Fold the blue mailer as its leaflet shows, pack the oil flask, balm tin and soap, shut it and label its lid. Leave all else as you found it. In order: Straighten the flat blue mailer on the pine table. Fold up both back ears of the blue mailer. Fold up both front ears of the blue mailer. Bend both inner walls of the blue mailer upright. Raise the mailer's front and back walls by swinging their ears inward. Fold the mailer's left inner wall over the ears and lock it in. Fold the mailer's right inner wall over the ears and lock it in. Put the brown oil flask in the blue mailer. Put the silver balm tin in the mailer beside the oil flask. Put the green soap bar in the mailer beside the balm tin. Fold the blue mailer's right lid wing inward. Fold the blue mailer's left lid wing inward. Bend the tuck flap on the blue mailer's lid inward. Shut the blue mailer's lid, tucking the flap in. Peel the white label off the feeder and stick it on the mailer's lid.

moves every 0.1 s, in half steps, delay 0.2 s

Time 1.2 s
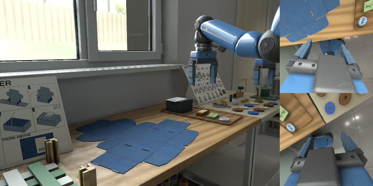C510 R662541527500600500593500538094e691486453 L565531469500600500593500538094e595495398

hold
B501501502
B505505507
B510509514
B515514521
B519518527
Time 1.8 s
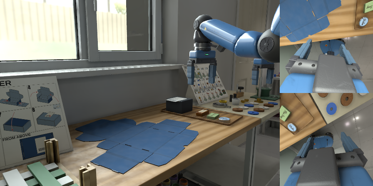C510 R659540528500600500592500539094e689486454 L563530468500600500592500539094e594495398

B523522533
B526525537
B528527541
B529529544
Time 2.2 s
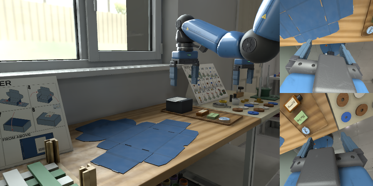C510 R632541531500600500588500547094e672486459 L542531463500600500588500547094e581495396

B530530545
B530530545
B530529544
B528528543
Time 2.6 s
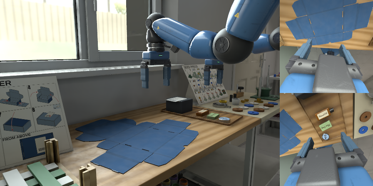C510 R593541532500600500581500559094e642486466 L512531452500600500581500558094e561495391

B526526539
B524523535
B521519530
B517515525
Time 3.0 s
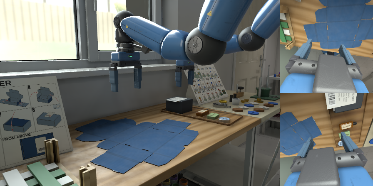C510 R555541527500600500573500568094e613486468 L486531438500600500573500568094e542495384

B512511518
B508507511
B503503505
hold
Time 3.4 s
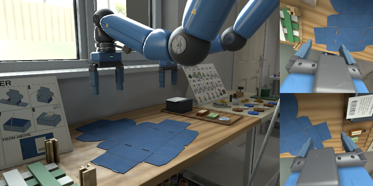C510 R535541523500600500568500573094e593486468 L472531429500600500568500573094e530495378

hold
hold
hold
hold
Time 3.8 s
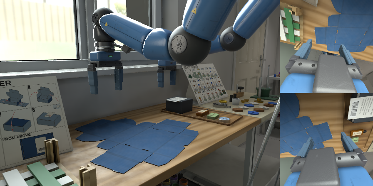C510 R536540523500600500568500574094e593486468 L473531428500600500568500573094e530495377

hold
R500510500e500510500 L500510500e500510500
R502526500e500526500 L502524500e500526500
R502538500e500538500 L502538500e500538500
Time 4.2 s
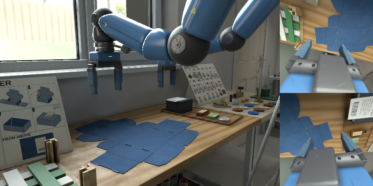C510 R535541523500600500568500574094e593486468 L472531429500600500568500573094e530495377

R500544500e500542500 L500544500e502542498
R500542500e500542500 L500542500e500542500
R500532500e500538500 L500532500e500538500
R500514500e500522500 L500514500e498520500
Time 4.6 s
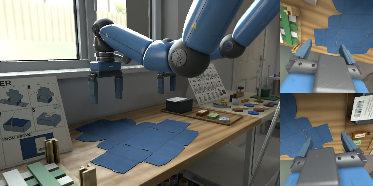C510 R535550523500600500568500574094e593493468 L472540429500600500568500573094e530502377

hold
hold
hold
hold
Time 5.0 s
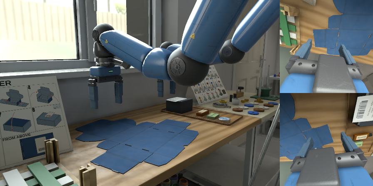C510 R535553523500600500568500574094e593498468 L472543429500600500568500573094e529507377

R500510478500498500476 L510518498500496502475
R501522454502494502461 L522538498502494502460
R501532432504490504500 L534556496504490502460
R501536418504488504460 L540564496504488504460
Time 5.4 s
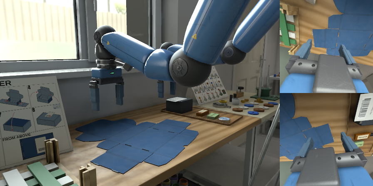C510 R535555518500600501566500575094e595501464 L475547429499600500566500575094e532509376

R501540410504488504460 L542570496504488506465
R501542412502488504471 L538572498504488506500
R497544428502490504500 L528568502504490504500
R495546448502494504500 L516558506502494502500
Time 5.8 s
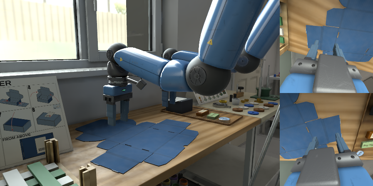C510 R535563501497600503560499580053e601507454 L482560428496600503560500580045e539512371

R492542476500496502500 L504546508
R492536498 L494532508
R494520506 L494516506
hold
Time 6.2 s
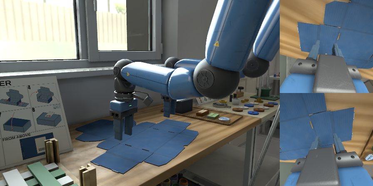C510 R534572492495600504556500583045e605511447 L485572429494600503557500582045e543513368

hold
hold
hold
hold
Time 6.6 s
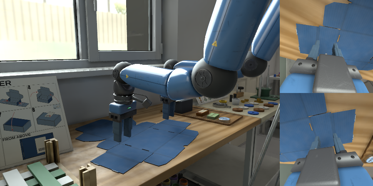C510 R534574493495600504556500583045e604510448 L484574430494600504557500582045e542513369

hold
hold
hold
R500516498 L500518498502498500500
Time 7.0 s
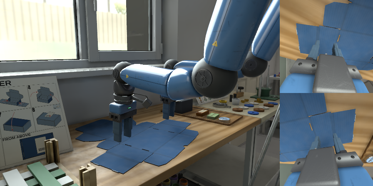C510 R534574493495600504556500583045e604510448 L484574430494600504557500582045e542513369

R498536498 L500536498
R496544498 L498544496
R496542500 L498542498
R498536500502500502500 L500536500
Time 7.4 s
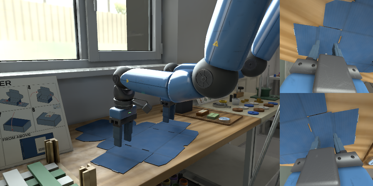C510 R533579493495600504556500583045e604510448 L484579429495600504556499583045e542513369

R500528500 L500528500
L500514500
R502508500 L500508498
hold
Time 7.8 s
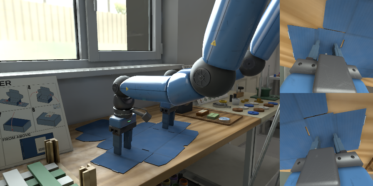C510 R533585493494600505556500583045e603509449 L484585429494600504556499583045e541513370

hold
R502514500 L502514498
R504518496 L502520498
R520520486500506498500 L502520500500508500500
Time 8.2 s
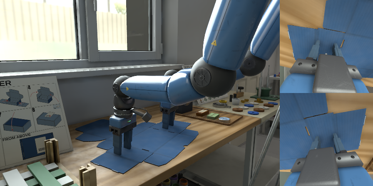C510 R533585493494600504556500583045e602509449 L484585429494600504556500583045e541513370

R536520472498514498500 L502520500500516500500
R544520465498518498500 L502520502500520500500
R542520466498518496500 L500520504500518500500
R532520476496512496500 L500520504500512498500
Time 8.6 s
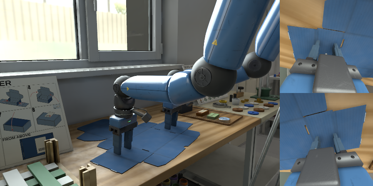C510 R537585490492600506562500579045e606511446 L484585430494600505561500579045e541512370

hold
hold
hold
R522520482496508496500 L498520504500510500500
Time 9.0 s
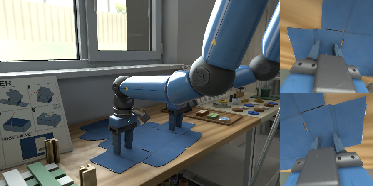C510 R540585487493600506567500574045e611513443 L484585430495600505566500575045e541512371

R532520474496514496500 L498520506500514500500
R526520478 L498520504502512502500
R514518488496504496500 L498518502
R508498492 L498504502
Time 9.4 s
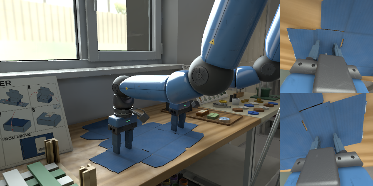C510 R543585484493600507571500571045e614514441 L484585431495600505570500571045e540512371

R504476498 L498486502
R480458522496498500500 L488466508500500498500
R459458544494496500500 L476454514500496496500
R445470557492494500500 L462462524502494494500
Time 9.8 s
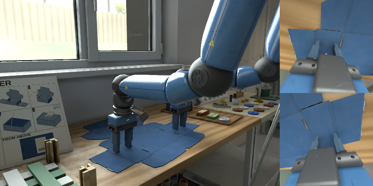C510 R544582484495600505571500570045e616515440 L483583431495600505571500570045e541513370

R439482561492492500500 L454478529500494492500
R441488559494494500500 L454486529500494492500
R449488549494496500500 L460490526500494492500
R464490538496496500500 L470492520500496494500
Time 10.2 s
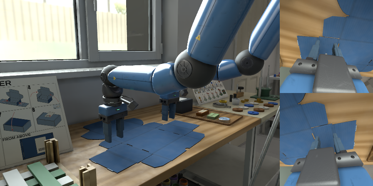C510 R532576496495600499568504573045e602509451 L475576437500600505568496573045e533509377

R476492528496496500500 L478490514500496496500
R488494514 L490494506
hold
L500500500
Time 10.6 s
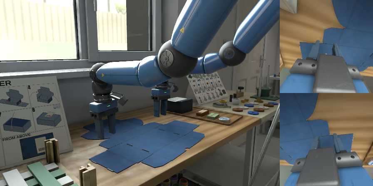C510 R524574504496600495566507575045e591500460 L468574441504600505565493576045e524503383

hold
R500504500 L500502500
R496518500 L502518500
R494532500500498500500 L502534502
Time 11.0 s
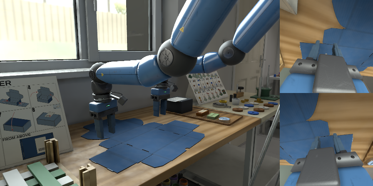C510 R524574504495600495566507575045e590500461 L468574441504600505565493576045e524502384

R494540498 L502540504500498500500
R494540498 L502540504
R496534500 L502534502
R498526500 L502524500
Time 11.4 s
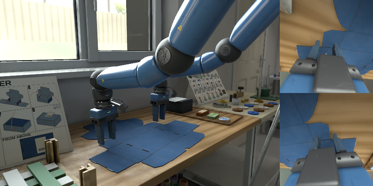C510 R523582504496600495565507576045e587497463 L469582441504600505565493576045e523501385

R496514494 L504512504
R492504490 L508504510
R490504486 L512504514
R488502486 L512502514
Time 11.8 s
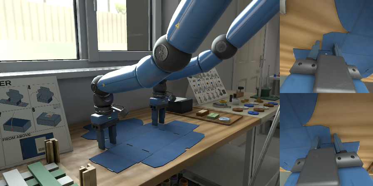C510 R522586504496600496565506576046e584494465 L469586442504600505565494576046e521499387

R492488490 L508490510
R492474492 L508474508
R490464488 L510462512504500498500
R488460482496500504500 L514460514506500496500
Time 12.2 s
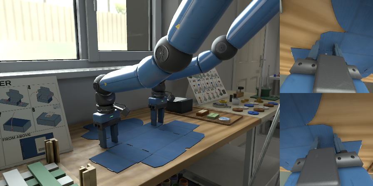C510 R521584502497600496565505576047e584495463 L470584443503600504564495576047e522500387

R486462478494500506500 L518462516506500494500
R486472480492500506500 L518472516506500494500
R494498492492500506500 L508498506506500494500
R506522504494500506500 L496522494506500494500
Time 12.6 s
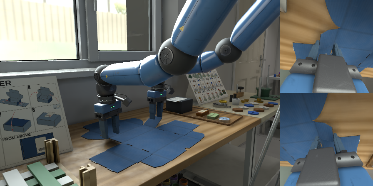C510 R519576500495600495565508576046e586498461 L472576446505600507564492576046e524502386

R510532510494500506500 L492532490506500494500
R510532510492500504500 L492534488506500494500
R512530512492500506500 L488532486506500494500
R514528516494500506500 L486528484506500494500
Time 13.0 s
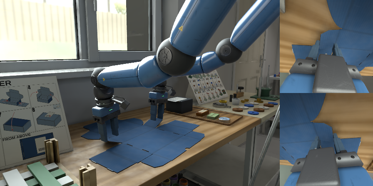C510 R521580502492599491565512575046e587498462 L471579444507599510564488576046e523502385

R512516512496500504500 L490514488506500496500
hold
L500500498500500500500
hold
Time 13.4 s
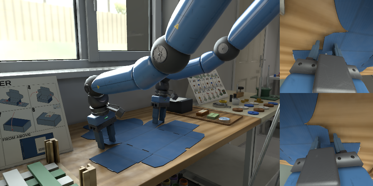C510 R523584504488598487564517575045e587496466 L469584441511598514564482575045e520500384

hold
R496500496 L504498504
R492500492 L508498510
R490498488 L510500510
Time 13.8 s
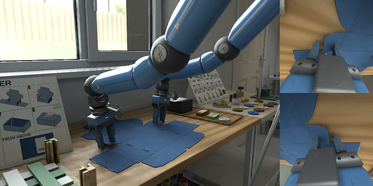C510 R523584504488598487564517575045e587496466 L469584441511598514564482575045e520500384

R490496488 L510496510
R490480486 L512478512
R486460482 L514460516
R478452474500500502500 L524454524502500500500
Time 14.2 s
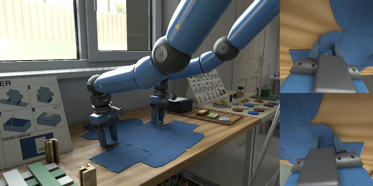C510 R521584502489599487564517575046e586496465 L471583444511598514564483575046e521500385

R472456466500500506490 L532456534506500500491
R466464458498500512500 L536464540514500500500
R463474454496502520484 L537474544520500500485
R461490452492502528500 L539488546528498496500
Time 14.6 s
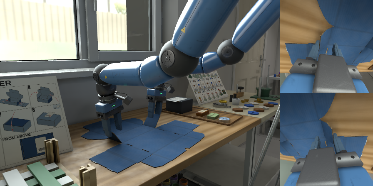C510 R516574496486598488563519575044e588499460 L476574449510598516564481575045e525503384

R463504454488500532500 L541502546534498492500
R466522458486500528500 L538522540530500490500
R470536466486500524500 L530536534524500490500
R478540476490500514500 L520538526516500492500
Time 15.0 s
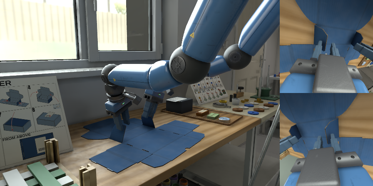C510 R506574485464591480558538572030e593504455 L485573460514591539562461568030e531507380

R486532486494500506500 L512534516508500494500
R492518492 L506518508
hold
hold
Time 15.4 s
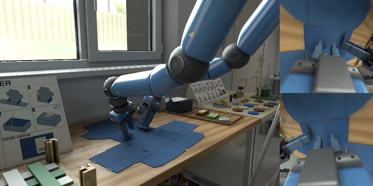C510 R503580481458587475555546570030e592503455 L488580464518587546560454565031e531506381

hold
hold
hold
R500474500500500500506 L500476500500500500505
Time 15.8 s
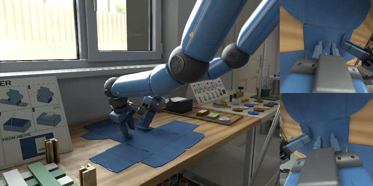C510 R503580481458587475555546570029e592503456 L489580464518587546560454565030e530506382

R506448498500500500514 L502450496500500500514
R528438492504500494500 L510438474492500504500
R556444487508500486515 L523442446484500508515
R584466481514500478500 L535468420476500510500
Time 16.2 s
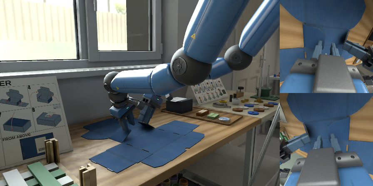C510 R505572481460588476556544570044e596506453 L489572462517588544561456566037e534508378

R602492477516500474500 L539496402472500512500
R610512481514500474500 L537512394472500510500
R612520487510500476500 L531518392476500506500
R612522489508500480500 L527522392478500506500
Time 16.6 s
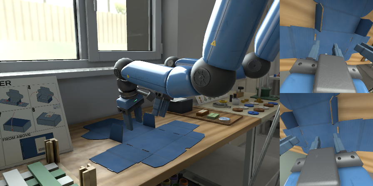C510 R523568477473595486561528574045e606511446 L496568445510595529563472572045e542513370

R608520491508500482500 L527522396480502506500
R598518493508500482500 L525520406482502504500
R584516493506498484500 L521516420486500502500
R564514495504498488500 L515512438488500502500
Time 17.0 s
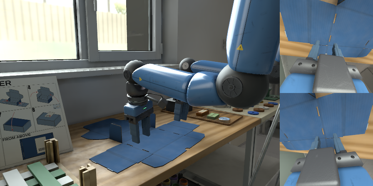C510 R547572475487599492564514575045e620515438 L502572422506599513564486575045e553516358

R546510497502500492500 L511510456490500502500
R524506498 L506506476
R508502500502500498500
hold
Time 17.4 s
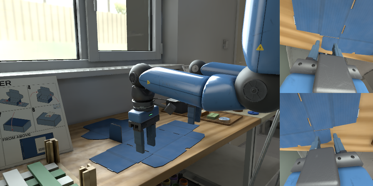C510 R560575474495600495565507576045e628516433 L505575410504600506564493576045e559517351

hold
hold
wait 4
R498516498 L504516502
R498534496 L506534502
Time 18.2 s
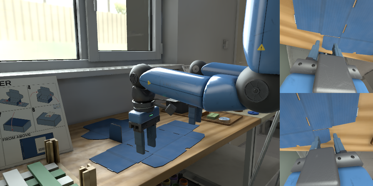C510 R560575474495600496565506576045e629517432 L505575410504600505564493576045e560517350

R500540496 L506542502
R500540498 L504540502
R500534498 L502532502
R500524498 L502524502
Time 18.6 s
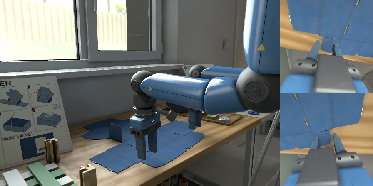C510 R560581473496600496565506576045e629517432 L506581410504600505564493576045e560517350

R496512496 L504512504
R492504492 L508506508
R488504488 L512506512
R486502486 L514504514
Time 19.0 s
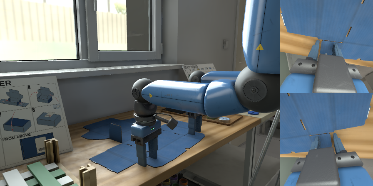C510 R560586473496600496565506576046e629516432 L506586411504600505564494576046e559517351

R488490490 L510490512
R490474492 L510476510
R490464488496500504500 L512464512
R488460482494500504500 L514460516506500496500
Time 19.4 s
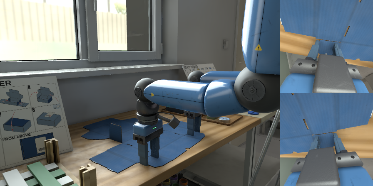C510 R558585471497600497565505576047e628517432 L508585412503600504564495576048e559517351

R484462480492500506500 L518464520508500494500
R484472480492500508500 L518472518508500492500
R492498492492500506500 L508496508508500492500
R504522504492500506500 L498522496508500494500
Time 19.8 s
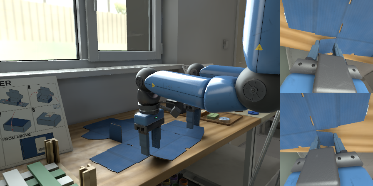C510 R557577469495600495565507576047e628516432 L509577414504600505564493576048e559517351

R508532508492500506500 L492534490508500494500
R508534508492500506500 L492534490506500492500
R510532512492500506500 L490532488508500492500
R514528514492500506500 L488528486508500494500
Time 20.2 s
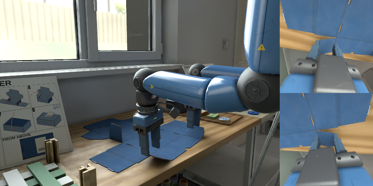C510 R557579470492599492565511576047e629517432 L508579413507599509564489576047e560517350

R510516512496500504500 L490516488
L496504494502500498500
L500500498
hold
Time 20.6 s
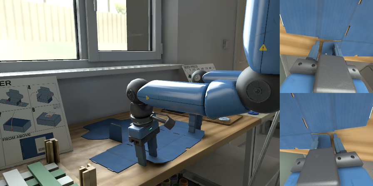C510 R560585473489599487564517575045e629517432 L506585410511599513564483575045e560517350

hold
R496500496 L504498506
R492498492 L508498510
R490498492 L510498512
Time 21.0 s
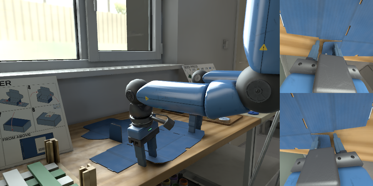C510 R559585473489599487564517575045e629517432 L506585410511598514563482575045e560517350

R490496492 L510496512
R490478488 L510480514
R486460482 L514460518
R478454472498500502500 L524454528
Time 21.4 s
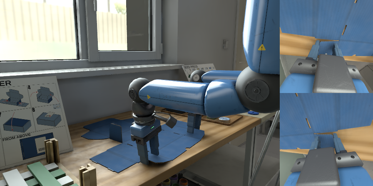C510 R558584471489599487564517575046e629516433 L508584413511599513563483575047e560517351

R470458464496500504490 L532456534504500496490
R464464460492500508500 L534464540508500492500
R461474456486500510484 L537474544512500490484
R461488454480500514500 L539488548518500486500
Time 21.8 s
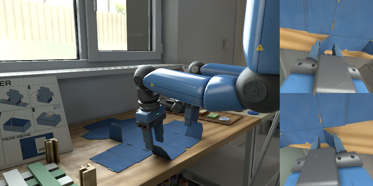C510 R552574465487598486564519575045e629517432 L513574419512598515563481575046e560517350

R463504454478500520500 L539504546524500480500
R466524458478500520500 L536524540524500480500
R472538466480500518500 L530538534520500484500
R478540476486500512500 L520540524514500488500
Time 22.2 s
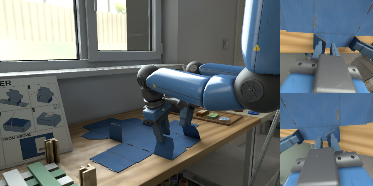C510 R544573455476593472560536571029e628516432 L522573429523593528560463571030e559517351

R488534486494500506500 L512534514
R494520494 L506520506502500498500
L502506502
hold
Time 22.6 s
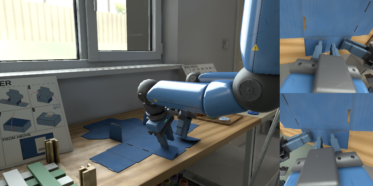C510 R540581450470589465557547567029e627516433 L526581434530589536557453568030e559517352

hold
R500476498500500500505 L500476500500500500505
R498450502500500500513 L496452502500500500513
R492438522504500496500 L478440506496500504500
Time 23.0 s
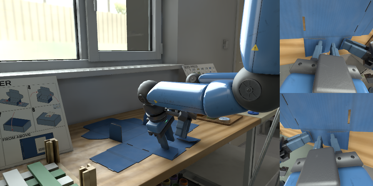C510 R540580450470589465557547567029e627516433 L526580434530588536557453567030e559517352

R481442544510500492515 L454442509490500508515
R471468572516500486500 L424466515484500514500
R467494594518500482500 L404494517480500516500
R489510602518500482500 L398510495480500516500
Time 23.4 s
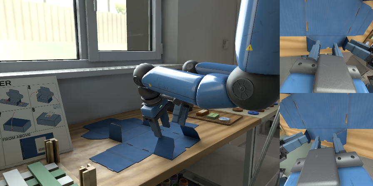C510 R537568457473591470559541570044e624516435 L519568435526591532559459570045e556516354

R519514600518500486500 L404514465482500514500
R545514593516500488500 L417514439486500514500
R561514587514500490500 L427514425488500512500
R563514583512500490500 L431516421488500510500
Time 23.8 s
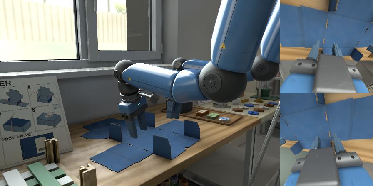C510 R537570479485597482563524574044e613513443 L497570432515597518563476574045e546515364

R559516581512500490500 L429516425488500510500
R551516575510500492500 L435516435490500510500
R545514565508500492500 L447514447492500508500
R535508548508500494500 L460510460494500506500
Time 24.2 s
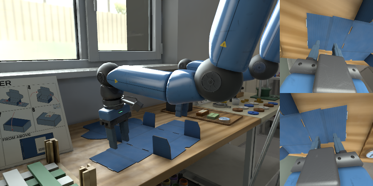C510 R550574497491599491564513576044e613513447 L481574415508599510564487576045e542514363

R526504534506500496500 L470506468494500504500
R514502516 L484502482
L496500494
L500500500500500502500
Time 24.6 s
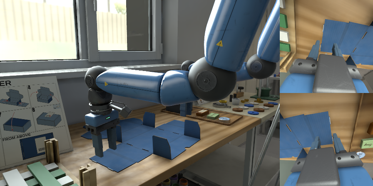C510 R557575507495600495564507576044e614512451 L473576407505600506564493576045e539513363

R500500500
R500502500 L502502500
R498516500 L502514502
R496530502 L500530506
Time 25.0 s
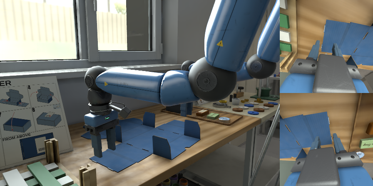C510 R557576507495600495564507576044e614512451 L473576407504600505564493576045e539513363

R496536502 L498536508
R498534502 L500536506
R500528500 L500528504
R500522498 L502520502
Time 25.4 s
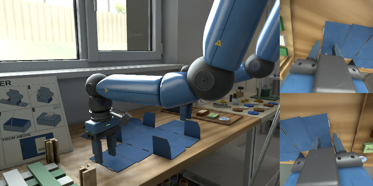C510 R557582507495600495564507576044e613512452 L473582408504600505564493576045e538513364

R496512494 L506512504
R492502490 L508504508
R488502488 L512504512
R488500488 L512502514
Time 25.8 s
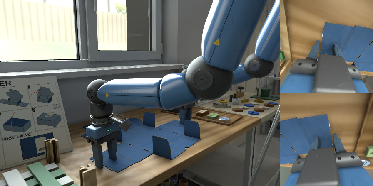C510 R556586507496600495564506576045e612511452 L473586409503600505564494576045e537513364

R490486490 L510488512
R492470492 L510472510
R490460488 L512460512504500496500
R488458482496500504500 L516458514
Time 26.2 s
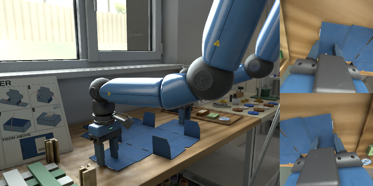C510 R555584506496600496565505576047e612512451 L474584410503600504564495576047e538513364

R484460478494500506500 L518460518506500494500
R482464476492500506500 L522464522508500494500
R478470472492500506500 L524468526508500494500
R480480474492500506500 L522478524506502492500
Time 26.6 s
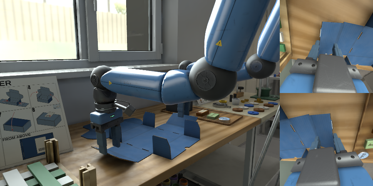C510 R553574503495600495565507576046e613512450 L476575413504600506564492576046e539513364

R496504494 L506504504
R514532514 L488532484504500496500
R522550522496500502500 L482552476504500496500
R520558522494500504500 L482556478506500494500
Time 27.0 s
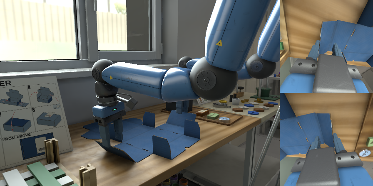C510 R552573502492599492564511576046e613512450 L477573413507599509564489576046e539513364

R518552520492500506500 L484550480506500494500
R516538518492500506500 L484538482506500494500
R512518512496500504500 L490518486504500496500
L498504494
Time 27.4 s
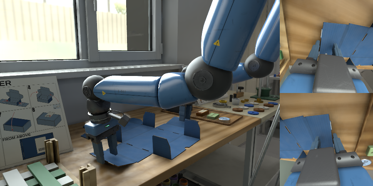C510 R556583507490599488564515575044e613511453 L473583409510599512564485575045e537513363

hold
hold
R496500496 L504500504
R492500492 L508500510
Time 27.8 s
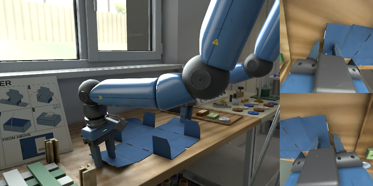C510 R557584507489599487564517575044e613511454 L473584408511598513564483575045e536512363

R490500490 L510498512
R490496490 L510494512
R488478488 L510478512
R488460486 L512462514
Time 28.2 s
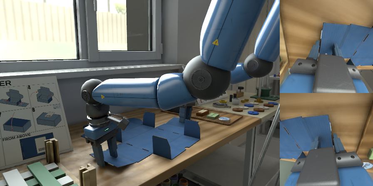C510 R555584506489599487564517575044e613511454 L474584410511599513564483575045e536513364

R482452478 L520454522
R474454470500500500490 L528454528500500500490
R468462464500500498500 L532462536
R464472460502500498475 L536472540498500502475
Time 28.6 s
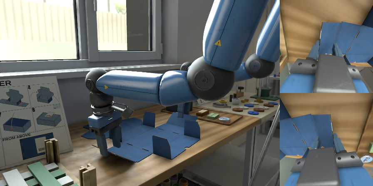C510 R552576502489599488564516575045e613512452 L477576414510599513564484575045e538513364

R464490458506500494500 L536490542492500506500
R470506464510500492500 L532506536490500508500
R484516480514500490500 L516518520488500510500
R498520498516500486480 L502520502484500512480
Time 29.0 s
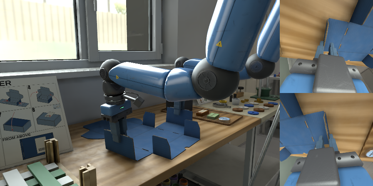C510 R545571494493599492564511576020e611512448 L484571422506599509564489576020e541514365

R504514504516500484500 L496514496482500514500
R504506506516500486500 L496506496484500514500
R500508502514500488500 L500508500486500512500
R498510498514500486500 L500510500484500512500
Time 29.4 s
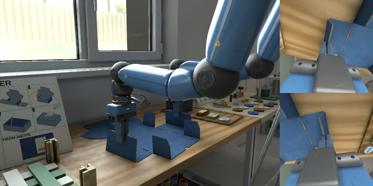C510 R545573494504600506565493576004e609512446 L484573422495600495564507577006e542513368

R494512494520500482500 L504512504478500518500
R492512490528500476500 L508514508472500524500
R490506490528500474500 L508506510470500524500
R490494490524500478500 L508494510474500522500
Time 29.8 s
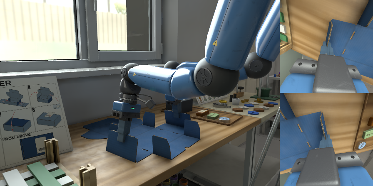C510 R544574493517596522562472573002e605511445 L485574423481596479562528574002e543513371

R492472492 L508472508488500510500
R494452490496502502500 L508452508504500496500
R490446484486502510500 L514448512514500488500
R484448478484502514500 L518450518516500486500
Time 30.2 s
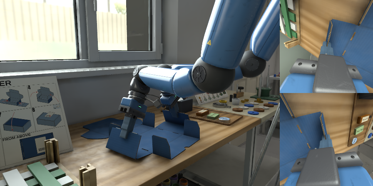C510 R542570491529589535557455568002e600510442 L486570425470589466557545568002e544512376

R476454472482502514500 L524456526516500486500
R472462470482500514500 L528462534518500484500
R470474468482500514500 L528474534516500484500
R472486472484500514500 L524486530516500486500
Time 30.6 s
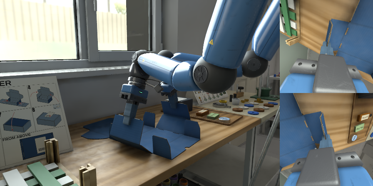C510 R539559487522594527561465572002e601510442 L490559429477594474560535572002e544512376

R480498482 L516498522
hold
R494510496492500506500
hold
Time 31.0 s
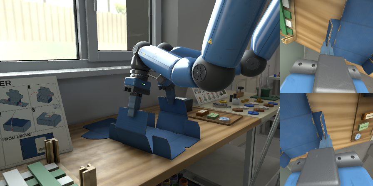C510 R536554483518596522562472573002e599509442 L494554433482596479562527574002e544511377

hold
R498508502494500504533 L498508500506500494533
R502504506 L496504496
R506500510 L492500494
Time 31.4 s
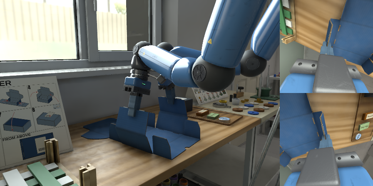C510 R536554483517596521562473574002e599509442 L494554433482596480562527574002e544511377

R506492510496502504540 L490492492506500498530
R506482508498500514540 L494482492514500500500
R506474504500494526540 L502474494524504504504
R496476506500480528527 L526476502528518506500
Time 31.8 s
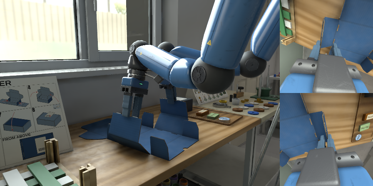C510 R537554485514597519563477574018e601510443 L492554432484597483562523575042e544512376

R484484512498464524519 L554482513526534506503
R474496516496452514500 L578496525514546504500
R468506516496446504520 L594510533502552504503
R466510516496444500500 L600516535498556504500
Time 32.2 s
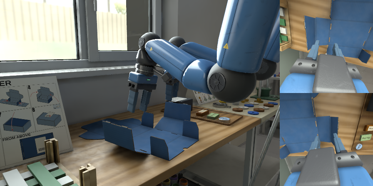C510 R535549487492598518550489586054e608512442 L500549433479598505575512566048e550515366

R466512516496444500507 L600516533498556504500
R466510514498444500500 L600516531498556504500
R470510512498444498507 L600516529500556502505
R470510512498444498500 L600516523502556500500
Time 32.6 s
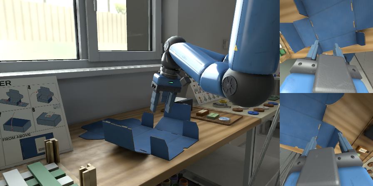C510 R527552490486599509510492599074e604511446 L522552440479597513594516529051e556516360

R468512514498444498507 L598518517502556498503
R468512514498444500500 L594520513502556496500
R470512514498444500504 L594518513504556494500
R470512514498446498500 L594518511504556494500
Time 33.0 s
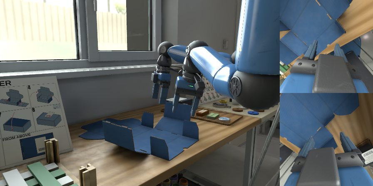C510 R520554493485599501468494594088e598507451 L543556445486597521598517487059e559516355

R470516512498446498500 L592520509502554494500
R476530510498454500500 L580524509500548492500
R482542510500466500500 L562528509500540490500
R490546506500480500500 L534534508496524488500
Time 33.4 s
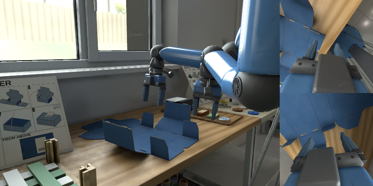C510 R514558496487599494432496574092e590501457 L563560447500597526585514449059e560517353

R496540500 L510536504492510486500
R500522500 L500522502
R500506500 L500506500498500498500
L500500500498500500500
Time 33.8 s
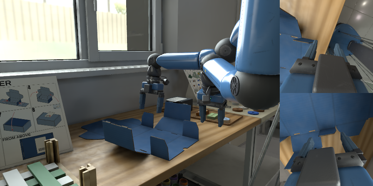C510 R512567497488599491424497565092e586498459 L570567448512597522577505436059e560516355

hold
hold
R494518498 L494516496498500496500
R490538496 L488532494496500494500
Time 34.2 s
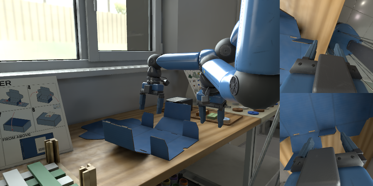C510 R512567497488599492424496565092e586498459 L570567449513597521577504436059e560516357

R492544498 L490536496
R498538498 L496532500
R506524494 L494520504
R514506490 L490506510
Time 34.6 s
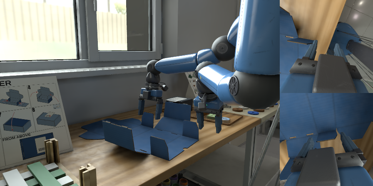C510 R510575497488599492424496565092e583495461 L568574448515597519577501436059e560516357

R518486486 L484486514502500504500
R522470480 L480472518504500508500
R528468474 L472470524510498514503
R532472474498500498487 L466474530516496520503
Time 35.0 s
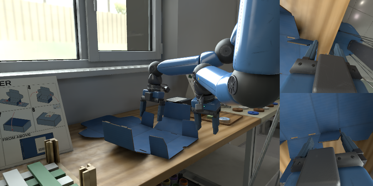C510 R513573494487599492424495565093e588500457 L565573450513597520577503436058e559516359

R532480474 L462482534520496526500
R532490472496498496467 L458490538522494528500
R528496476496498494500 L456500537520494530500
R528502476496500494460 L454506537520494532500
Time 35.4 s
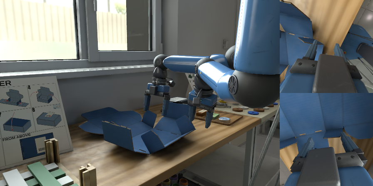C510 R518566490485599494424493565087e595505452 L557568457496594533576525440060e560516358

R532512474498500496500 L454512537520496532500
R534522472498500498487 L458514536520496530500
R530528474498500498500 L468514528516496524500
R524530478498500496500 L478514520512496516500
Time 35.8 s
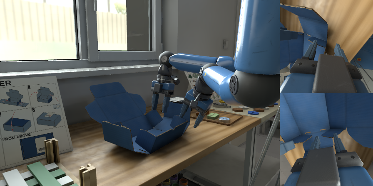C510 R523564486484599495424491565045e600508449 L549569464476586545570548447061e560516358

R522532482498500496500 L480514518510498514500
R518532486498500496500 L482512516508498512500
R512528490 L488510510506498506500
L494506506502500502500
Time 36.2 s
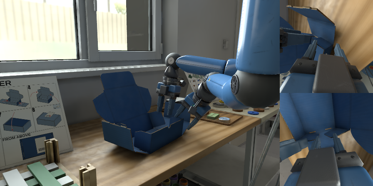C510 R528566482482598496425489565044e606511445 L545571468463577553564562454061e560516358

hold
hold
R502522498496500494492
R504524496494500492489
R504524494
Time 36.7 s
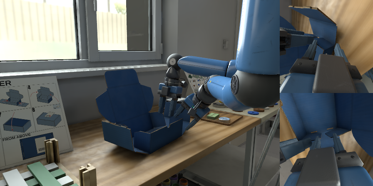C510 R529567481482598497425489565044e608512444 L544572468461575554562564456061e560516358

R504524496494498492484
R504520496494498492500
R504516496494500494493
R504516494494500494500
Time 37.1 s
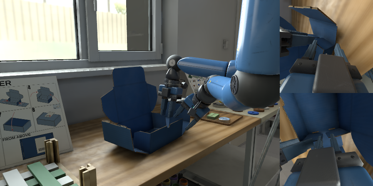C510 R530568480485599494424492564027e608512444 L544572469461575554562564456061e560516358

R506514494494500492500
R506516494494500492500
R506518494494500492500
R506518494494500494500
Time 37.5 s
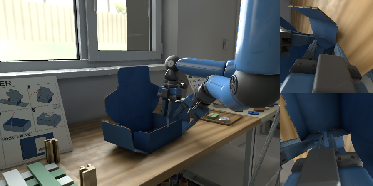C510 R530569479488599492424496564019e606511445 L544572469461575554562564456061e560516358

hold
hold
R508516494498500498508
R508518492500500498500
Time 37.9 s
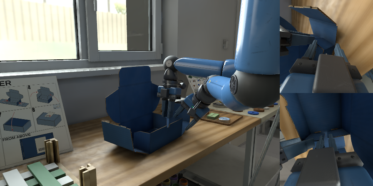C510 R530569479491599489423500564018e605511446 L544572469461575554562564456061e560516358

R510518492
R510518490498500498500 L500502498
L500492486
L502478474
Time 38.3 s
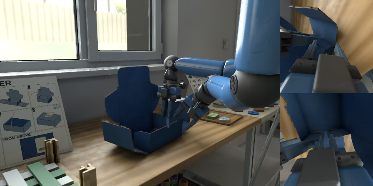C510 R530569479490599491423498564024e605511445 L544571469461575554562565456061e560516358

R510522492 L506468466
L504466464500498498491
L492474466498488494500
L476482466498476486485
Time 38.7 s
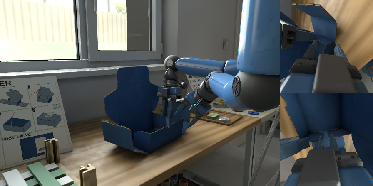C510 R530569479489599490424498564024e606511445 L545567464462575554562564455061e560517353

L462482460498466480500
L455480449498458476480
L451478443498454474500
L451476441498452472497
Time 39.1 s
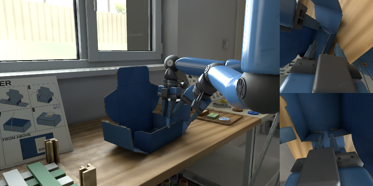C510 R530569479489599490424498564024e606511445 L539562454461580545577555469044e560517347

L447476443498452472500
L443478445500452472500
L435480451506452474500
L426482459512452476495
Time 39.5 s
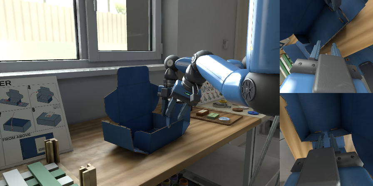C510 R530569479489599490424498564025e606511445 L529557442465588532592539496038e560516345

L422484463516452476500
L420484463516452476500
L420484463516452476500
L418484465516452476500
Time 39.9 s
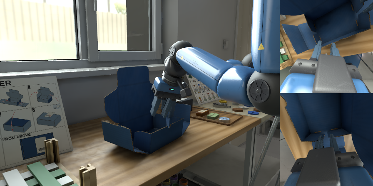C510 R530569479489599490424498564025e606511445 L514553432472592529593518533033e562516344

L414488465516454478500
L410494465514460478497
L404510469512474484500
L400524473510490490500
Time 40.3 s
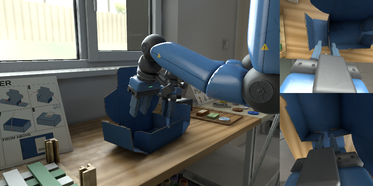C510 R530569479489599490424498564025e606511445 L496549424479592532576496565033e561517349

L410530479506500494500
L424528485504504498500
L442524489502504498500
L458516492502502500500
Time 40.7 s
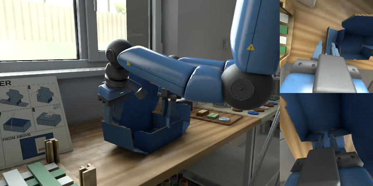C510 R530569479489599490424498564024e606511445 L473554417485591537568482571030e549516356

L478508496
L494504500500500500500
hold
hold
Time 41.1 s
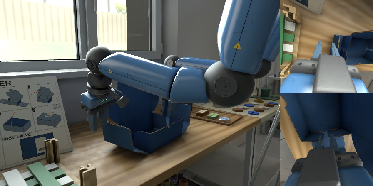C510 R530569479489599490424498564024e606511445 L466557416485591539569481570030e545515358

hold
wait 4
R508522494500500500494
R506522496502502502491 L498502502
R504524498504502502500
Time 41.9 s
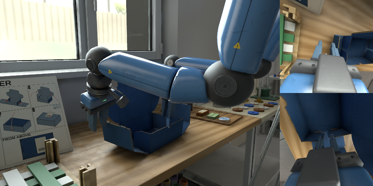C510 R530569479489599490424498564024e606511445 L466557416486591539569481570030e545515358

R502524498504500502500
R502522498504500502500
R500518500504500504500
hold
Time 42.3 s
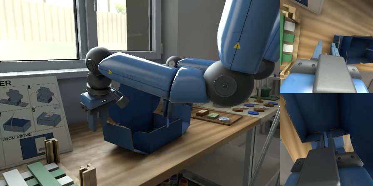C510 R530569479485599495424492565015e608512443 L466557416486591539569481570030e545515358

hold
L504522510506504494511
L510540520512508490521
L520532532516510486500
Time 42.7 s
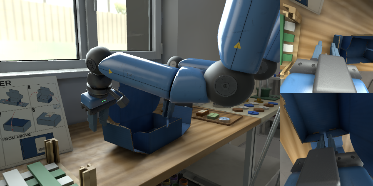C510 R530569479484599496424490565015e609512443 L466558416486591540569480570030e545515358

L527514544520510482528
L533502548522510480500
L535496550524512480497
L535502552526514478500
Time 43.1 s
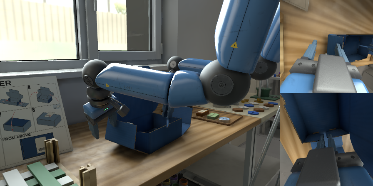C510 R530569479484599496424490565015e609512443 L471563424500585552570463561063e543515358

L533512552528516476490
L533516550522512480500
L535514548512506488500
L537512546500500500500
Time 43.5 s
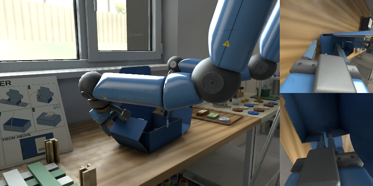C510 R530569479484599496424490565015e609512443 L479564435519572567568441544055e540514360

R502516500 L539512544488494510500
L534514536476488518500
L524516524470484526493
L510520512470484530500
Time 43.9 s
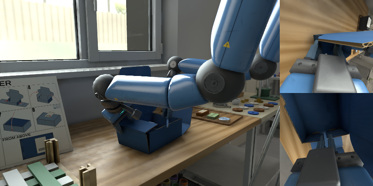C510 R530569479484599496424490565014e609512443 L487566444516575565568444547053e542514362

L498524504474482532477
L494528500474482532500
L492530498474482532471
L490532496476484528500
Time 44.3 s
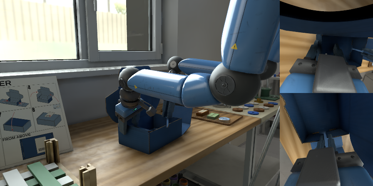C510 R530569479483599496424490565014e609512443 L489570446490587547570473566050e549515361

L490538494480486524500
L482534488484492518500
L478530484486496512500
L480524486490498508500
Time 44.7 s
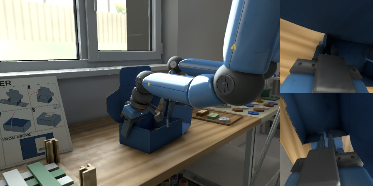C510 R530569479483598496424490565015e609512443 L488576445466589530565499576025e552516362

R500518498 L486520490492500504500
L490520492494500502500
L490520492494498504500
L490522494494500506500
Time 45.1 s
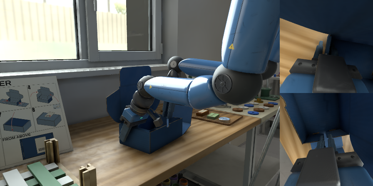C510 R530569479483599496424490565015e609512443 L485579443462589525565507576025e551515363

L490524494494500508500
L488522492492500508500
L488522490492500508500
L488522490494500506500
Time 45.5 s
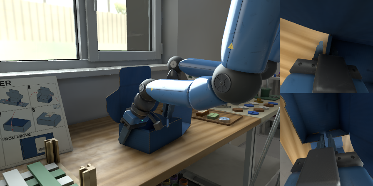C510 R530569479483598496424490565014e609512443 L484581443457588522564512576025e551515364

hold
hold
R496502502500500500500 L496504502500500500500
hold
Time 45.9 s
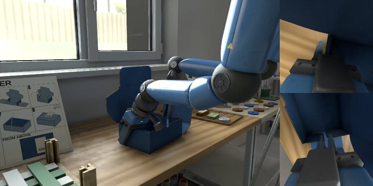C510 R530569479483598496424490565014e609512443 L484582443456587521565515575026e551515364

L494504500
hold
hold
R502518500498500496500 L492514490496498506500
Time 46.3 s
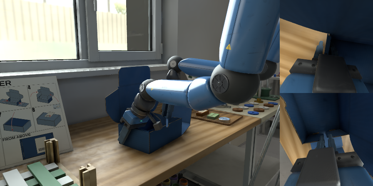C510 R529569479483598496424489564015e609513443 L484582443456587521565514575024e551515364

R504526498 L488524484494498512500
R504526498498502496500 L488534486496500512500
R504526498 L488542488
L488542486498498506500
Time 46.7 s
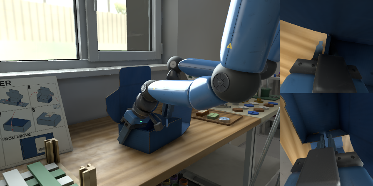C510 R529570479483598496425489565014e608512443 L484582443453586520565518574026e551515365

hold
L488540486
hold
R504522498 L490538486500496504500
R506506498 L498530494512496490500
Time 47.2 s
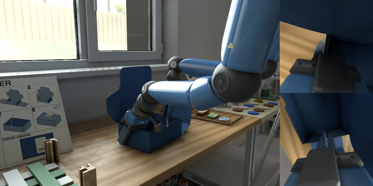C510 R530570479483598496425489565014e608512443 L484582443453586521565518574025e551515365

R508488496498502494510 L504522500524496476500
R506478496500512498500 L502518500520498484500
R504472498502524502514
R508468500504536504500 L496518498506500502500
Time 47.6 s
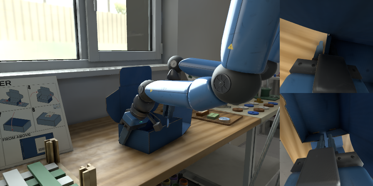C510 R531568479484599495425491566015e609513443 L485582444462589527565505576024e551516363

R510462502506546506512 L498518498
R510460504506552506500
R510460504504552506500
R512464506502554508500
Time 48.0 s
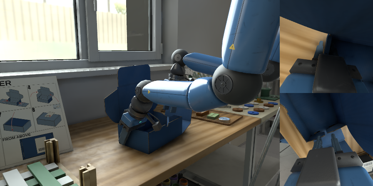C510 R533561479481598503445486582033e614514440 L485582444464588530565500576024e551516362

R514470506500554510500
R514476508496552512500 L498520496502500502500
R514484510490550512500
R514490512486550514500
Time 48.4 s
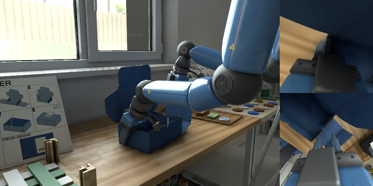C510 R536552480478597514483482597033e618515437 L485582444464588530565501576024e551515362

R516494514484550516497
R514496514484548516500
R514498514484548516500
R516502522482548518500
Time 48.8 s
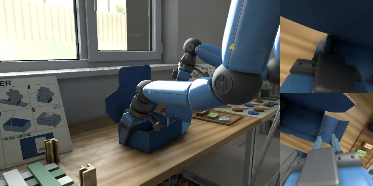C510 R540549482472595514523492597033e622516436 L485582444464588530565501576024e551515362

R516506538482544518500
R511520562486530514500
R507532584490514510500
R505534586494502506500
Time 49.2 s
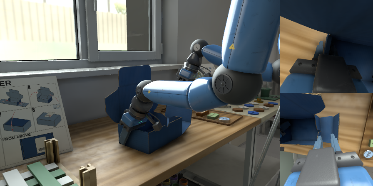C510 R544549487465593513555510583030e626516435 L485582444464588530565501576024e551515362

R503530576496496504500
R501524558498496502500
R502518540
R500510520500498500500
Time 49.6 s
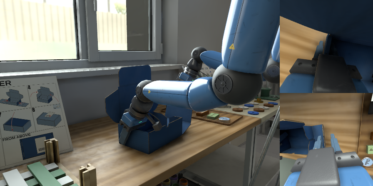C510 R546556505460591509558518579030e622515441 L485582444464588530565501576024e551515362

hold
R496500502500500500500
hold
hold
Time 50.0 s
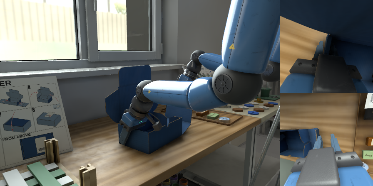C510 R546558510459591507557519580030e620514445 L485582444464588530565501576024e551515362

hold
R496502500
R494504500
R494504502
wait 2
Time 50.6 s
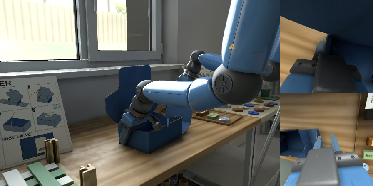C510 R545558510459591508557519580030e620514445 L485582444464588530565501576024e551515362

R496522494496500504508
R492542488490498508514
R484542482486496512500
R474528476486494514522
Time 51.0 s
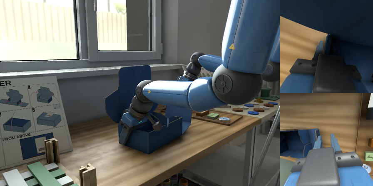C510 R545562509457590505557522579030e620514445 L485582444463588530565501576024e551515362

R466506468486492514500
R460484462484492514514
R458478458482490514500 L496518494
R456484457482490516496
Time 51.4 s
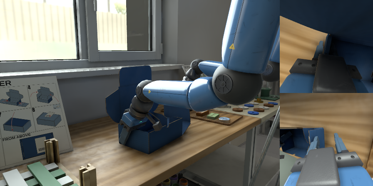C510 R540565503448585493550537579058e620514445 L485582444463588530565501576024e551515362

R454500459478488520500
R454512461474486522489
R456514459478488518500
R456512457488494512500
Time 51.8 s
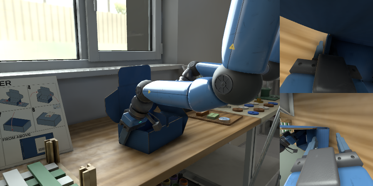C510 R530563494438575475537555575063e618514447 L485582444463588530565501576024e551515362

R459512456502502500500
R465512454514506488500
R472512462522512478500
R480514474528516474493
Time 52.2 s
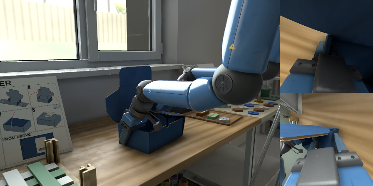C510 R522566485436571470532560573052e616513448 L485582444463588530564501576024e551515362

R488520488534518474500
R492524496536518478477
R496530500534518478500
R498534506534518478471
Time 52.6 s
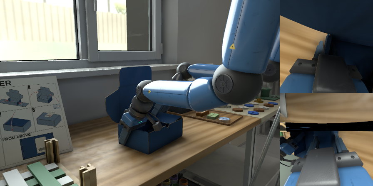C510 R519568480448585496551534579053e616514441 L485582444463588530565501576024e551515362

R498538506530516480500
R500542506522514484500
R506536514516508488500
R510534520512504488500
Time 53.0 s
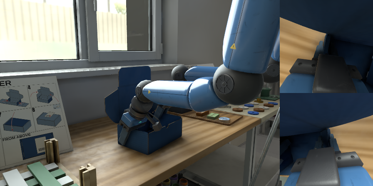C510 R520574482463589526564505577026e615514437 L485582444464588530565501576024e551515362

R510530520508502490500 L496522498
R508522516504502494500 L494522498502500502500
R506516510502500496500
R504510508
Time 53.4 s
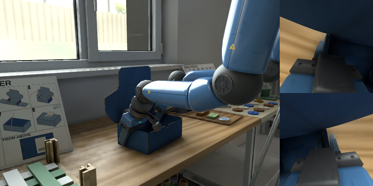C510 R520578484469589534566495575024e613514437 L485582443463588530565501576024e551515362

hold
R496502502500500500500 L496504502500500500500
hold
L496504504
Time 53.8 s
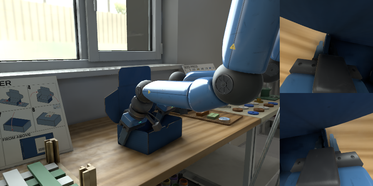C510 R521579485469589534566494575024e613514437 L485582443464588529565501576024e551515362

R502502504
hold
hold
R506504504500500496500 L500516496504502500500
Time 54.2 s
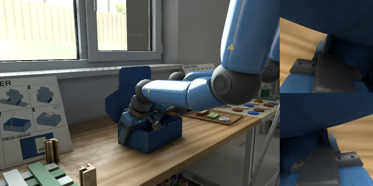C510 R520579485468589534566494575024e613514437 L485582444463588529565501576024e551516362

R510506508 L498524496506502502500
R510512508502502496500 L498528492504502502500
R508516506504502494500 L496530492
R504522506508500494500 L494536492504502502500
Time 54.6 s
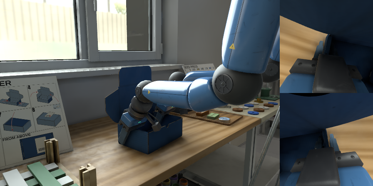C510 R521579485469589534566494575024e613514437 L485582445463587532565500576024e551515362

R502526508510498496500 L494540494506502504500
R502522510510500494500
R504520510510500492500 L494542492
R504522510510500492500
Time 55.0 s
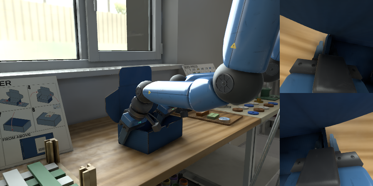C510 R522581486471587539565488575024e612514437 L484582445462587532565500576024e551515363

R504524510510500494500
R504532510510500496500
R502538512510500500500
R502538512
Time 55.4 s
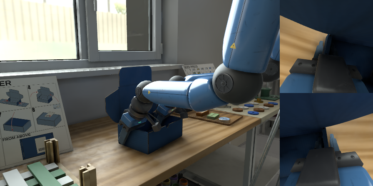C510 R522582486474586543564483575025e611513437 L485582445463587531565500576024e551515363

hold
hold
hold
hold
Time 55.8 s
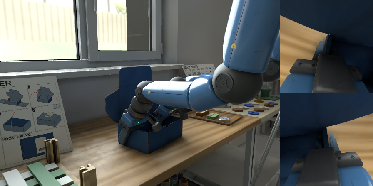C510 R522582487473586543564482575025e610513437 L485582445463587531565500576024e551515363

R502522506496504504503 L496528492504502502504
R498510500486504508500 L496516490502502498500
R494496496482504512500 L498502490500502498500
R492480494482502514500 L498488492502502498500
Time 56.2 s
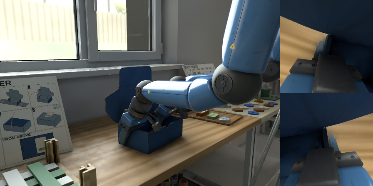C510 R522582486472588539565487575023e611514437 L485582444464588530565501576024e551515363

R500458490488500508500 L498476496
R512440484 L500468496502502500500
R528428476496500496500 L506466494
R542418472490502492500 L512464492
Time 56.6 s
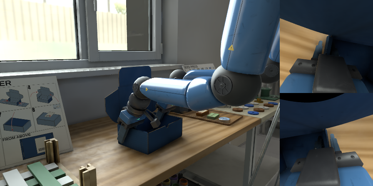C510 R521576484467590529566499575028e614515437 L484579443466589530565500576028e551516362

R564428495484512486500 L518460486498500498500
R582446527478524480504 L520456480496500494500
R585470557472534476500 L522454476496500494500
R583490577472540478509 L522454472494500494500
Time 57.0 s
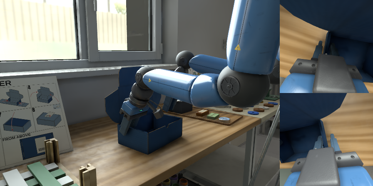C510 R533560482476594523571501571028e619515435 L488570440467590529566500575028e553516359

R579500585478548482500 L514458464494500494500
R573502581486554488505 L503462454496500494500
R567502573492556494500 L489474448498502494500
R561502569498558498505 L479484446500502494500
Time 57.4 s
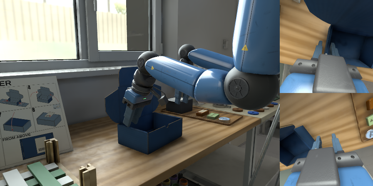C510 R551557498495599510590500544042e616514443 L491560433471592526566499575028e556516355

R557502567500558498500 L475490444500500494500
R555502567502556498505 L473494446500500494500
R555504567502556500500 L473496452500500496500
R555504565500556500503 L475496456498500496500
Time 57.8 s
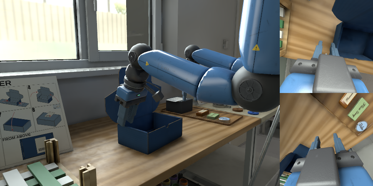C510 R564557513500600508600500502052e616513448 L487556421476594526566496575028e558517352

R553502563500556500500 L478496460498500496500
R551502561502554498500 L482496464
R545502555502548498500 L484496468500500498500
R539500544500540500500 L486496474
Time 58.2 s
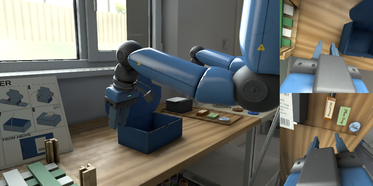C510 R576558527504600507592500460055e616511455 L481555411479594526566494575028e558517352

R532500534500530500500 L488498480500500498500
R524502526502522500503 L490498484
R512500514502512500500 L494498490
R504500504
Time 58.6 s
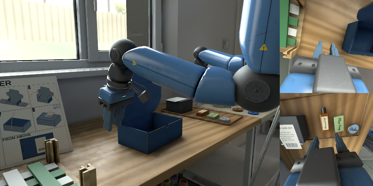C510 R584558536506600506577499436055e616509461 L479555406481595526567493574028e558517352

hold
hold
hold
hold
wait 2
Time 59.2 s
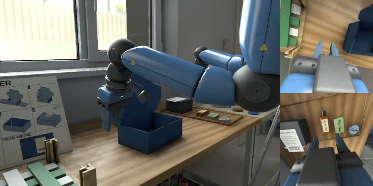C510 R585558538506600507575500434058e617509463 L478555405481595526566493574028e557517352

R502498498 L498500498
hold
L500500498
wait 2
R504510506500504500495
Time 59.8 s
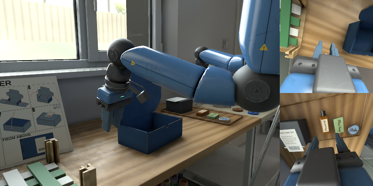C510 R585558538506600507575500434058e617509462 L478555405481595526567493574028e557517352

R508524512500508500500
R506536508
R502546502
R500552500
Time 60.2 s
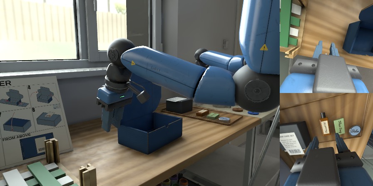C510 R586563539506600506573500431053e617509463 L478555405481595526566493574028e557517352

R500554498
R500554498
R500552500
R500544500
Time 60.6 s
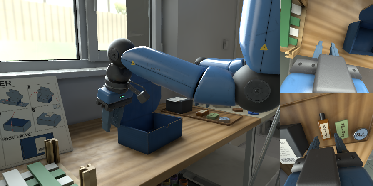C510 R586574539506600506573500431053e617509463 L478555405481595526566493574028e557517352

R500536500
R500520500
hold
hold
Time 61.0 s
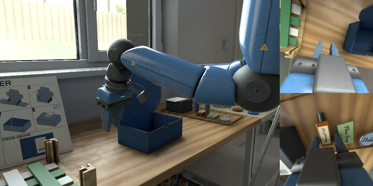C510 R586583539506600506573500431053e616508464 L478555405481595526566493574028e557517352

R500498500500500500482
hold
R500500500
hold
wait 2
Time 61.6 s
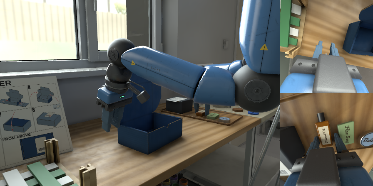C510 R586583539506600506573500431046e616508465 L478555405481595526566493574028e557517352

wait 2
R500472500
R500442500
R500414500
R498398496498498500500
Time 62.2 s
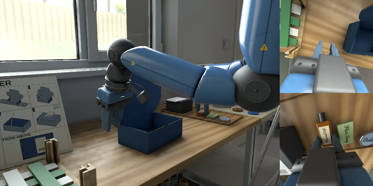C510 R586581539506600506573500431039e616508464 L478555405481595526566493574028e557517352

R482406478498482500500
R464430460500464500500
R451462443500452500500
R445488437500446500500
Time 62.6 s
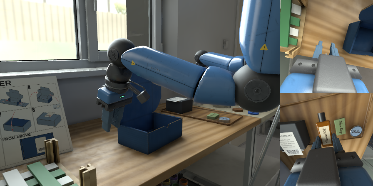C510 R584559536505600507579500439039e617510460 L478555405481595526566493574028e557517352

R443500433500444500500
R443500433498444500500
R445500433498444500500
R445502433500442500500
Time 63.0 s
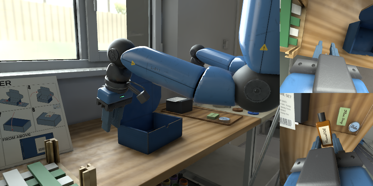C510 R573556524503600509595500470039e616512454 L478555405481595526566493574028e557517352

R443500433500442500500
R443500433500444500500
R441500429500444502500
R437502425498446502500
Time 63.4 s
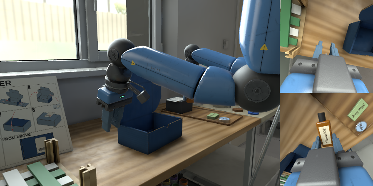C510 R561557509500600509599499514039e615513448 L478555405481595526566493574028e557517352

R433504417498454500500
R427504411500462500500
R427504407500468500500
R429504409498472502500
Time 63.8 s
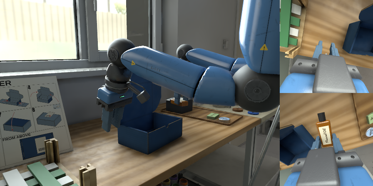C510 R547557493496600507586500551039e613513443 L478555405481595526566493574028e557517352

R435504419498476502500
R447504433500482500500
R459502448500486500500
R470500464500490502500
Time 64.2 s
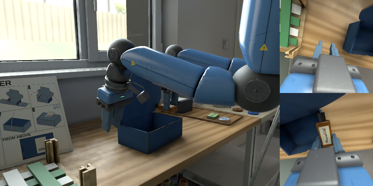C510 R531559473494600506572500569039e608513440 L478555405481595526566493574028e557517352

R484500482500494502500
hold
R500498500
hold
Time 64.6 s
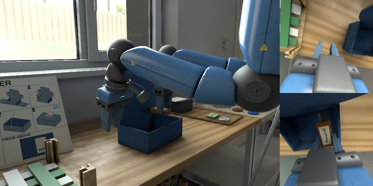C510 R524559465494600506566500575039e604512438 L478555405481595526566493574028e557517352

hold
hold
R502522500
R504546498
R504560498500502500500
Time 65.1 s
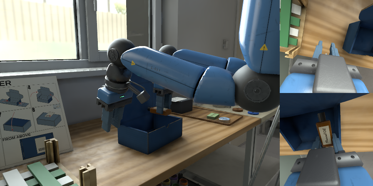C510 R524561465494600506566500575039e604512438 L478555405481595526566493574028e557517352

R504564498
R504564498
R502560496
R502548498
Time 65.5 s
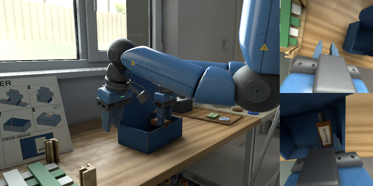C510 R525573464494600506567500574039e605512438 L478555405481595526566493574028e557517352

R502534500500500502510
R500516500500500500508
R500504500500500500500
hold
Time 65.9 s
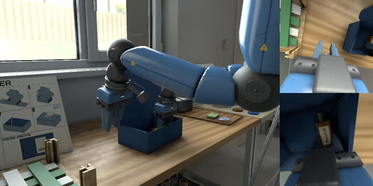C510 R525583464494600506567500574040e605512438 L478555405481595526566493574028e557517352

hold
hold
hold
hold
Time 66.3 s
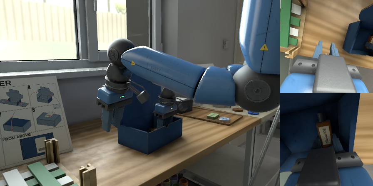C510 R525583464494600506567500574040e605512438 L478555405481595526566493574028e557517352

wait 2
R500472500
R500444500
R502418500
R506404504
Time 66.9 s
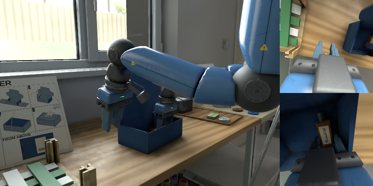C510 R525581464493600506567500574047e605512438 L478555405481595526566493574028e557517352

R522410526
R541428552
R559458575
R571486587500500498504
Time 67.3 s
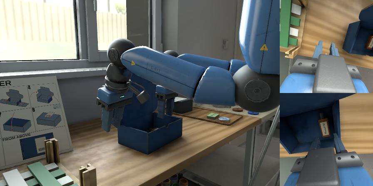C510 R527562466493600506567500574047e607512438 L478555405481595526566493574028e557517352

R577500591
R581502589500500500509
R591502573
R601502557502500500506
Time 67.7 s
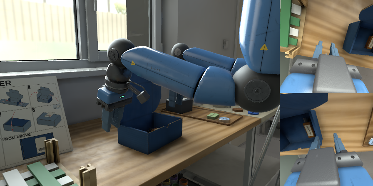C510 R542557484494600505567500575052e613514441 L478555405481595526566493574028e557517352

R610504537
R616504525500502498505
R620504519
R618504519500500498504
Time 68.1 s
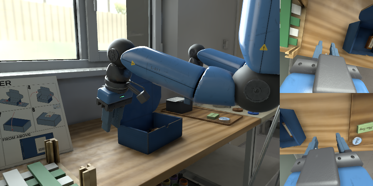C510 R563557497493600506566501575062e623516439 L478555405481595526566493574028e557517352

R616504519
R612504519
R598504515
R584504513
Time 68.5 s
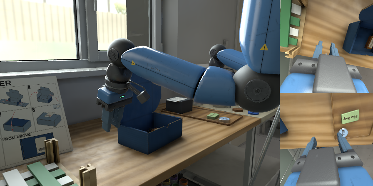C510 R589558501493600505567501574071e632517431 L478555405481595526566493574028e557517352

R566502511502500498500
R548502509
R524500504
R506500502
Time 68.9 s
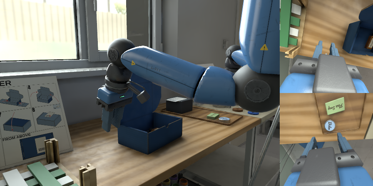C510 R608558504493600505567501574071e634517426 L478555405481595526566493574028e557517352

hold
hold
R496520506
R490542514
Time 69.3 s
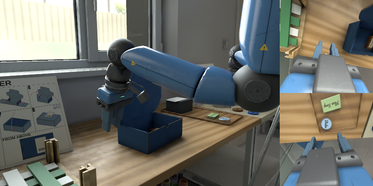C510 R611559505494600506567500574071e634517426 L478555405481595526566493574028e557517352

R486558518
R486566520
R490568516
R494562510
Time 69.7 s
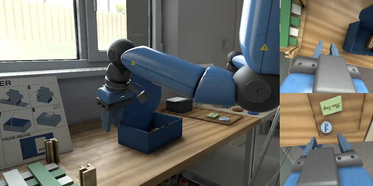C510 R608569508494600505567500574071e633517428 L478555405481595526566493574028e557517352

R498550504
R500536500
R500518498
hold
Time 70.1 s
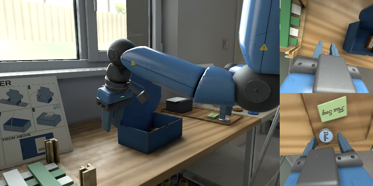C510 R607580510494600505567500574071e633517430 L478555405481595526566493574028e557517352

R500500498
R500500500500500500480
hold
hold
hold
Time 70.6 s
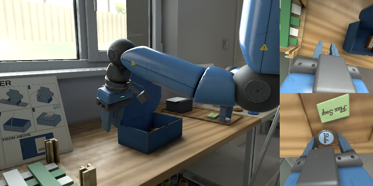C510 R607583510494600506567500574071e633517430 L478555405481595526566493574028e557517352

hold
hold
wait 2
R500474500
R500444500
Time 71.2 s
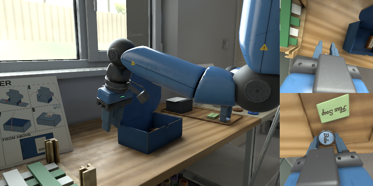C510 R607583510494600506567500574054e633517430 L478555405481595526566493574028e557517352

R500416500
R492402498
R464408492
R432428481
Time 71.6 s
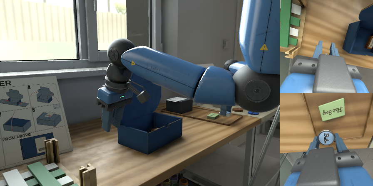C510 R607572510494600506567500574054e633517430 L478555405481595526566493574028e557517352

R404460475
R388488473
R384500471
R384502471
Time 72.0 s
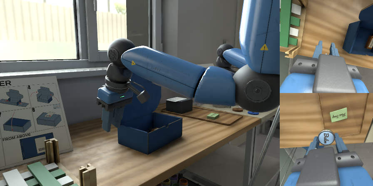C510 R591556506494600506567499574054e630516434 L478555405481595526566493574028e557517352

R384502469
R384502467
R386502459
R393502447
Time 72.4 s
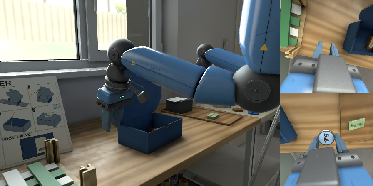C510 R569557500495600506567499574054e625516439 L478555405481595526566493574028e557517352

R403504429
R415504415
R423504409
R425504407
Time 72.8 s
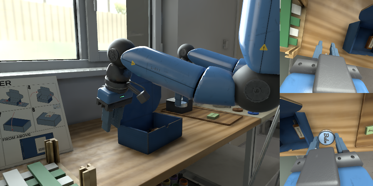C510 R544557486495600506567499574054e613514441 L478555405481595526566493574028e557517352

R425506407
R429504411
R437504421
R447504433
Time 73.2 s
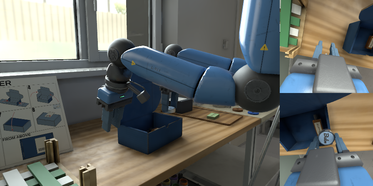C510 R529558468494600506567499574054e607512439 L478555405481595526566493574028e557517352

R459502448
R472500462
R486500480
hold
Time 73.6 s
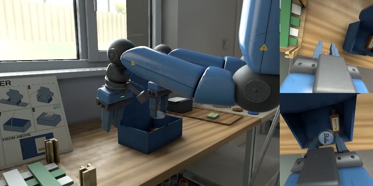C510 R517559454494600506567499574054e599510436 L478555405481595526566493574028e557517352

hold
hold
hold
R500522500
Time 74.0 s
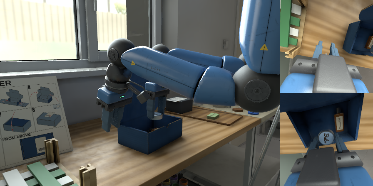C510 R516559451494600506567500574054e598509435 L478555405481595526566493574028e557517352

R500546500
R500560500
R500566500
R500566500
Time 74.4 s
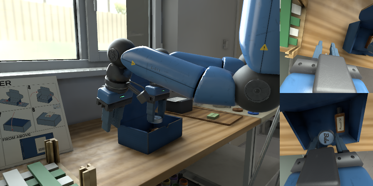C510 R515566451494600506567500574054e598510435 L478555405481595526566493574028e557517352

R500560498
R500546498
R502534500500500502510
R502518500
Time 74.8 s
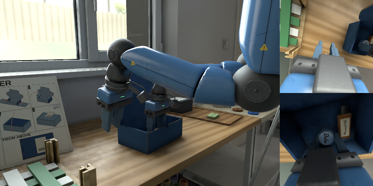C510 R515579451494600506567500574054e597509435 L478555405481595526566493574028e557517352

R502504500500500500500
hold
hold
hold
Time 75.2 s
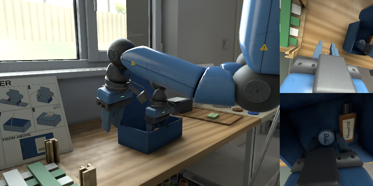C510 R516583451494600506567500574064e597509435 L478555405481595526566493574028e557517352

R500472500
R500442500
R500416500
R504402506
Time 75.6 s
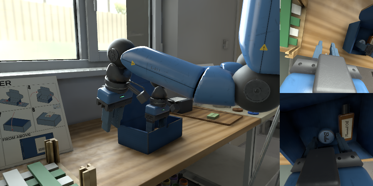C510 R515579451493600506567500574064e597509435 L478555405481595526566493574028e557517352

R524408530
R545430559
R563462579
R573488591
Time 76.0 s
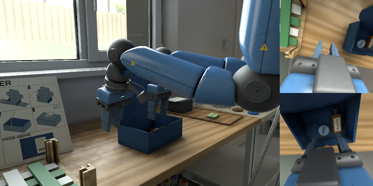C510 R519560455493600506567500574064e600510436 L478555405481595526566493574028e557517352

R577500597500498498500
R577502597500498498503
R577502595
R577502595502498500508
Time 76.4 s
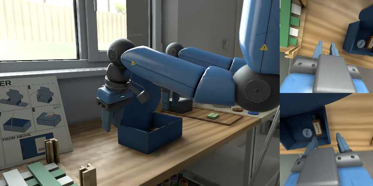C510 R535557475493600505566501575064e609513440 L478555405481595526567493574028e557517352

R583502589
R591502581500498500514
R599504571500496498500
R605504563502496498506
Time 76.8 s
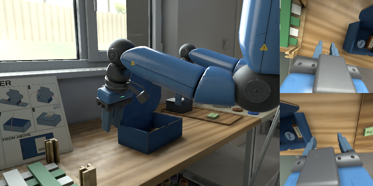C510 R552557495493600505565501576078e616514442 L478555405481595526566493574028e557517352

R607504559502496500500
R607504559502496500504
R605504559500496498500
R603504557500496498500
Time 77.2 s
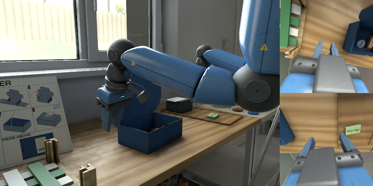C510 R575558509492600505563501578088e624515442 L478555405481595526566493574028e557517352

R591504551
R577504543502498498500
R560502533
R544502523500498498500
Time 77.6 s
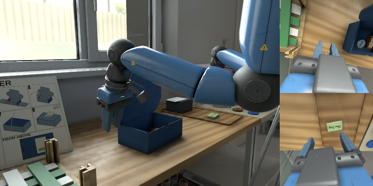C510 R596558520492600505561501579088e627515443 L478555405481595526566493574028e557517352

R524500512
hold
R500500502
hold
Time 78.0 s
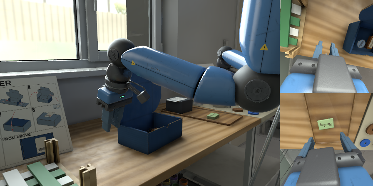C510 R604559524493600505560500580088e628515446 L478555405481595526566493574028e557517352

R500502500
R496520504502500504500
R490542508504500506500
R486558512506502508500
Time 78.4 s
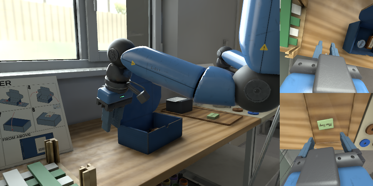C510 R603559525493600505560500580088e628515446 L478555405481595526566493574028e557517352

R484566514508502508500
R490568510506502506500
R494562506
R498550502502500502500
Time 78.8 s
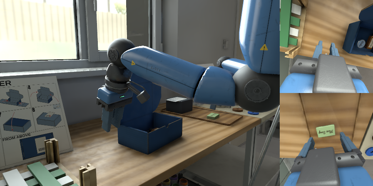C510 R600575527487599510561500580088e629515445 L478555405481595526566493574028e557517352

R498536500
R500518498
R500504500
hold
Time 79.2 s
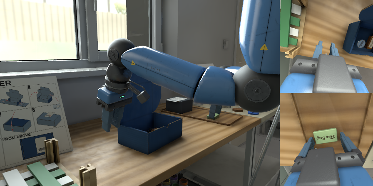C510 R600583528486599510561500580088e629515445 L478555405481595526566493574028e557517352

R500500500500500500480
hold
hold
R500498500
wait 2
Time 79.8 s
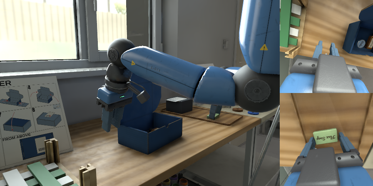C510 R600583528486599510561500580075e629515445 L478555405481595526566493574028e557517352

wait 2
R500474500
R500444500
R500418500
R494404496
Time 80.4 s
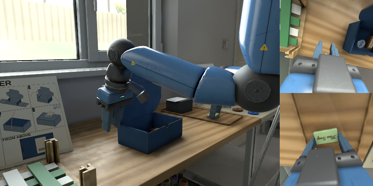C510 R600581528486599510561500580074e629515445 L478555405481595526566493574028e557517352

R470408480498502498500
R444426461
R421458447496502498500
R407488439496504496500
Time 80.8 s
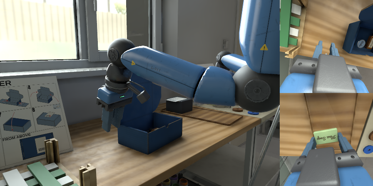C510 R597562526487599510561500579074e628515444 L478555405481595526566493574028e557517352

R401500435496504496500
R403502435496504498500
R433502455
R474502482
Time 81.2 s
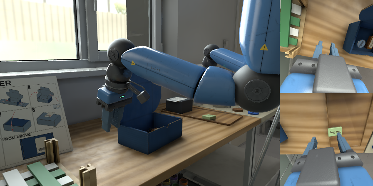C510 R578556513490599509563499577068e625515442 L478555405481595526566493574028e557517352

hold
hold
R516512508498502502510
R530524516498504506515
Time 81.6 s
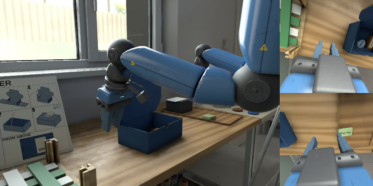C510 R569557508491599508564500577068e623515442 L478555405481595526566493574028e557517352

R538532522498504508500
R542534524496504508520
R544534525496504508500
R544536525498504508500
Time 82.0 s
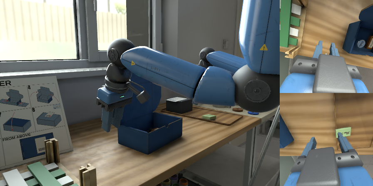C510 R575561511487599507566503575082e626516441 L478555405481595526566493574028e557517352

R540540522498504508500
R534544520498502506500
R522548514498502504500
R510552506
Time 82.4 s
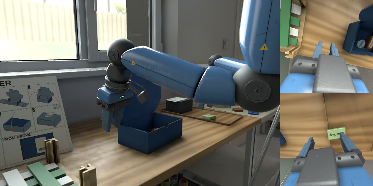C510 R585571516481598504568510573088e628516441 L478555405481595526566493574028e557517352

R504546502
R502534500
R500528496498500500478
hold
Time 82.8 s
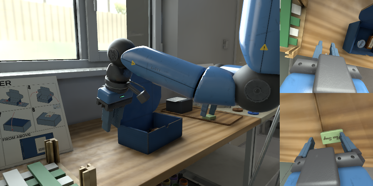C510 R587579518480598504568511572088e628516442 L478555405481595526566493574028e557517352

hold
hold
hold
hold
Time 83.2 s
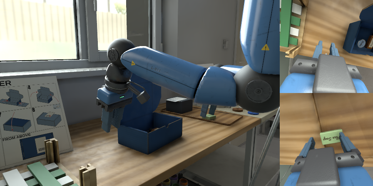C510 R587580519482598507568508573077e628516442 L478555404481595526566493574028e558517352

hold
hold
hold
R500504494492498506500
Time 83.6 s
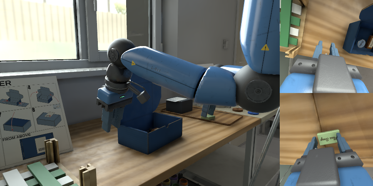C510 R587580519481598507568508573066e628516442 L478555404481595526566493574028e557517352

R500490498492496506515
R500488504
R504490506498500502523
R506494504
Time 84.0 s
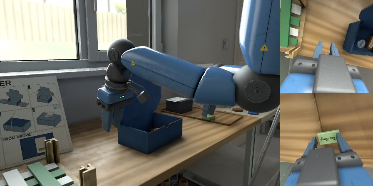C510 R587579519480598503567512573067e628516442 L478555405481595526566493574028e557517352

R504496502
R504498502
R504502504
R502510502
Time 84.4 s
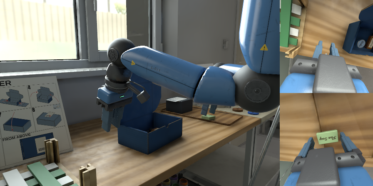C510 R588578520479598503567512573089e628516443 L478555405481595526566493574028e557517352

R500518500
R500522498
R498520498
R498512498
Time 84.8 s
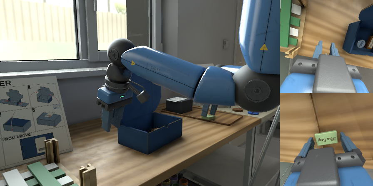C510 R589581520479598503567512573089e628515444 L478555405481595526566493574028e557517352

hold
hold
R500500498500500500477
hold
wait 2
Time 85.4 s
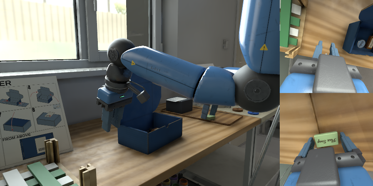C510 R588583520479598503567512573089e628515443 L478555405481595526566493574028e557517352

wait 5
R502500500
hold
hold
hold
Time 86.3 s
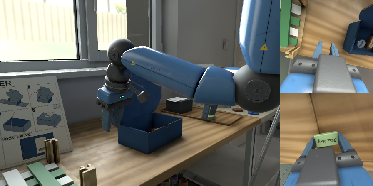C510 R589583520479598503567512573074e628515443 L478555405481595526566493574028e557517352

R500474500502500498500
R500446500506500496500
R498420500508500492500
R492404496508500490500
R470410480508500490500
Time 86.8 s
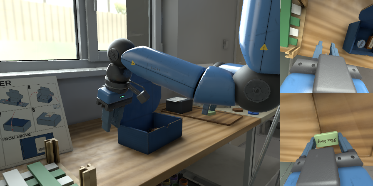C510 R589575520481598506567509574074e628516442 L478555405481595526566493574028e557517352

R442430461504500490500
R421460449500500492500
R407486441496498496500
R401498437494498496500
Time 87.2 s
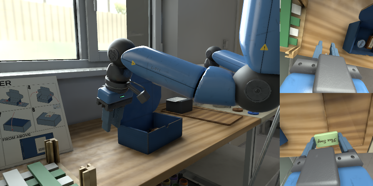C510 R580557514489599511568500574074e627516440 L478555405481595526566493574028e557517352

R401500437
R405502435496500498500
R405502433
R407502431
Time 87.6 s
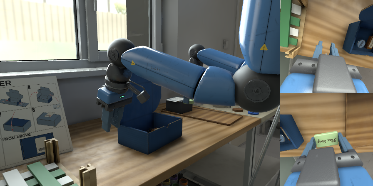C510 R559557500492599508567499574074e621515442 L478555405481595526566493574028e557517352

R409502429500498502500
R411504425502498504500
R411506425502500504500
R409506425502500504500
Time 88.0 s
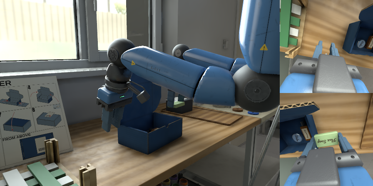C510 R536558483492599508567499575074e610513441 L478555405481595526566493574028e557517352

R411504425502500504500
R413504427502500504500
R415504429502500506500
R427504437
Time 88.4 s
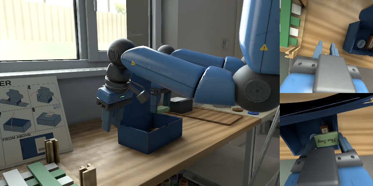C510 R519559468490599510567499574074e602511440 L478555405481595526566493574028e557517352

R439502447
R452502459500498502500
R466500472
R482500486500500502500
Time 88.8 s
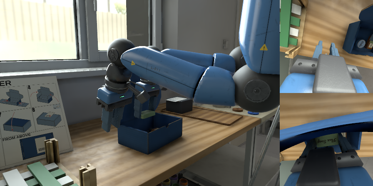C510 R503560455488599511567499574074e590506437 L478555405481595526566493574028e557517352

R494498496
hold
hold
R500522502
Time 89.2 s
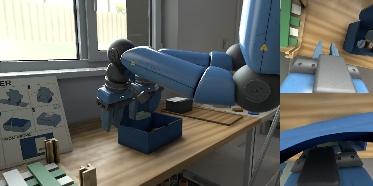C510 R500560452487599511567500574074e587504436 L478555405481595526566493574028e557517352

R496546504
R494560504
R496566504
R498566504
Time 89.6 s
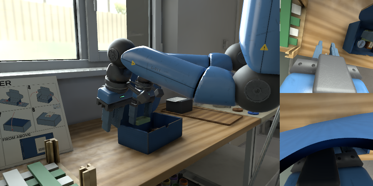C510 R499567453487599511567500575074e586504436 L478555405481595526566493574028e557517352

R496558504
R498546502
R500534502500500502510
R500518500500500502508
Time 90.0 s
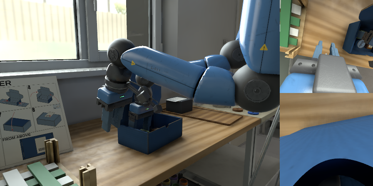C510 R499581454488599511567500575074e583501437 L478555405481595526566493574028e557517352

hold
hold
hold
hold
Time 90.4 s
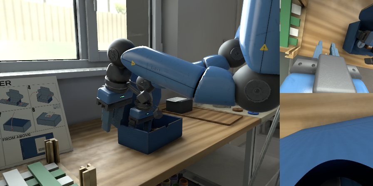C510 R499584454487598511567500575082e581500437 L478555405481595526566493574028e557517352

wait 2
R502474500 L508500506502500502500
R502446498500500500493 L518500514502500506503
R504422496 L526500520504500508500
R510408496500500500478 L530500522504500508500
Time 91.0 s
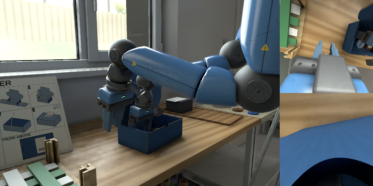C510 R499580454487598511567501575082e582501437 L479555406480594527566493574028e558517351

R522408508498500500500 L534500526506500510500
R536418524494500502463 L540502532506500510504
R553448549488498508500 L542502534506500510500
R569478567484498510474 L544500537508500512500
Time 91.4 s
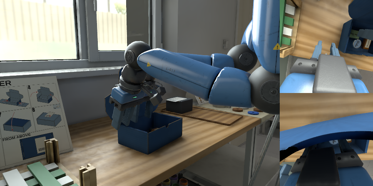C510 R502561455486598510567502575064e588505436 L486555411473592530567496574032e564516348

R575492577482498510500 L546502537508500514500
R575492577482498510485 L544502537506498512500
R573492573482498510500 L538502534506500510500
R573494573482498510491 L534504530506500510500
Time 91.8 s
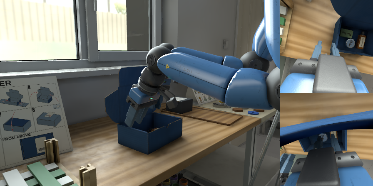C510 R517556469478598498565516574024e601510441 L495556419464587534567498574032e569516341

R571494573484498510500 L526510528506500508500
R569492571484498510494 L516516526504500506500
R563492563486500510500 L504520520502500504500
R555494553488500508500 L494520514
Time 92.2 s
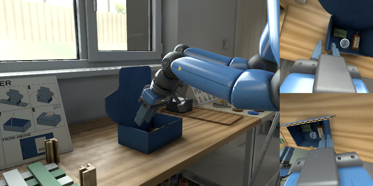C510 R535554487469594483561533572000e613513447 L502558427458583537566500575032e568515337

R542496540490498506500 L492518508
R528496530494500504500 L492512506
R514498516 L494506504
R504498504
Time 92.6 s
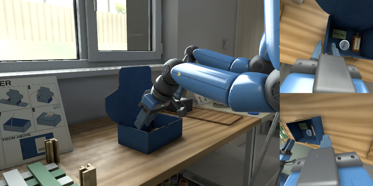C510 R544553497464590475559542569000e616513450 L501562429457582538567501575032e567516338

hold
hold
R482500516 L494514506500500500497
R464498534498498500500 L488528512500500500496
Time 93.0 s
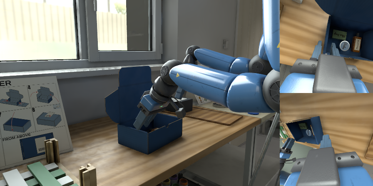C510 R545552497465590476559542569000e616513451 L500562429457582538567500575032e567516339

R454496541 L482536516
R452498541 L480538518
R452496541 L482538518500498500500
R454494541502500500500 L484536516
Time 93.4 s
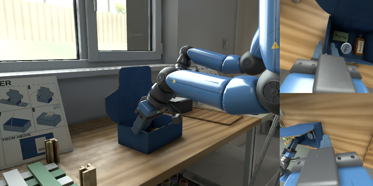C510 R537552504465590474558543569000e610509457 L498568432457582538566500575028e565516341

R456494539 L484532514
R462496532 L486526512502500500483
R468498506500500500500 L492516508
R472498478500498498500 L498504502500500500479
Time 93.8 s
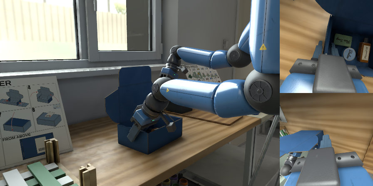C510 R527551513465590475558542569000e601502467 L494576436457582537566500575028e562517347

R472500462498498498500 L500498500
R472498458498500498500
R472498460498500498500
R478500464
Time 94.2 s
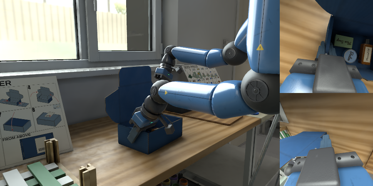C510 R520551507467590473558542569000e596500466 L493577436457582538566500575013e561517348

R504500470500500502500
R534500472504502504500
R546500471510504510500
R544500465516504518500
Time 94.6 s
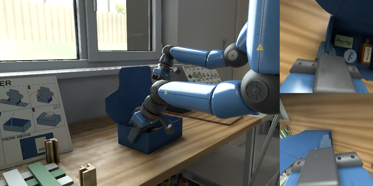C510 R519551501466590474558542570000e596502463 L493577436457582538566500575013e561517348

R533500454524506524500
R521500448530508524500
R509500444534510520500
R495500444536510512500
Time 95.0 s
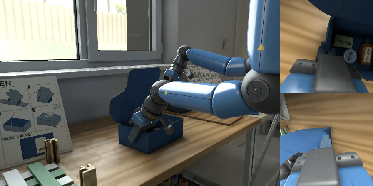C510 R527551493453588489556539573000e611512449 L493577436457582538567500574013e561517348

R483500446538510500500
R475500452538512490500
R462500460532510484500
R450502465524508482500
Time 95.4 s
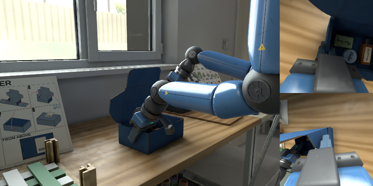C510 R526551481449584517560521577000e625516434 L493577436457582538567500574013e562517348

R442500477516504486500
R438500489508502492500
R446500501
R458500506
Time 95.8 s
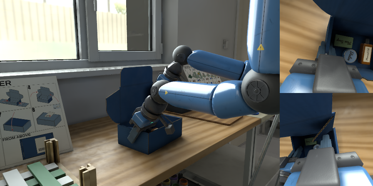C510 R514551475460585535566500575000e614514435 L493577436457582537565500576013e561517348

R478498504
hold
hold
hold
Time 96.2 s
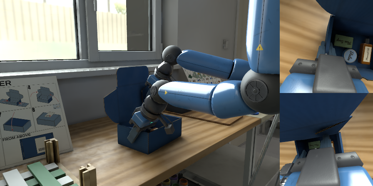C510 R508551476460585535566500575000e608513436 L493577436457582537565500576013e561517348

R518500498 L502498500500502500519
R538500494
R550500495
R550500495502500500521 L504496496500502500518
R538500490 L514476488
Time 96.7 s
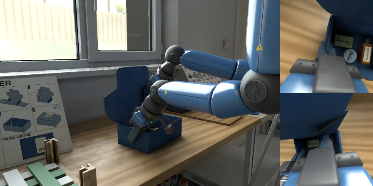C510 R512551476460585535566500575000e612514435 L493577437457582537565500576013e561517348

R528502482500500500531 L522454480500500500500
R528504476 L528440470500500498493
R532506472500500500523 L524432462500502494486
R538510476 L496442458498504480500
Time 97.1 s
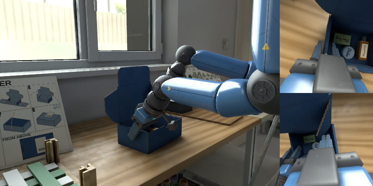C510 R521551473460585535566500575010e621516433 L496572434457582538566500575031e563516345

R542518482502500502500 L465456456498506466491
R538526496 L442466461498508458500
R532530506502500502500 L434472467499508454494
R526528510502500504500 L430476477499510450500
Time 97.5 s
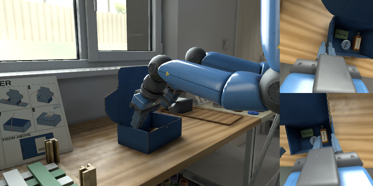C510 R529554468459584536566500575033e630517430 L495560425470587538567491573006e566516344

R522524512504500504500 L432480483499510450500
R518520510 L444482489498508458500
R514514506 L460486494498506470500
R508506502 L480492496498504484500
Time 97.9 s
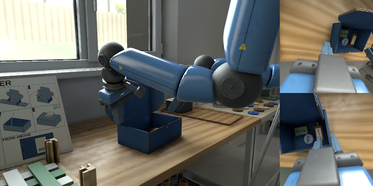C510 R535560470457582537566500575033e638516428 L481554420506592539565467569000e546515358

R504502500 L494496498
hold
hold
hold
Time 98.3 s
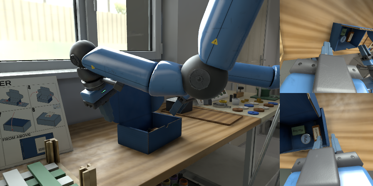C510 R537562471457582538566500575033e640516428 L476553418521590537561458567000e534512362

hold
R492514508500500500496 L482498516
R484528516500500500494 L464498532500498500500
R478534520 L456498539
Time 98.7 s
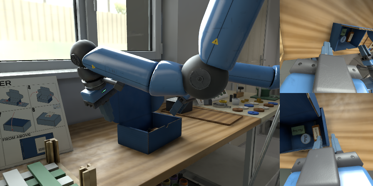C510 R537562471457582538566500575033e640516428 L475552419521590537561458567000e535512362

R478536520500498500500 L452498541
R478538520 L452496541
R480536520 L454494539
R480532518 L458494538502498502500
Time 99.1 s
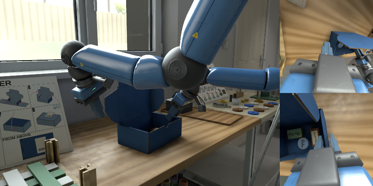C510 R533570475457582537565500576027e635517429 L465552428521590537561458568000e525508368

R484528514500498502484 L464496534
R490516508 L492498532500498500500
R500506502500500500493 L518498530498500498500
L532500532498500498500
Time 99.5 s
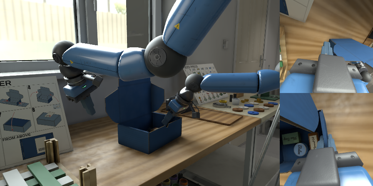C510 R528576479456582537564500576014e629516431 L457551437520590538560458568000e515501375

L536500536498500498500
L534500534
L532500528498500498500
L532500500500500500500
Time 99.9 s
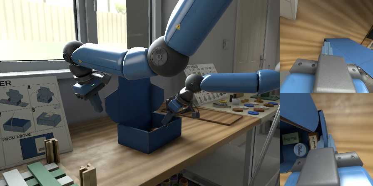C510 R528576479456582537564500576013e629516431 L464551443521591537560458569000e517502377

L532500472504500504500
L536500460510498512500
L540502462516496518500
L548502475520492526500
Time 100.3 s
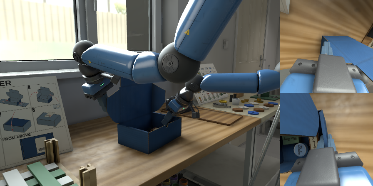C510 R528576479456582537564500576013e629517431 L471551441519590538560459568000e523505375

L552500489520490532500
L556500503514492536500
L556500515506492538500
L552502525496490538500
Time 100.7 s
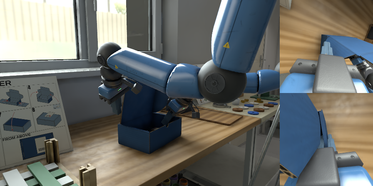C510 R528576479455582536563500577013e629517431 L481551436497586551565463567000e543514362

L544502533486488536500
L535500544480490530500
L527500554478492522500
L511502562484496514500
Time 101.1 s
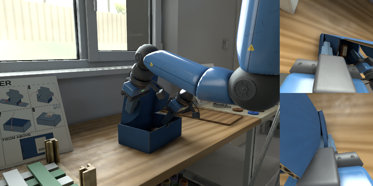C510 R528576479455582537564500577013e629517431 L491551442469584544567486573000e557517354

L497500564492498506500
L489500554496500502500
L488500540
L492500522500500500500
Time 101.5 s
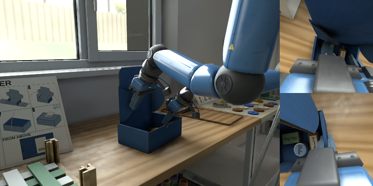C510 R528576479456582537565500576013e629517431 L493551454460585534564500576000e553516363

hold
L500500502
hold
R500500500500500500500
hold
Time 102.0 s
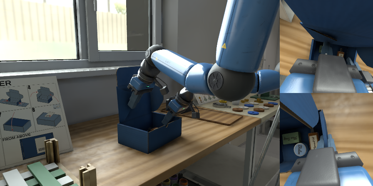C510 R528576479456582538565500576013e629517431 L491551458459585534564500576000e551515368

hold
R500500500
R500500500500500500519 L500500498
L504500484
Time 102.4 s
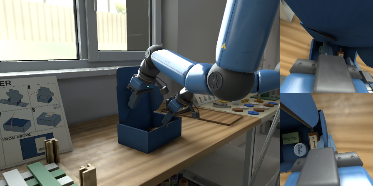C510 R528576479456582538565500576013e629517431 L491551458459585534565500576000e551515368

L508500466
L513500456
L515500454500500500510
R504492494500498498500 L526498458500500500508
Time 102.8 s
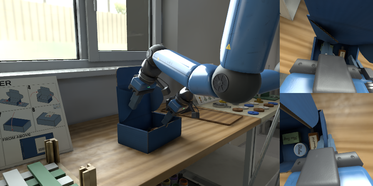C510 R528577479456582537565500576017e629517431 L493551453460585534565500576000e552515364

R512482488 L540492464500500500518
R518472484 L554480469496508504500
R522464482500500500492 L560466469490520508524
R524454482498500500500 L548454481484532514500
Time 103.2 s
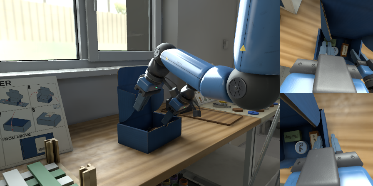C510 R530574478457582537565500576032e630517431 L500550444460585534565501576006e557516355

R524452480496500500485 L528450494480542516536
R520458486486496502500 L516448504478546518500
R514466496474494502487 L512448508476548518540
R510476504468492502500 L512448510476548518527
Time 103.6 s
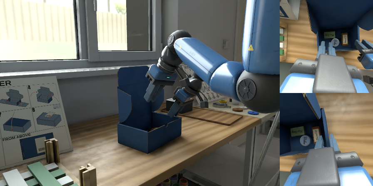C510 R535564473456583534564502577018e636517429 L509540441459585534582517555020e560517350

R504484506466492502497 L512448510478546520525
R500490506466492502500 L506448512478546520500
R498494506466490504500 L500448516478546518512
R496502506466490504500 L492452524476546516500
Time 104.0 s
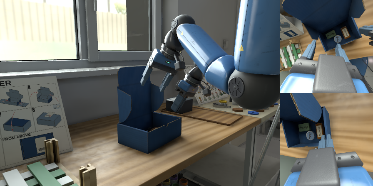C510 R537559474453588511559522577006e635517429 L511528443459585534591536519067e558516355

R494508506468492504494 L484454534476548516511
R492510508470492504500 L480454538476548516500
R492512506470492504500 L478454540476546516504
R492512504474494502500 L474460538478544514500
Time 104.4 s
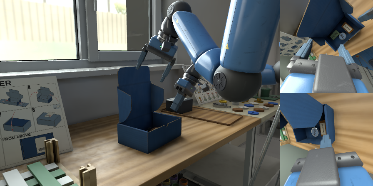C510 R536560475451586486553543573000e628516433 L509517449461586533585547479090e554515367

R494512504478496502500 L474468536480540510500
R496510504482496502500 L476488530484526504500
R496508502486496502500 L478510524488512496500
R498504500492498502500 L484514512492504494500
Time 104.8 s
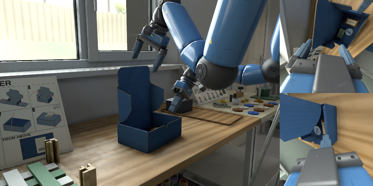C510 R534563476450580467549557566000e622515440 L504509457463588531569548446094e548511381

L494506504
hold
hold
R500500500
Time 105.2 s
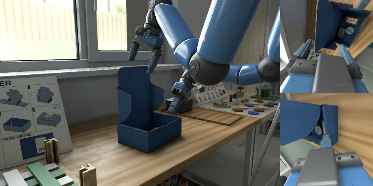C510 R534564477450578463547561563000e620515442 L501512460467590528569543442094e545508386

hold
hold
L500500502
hold
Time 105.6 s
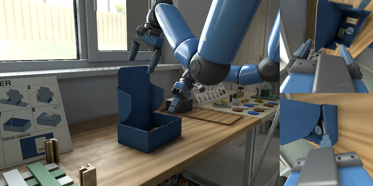C510 R534564477450578463547561563000e620515442 L501512460467590528569543442094e545508385

L502498500
hold
hold
R502510500 L494518506
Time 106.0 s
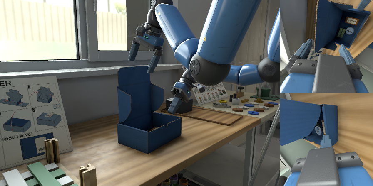C510 R534564477450578463547561564000e620515442 L501512460467590528569543442094e545508386

R502522500 L488538512
R502526500 L486542514500502500500
R502522500 L488536512500502502462
R502520498500502498500 L492524506504500504500
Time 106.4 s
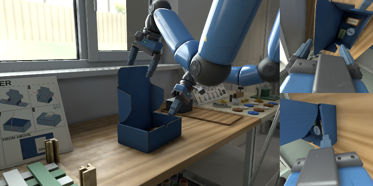C510 R534566477449578463547561563000e620515442 L499517462467590528569543442094e545509385

R502518498 L498510500508500508460
L502504498508500510500
L502504498506500508460
L502502500508500508460
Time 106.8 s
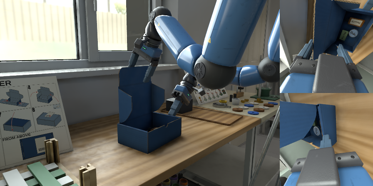C510 R534567477449577462547562563000e620515443 L499521462463587531566548443075e546510381

L502504500508500508460
L504510498506500508461
L502516498506500508500
L500520500506500506500
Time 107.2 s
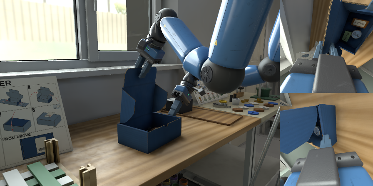C510 R534567477448577463547562563000e620515443 L500519461456581538562558447012e550512376

L498512502508500510500
L504516498516500520500
L508520494526500530500
L508524494532500538500
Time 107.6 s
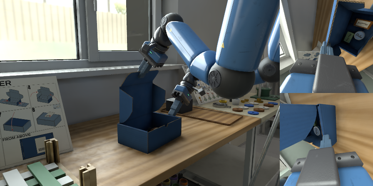C510 R534567477449577462547562563000e620515443 L500521461450576542557565451002e552514371

L506524494536500540500
L504524496536500540500
L502524496534500540500
L502522498530500536500
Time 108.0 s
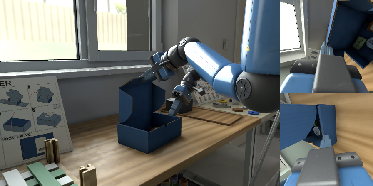C510 R534567477448577462547562563000e620515443 L503525459431544558533590472002e560517351

L500518500526500532500
L500518502524502530500
L500518502524502528500
L500516502524500528500
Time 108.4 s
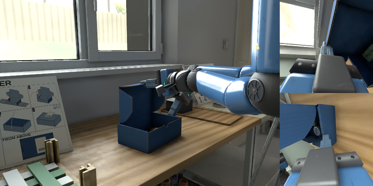C510 R534567477449577462547562562000e620515443 L503529458424505565504600497002e561516342

L506516494520500524500
L526514478512500514500
L544516463
L551524457500500502500
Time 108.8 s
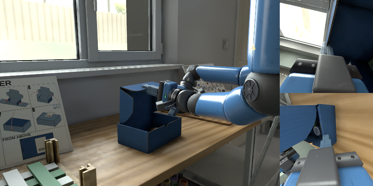C510 R534567477449577462547562562000e620515443 L506533456425482564486598512002e561516344

L546530461
L538530468500502502500
L524522478498502498520
L506504494490502490500
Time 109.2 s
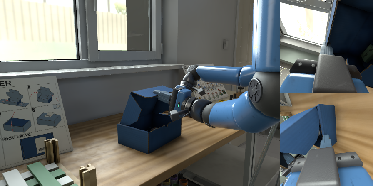C510 R534567477449577462547562563000e620515443 L516537448425479563484598513002e560516338

L490488508484502482528
L484480512482500480500
L486480512482500480500
L488482512484502482500
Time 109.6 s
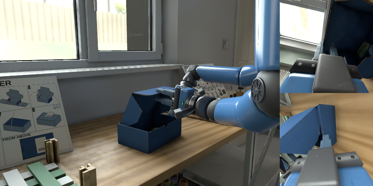C510 R534567477449577462547562562000e620515443 L517536447424490565493600506029e559515334

L490482510484500482530
L496482504478498474500
L502482498470500466521
L506480496466500462500
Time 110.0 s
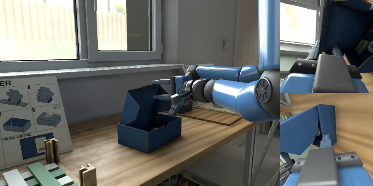C510 R534567477449577462547562562000e620515443 L514532448424510564508599493051e560515332

L506476496462500458500
L502468502461500456500
L496460508463502456506
L492454512463502456500
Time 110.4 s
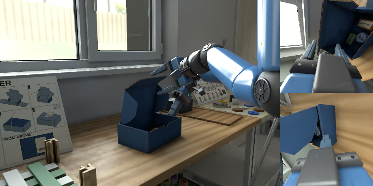C510 R534567477449577462547562563000e620515443 L515526447433548556537588469065e561515335

L486452516462500458505
L474460526466500462500
L460472538474500470500
L447486543482500480500
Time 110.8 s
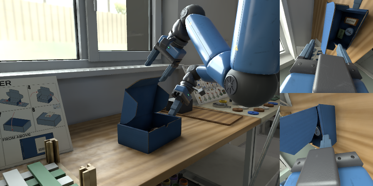C510 R534567477449577462547562563000e620515443 L513516450454580540560561448076e557516360

L445498545488498486500
L454506537492498492500
L466506528496500496500
L484504514498500498500
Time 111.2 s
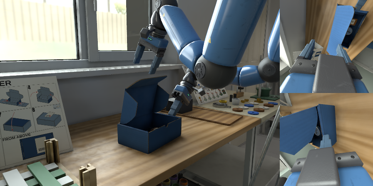C510 R534567477449577462547562562000e620515443 L503513459467590529568544441076e547510382

hold
L498502502
L498502502
L500508498
L508526490498498498500
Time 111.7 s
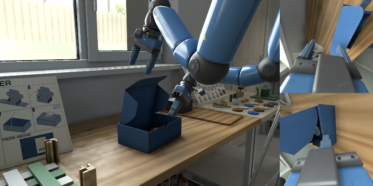C510 R534567477449577462547562562000e620515443 L500514461468591527569542441076e544508386

L516542482494496494500
L520550480490498490500
L522554482488500486497
L520558484488500484500
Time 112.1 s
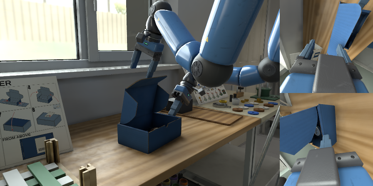C510 R534567477449577462547562562000e620515443 L502519459469592525570540441076e546509383

L514560486488500484488
L512560490486500484500
L510562490486500484479
L510562492488500488500
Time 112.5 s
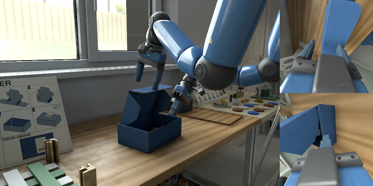C510 R534567477449577462547562563000e620515443 L507531455480597517574526438076e547511380

L510562490494500492505
L512560490502500502500
L512560490508500510507
L512562490512500514500
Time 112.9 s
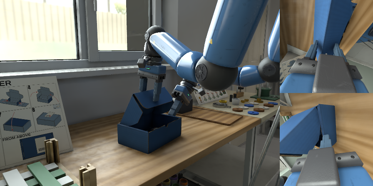C510 R534567477449577462547562562000e620515443 L509544452490599509576513437055e547511379

L512558488512500514500
L512550488
L512538490502500502500
L506522496
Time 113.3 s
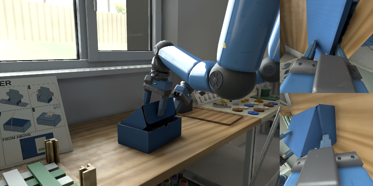C510 R534567477448577463547562563000e620515443 L513556450481597516574525438063e553515368

hold
hold
hold
L510506492502500502522
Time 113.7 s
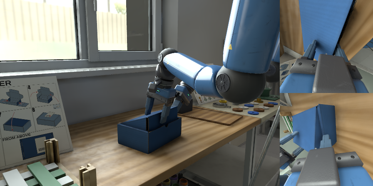C510 R534567477449577462547562563000e620515443 L514561448480596517574526438063e554515365

L520510484502500502523
L522518482492500492500
L518524484484500480500
L512526490480500478500
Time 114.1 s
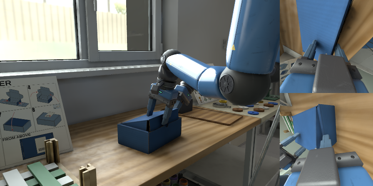C510 R534567477449577462547562562000e620515443 L517562446478596518574528439062e556516361

L504524496482500480500
L500514500490500488500
hold
hold
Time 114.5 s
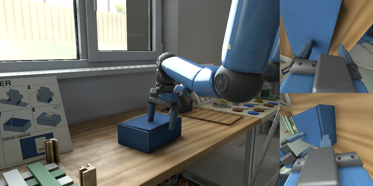C510 R534567477449577462547562563000e620515443 L520567444492600506576510436086e553515366

hold
hold
L498504502
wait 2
R506492504504500496510 L498484500498500498494
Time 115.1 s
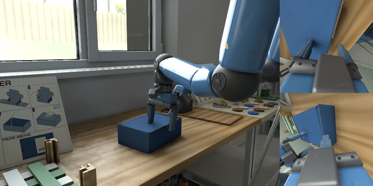C510 R534567477449577462547562563000e620515443 L520567444494600505577508436086e553515367

R512470516508500496513 L498464500498498498485
R514460540524500492500 L492454500502486498500
R515464560542500488520 L484456498504472498479
R515476568550500487500 L476468498504464498500
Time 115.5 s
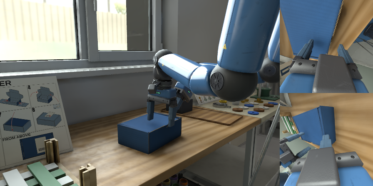C510 R536563480450580466549558565006e621515442 L519563444495600504578507438077e553515368

R515486570552500485507 L470482500504458498491
R513488574554500485500 L466492502504456498500
R513488574554500485506 L464494502504456498491
R513486574554500485500 L466494502506456498500
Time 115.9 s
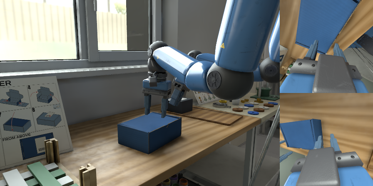C510 R539558495460592499553524581027e621515441 L514556443495600506593507463054e551514369

R513484572554500487507 L466494502506456498492
R513482570554500487500 L466494500504456498500
R515482570554500485506 L466494500504456498492
R513482570554500485500 L466494502506456498500
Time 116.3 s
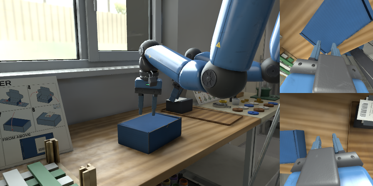C510 R542555511470588536554484583040e621515440 L506555444494599508600506496037e548514371

R513482572554500487505 L466494502506456498495
R513480570554500487500 L468494502504458496500
R513480566554500485503 L470494500504460498497
R511480556548500487500 L474494500504466498500
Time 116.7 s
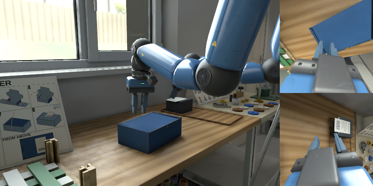C510 R545551527479569569549447569051e621515438 L498554444493599510595503530024e545513373

R509482548540500490500 L476494500504472498500
R510488538532500492500 L482496502502478500500
R506490528524500494500 L488498502502482500500
R504494516514500496500 L492498500502490500500
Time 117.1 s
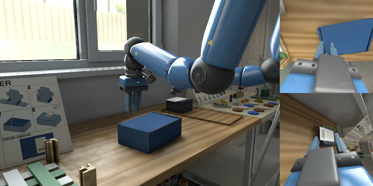C510 R548546540484542589543421544054e621515439 L492553444492599511584501554021e542512374

hold
L500500500500500500500
hold
R500504500
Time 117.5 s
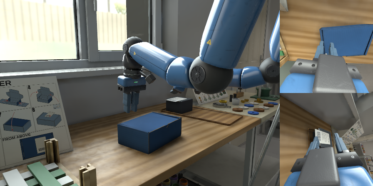C510 R548545542485536592541418539054e620515439 L491553444492599511582500558021e542512375

R498520508500502500500
R498538518
R496548522500502500500
R496552524
R496544532
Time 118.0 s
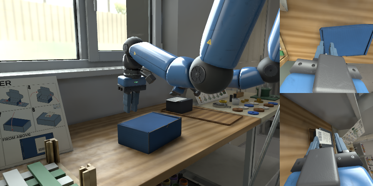C510 R548550544486536592542418539054e618515441 L491553444492599511582500558021e542512375

R496534538
R494524540
R496516534
R498508520
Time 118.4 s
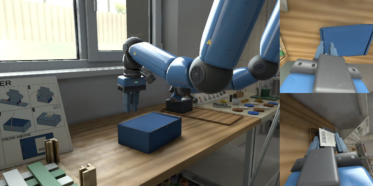C510 R547559551486536592542418539054e612513447 L491553444492599511582500558021e542512375

hold
hold
R500498498500502500460
R500500498500502500460
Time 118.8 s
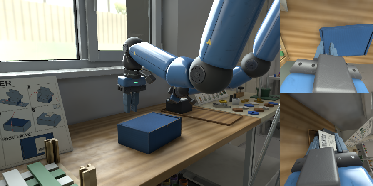C510 R546562556486536592542418539054e609511451 L491553445492599511582500558021e542512375

R500500500500500500460
hold
R500498500500500500460
hold
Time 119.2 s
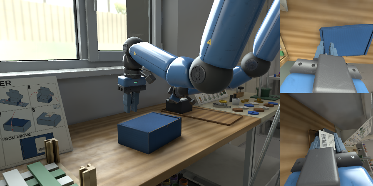C510 R546562555487537592542418539041e609511451 L491553444492599511582500558021e542512375

hold
hold
hold
R504500502500500500500
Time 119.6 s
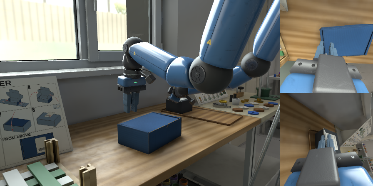C510 R546561555487536592542418538002e609511451 L491553444492599511582500558021e542512375

hold
hold
R502482502
R502462502
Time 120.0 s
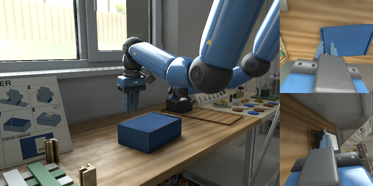C510 R545562555486537592542418539000e609511451 L491553444492599511582500558021e542512375

R502452500
R500448500
R498446500 L500498498
R500448500
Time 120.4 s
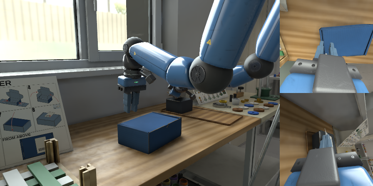C510 R546554555487537592542418539000e611512450 L491553445492599511582500557021e542512375

R502450500
R502454498500498500500
R494470480500488500500
R485490456500476500500
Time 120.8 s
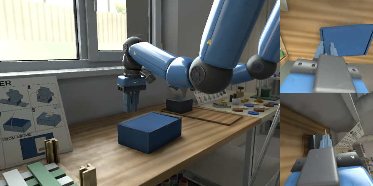C510 R546542555486537592542418539000e613512448 L491552444492599511582500558021e542512375

R475500430500462500500
R469500412502454500500
R467500402502450500500
R467500396500448500500
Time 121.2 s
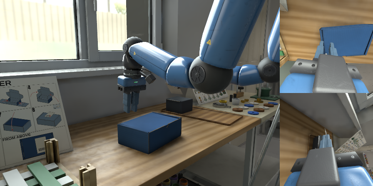C510 R542540544467537587532418548000e620515441 L491553444492599511582500558021e542512375

R467500396500446500500
R467502396500446502500
R467502396500446502500
R467500396500448500500
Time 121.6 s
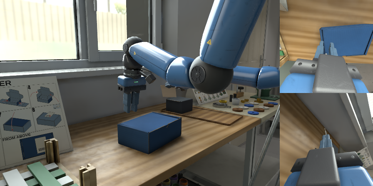C510 R535540521436537568511418556000e632517431 L491552444492599511582500558021e542512375

R469500394500448500500
R471502392500446500500
R471500392500446500500
R471500392498446500500
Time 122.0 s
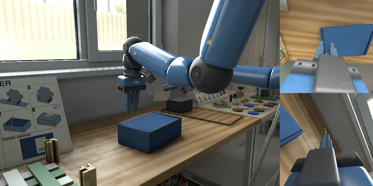C510 R528540498415537539490418556000e639516425 L491552444492599511582500558021e542512375

R473502394498446500500
R477502398500448500500
R481500408500454500500
R483500420498460500500
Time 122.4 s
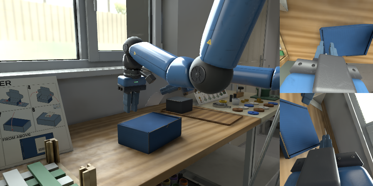C510 R522541475407537503469418548000e640516424 L491552444492599511582500558021e542512375

R487502438498468500500
R491504454500476500500
R496502476
R500500492
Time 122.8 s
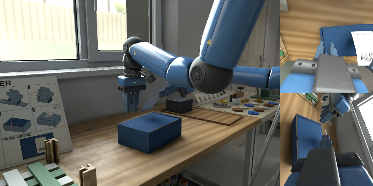C510 R519541459410537478458418538000e638516426 L491552444492599511582500558021e542512375

hold
hold
R500520498500500498500 L500506508
R500542496502502498500 L500512516
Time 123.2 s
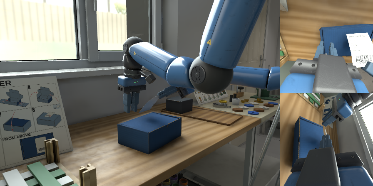C510 R519541457410537476456418537000e638516426 L491552444492599511582500558021e542512375

R508548490 L500514520
R518546486500502498500 L500514520
R520544484 L500514520
R518546486 L500512518
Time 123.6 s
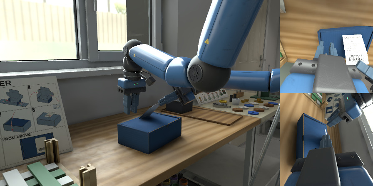C510 R520549455410538477456418536000e639516426 L491555448492599511582500558021e541511376

R514544490 L500510516
R508538494 L502510518
R504522496 L516508528500498500500
L534506542
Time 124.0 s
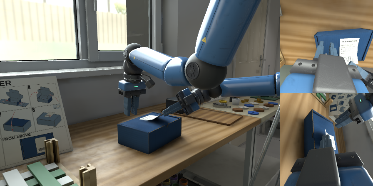C510 R524559453410538477456418537000e641516424 L491558452492599511582500558021e540510379

R500500500 L543506553
L547508555
L545514555
L539520548
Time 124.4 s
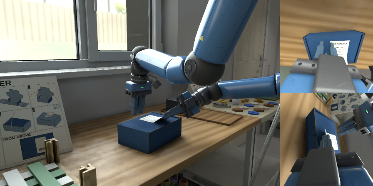C510 R524561453411538477456418537000e641516424 L498560461492599511581501558021e541508384

L524530528
L508534508
L502522500
hold
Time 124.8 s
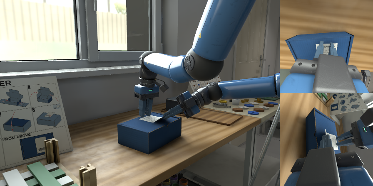C510 R524561453410538477456418537000e641516425 L505565470492599511581501558021e542506390

L500512500
hold
R500502500500500500516
R498498500
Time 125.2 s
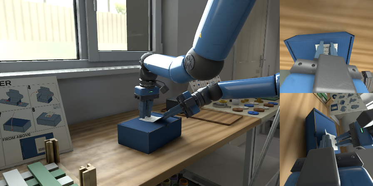C510 R524561453410538477456418537000e641516425 L505566470492599511581500558021e542506390

R498496502
R496496502
R500494504
R516486508
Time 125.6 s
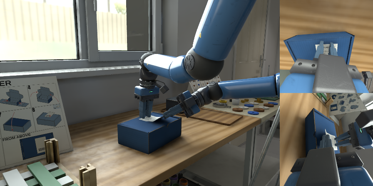C510 R524560453410537477456418537002e641516425 L505566470492599511581500558021e542506390

R538482512
R550478515
R550474517500500500522 L500510500
R540474524 L500500500
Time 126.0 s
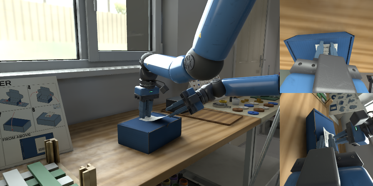C510 R529557454410538477456418537016e643516422 L505566470492599511581501558021e542506390

R530472532500500500521 L502488498
R528468538 L510482492
R532466538500500500512 L520484482
R536464538 L528492474
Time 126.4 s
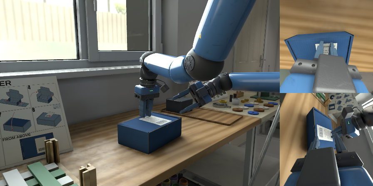C510 R538551460410538477456418537051e646515417 L506564470492599511581500558021e542506390

R536466540500500500506 L528500474
R532468540 L520510482
R530468538 L512518492
R524474532 L504522498
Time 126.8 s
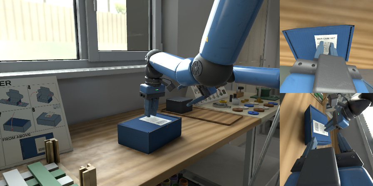C510 R547542470410538477456418537069e641515416 L512564464492599511581500558021e546509384

R518480524 L500518498
R510490512 L500510498
L502508498
R498500502 L506494492
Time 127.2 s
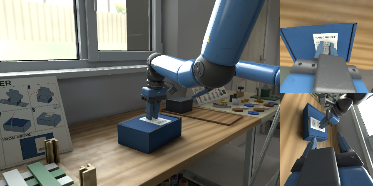C510 R551538475410538477456418537069e639515417 L512566464491599511581500558021e547510383

L516480486
L528482476
L538498468
L528518476
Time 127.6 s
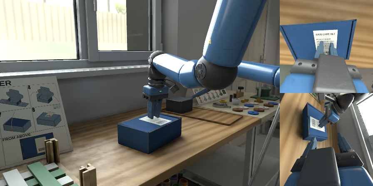C510 R550538476410538477456418537069e639516417 L515563462492599511581500558021e548510381

R502500498 L512526490
L502520498
hold
hold
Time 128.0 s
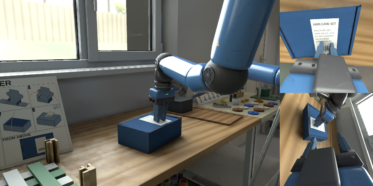C510 R551537475410538477456418537069e639516417 L520566458491599511581500558021e551513376

hold
hold
R498500502
R496500504
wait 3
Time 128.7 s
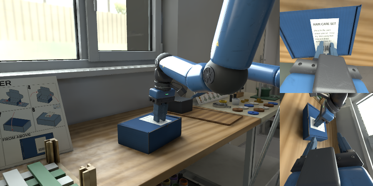C510 R551538476410538477456418537069e639516418 L520566458491599511581501558021e551512376

L498486500500500500514
L492460496500500500530
R500500500 L470444478
L449444455500500500537
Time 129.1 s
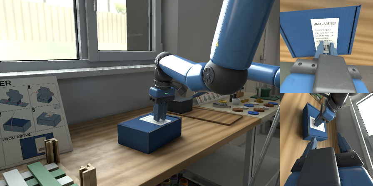C510 R550538476410538477456418537069e639516418 L519564458491599511581501558021e551513376

L433452439
L427460435500500500515
L433466441
L443472451
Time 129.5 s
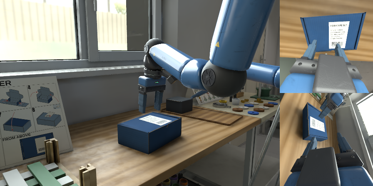C510 R551538476410538477456418537069e639516418 L507553447492599511581500558070e549513373

L456478463
L470484474
L484490486500500500500
hold
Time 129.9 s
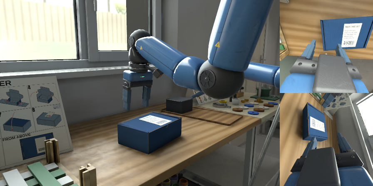C510 R550538476410538477456418537069e639516418 L496547438492599511581500558070e546514370

L500500500
hold
hold
L500500500
hold
L502498498
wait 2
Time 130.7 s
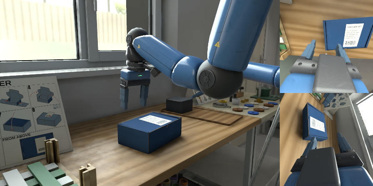C510 R550538476410538477456418537069e639516418 L495546436492599511581500558070e545513369

hold
hold
hold
hold
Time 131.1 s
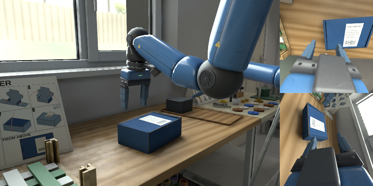C510 R550538476410538477456418537069e639516418 L495546436492599511581500558070e545514369

hold
hold
hold
hold
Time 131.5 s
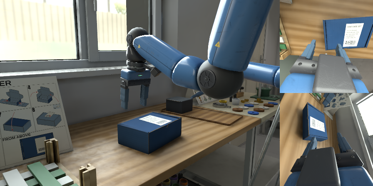C510 R550538476410538477456418537069e639516418 L495546436492599511581500558070e545514369

done
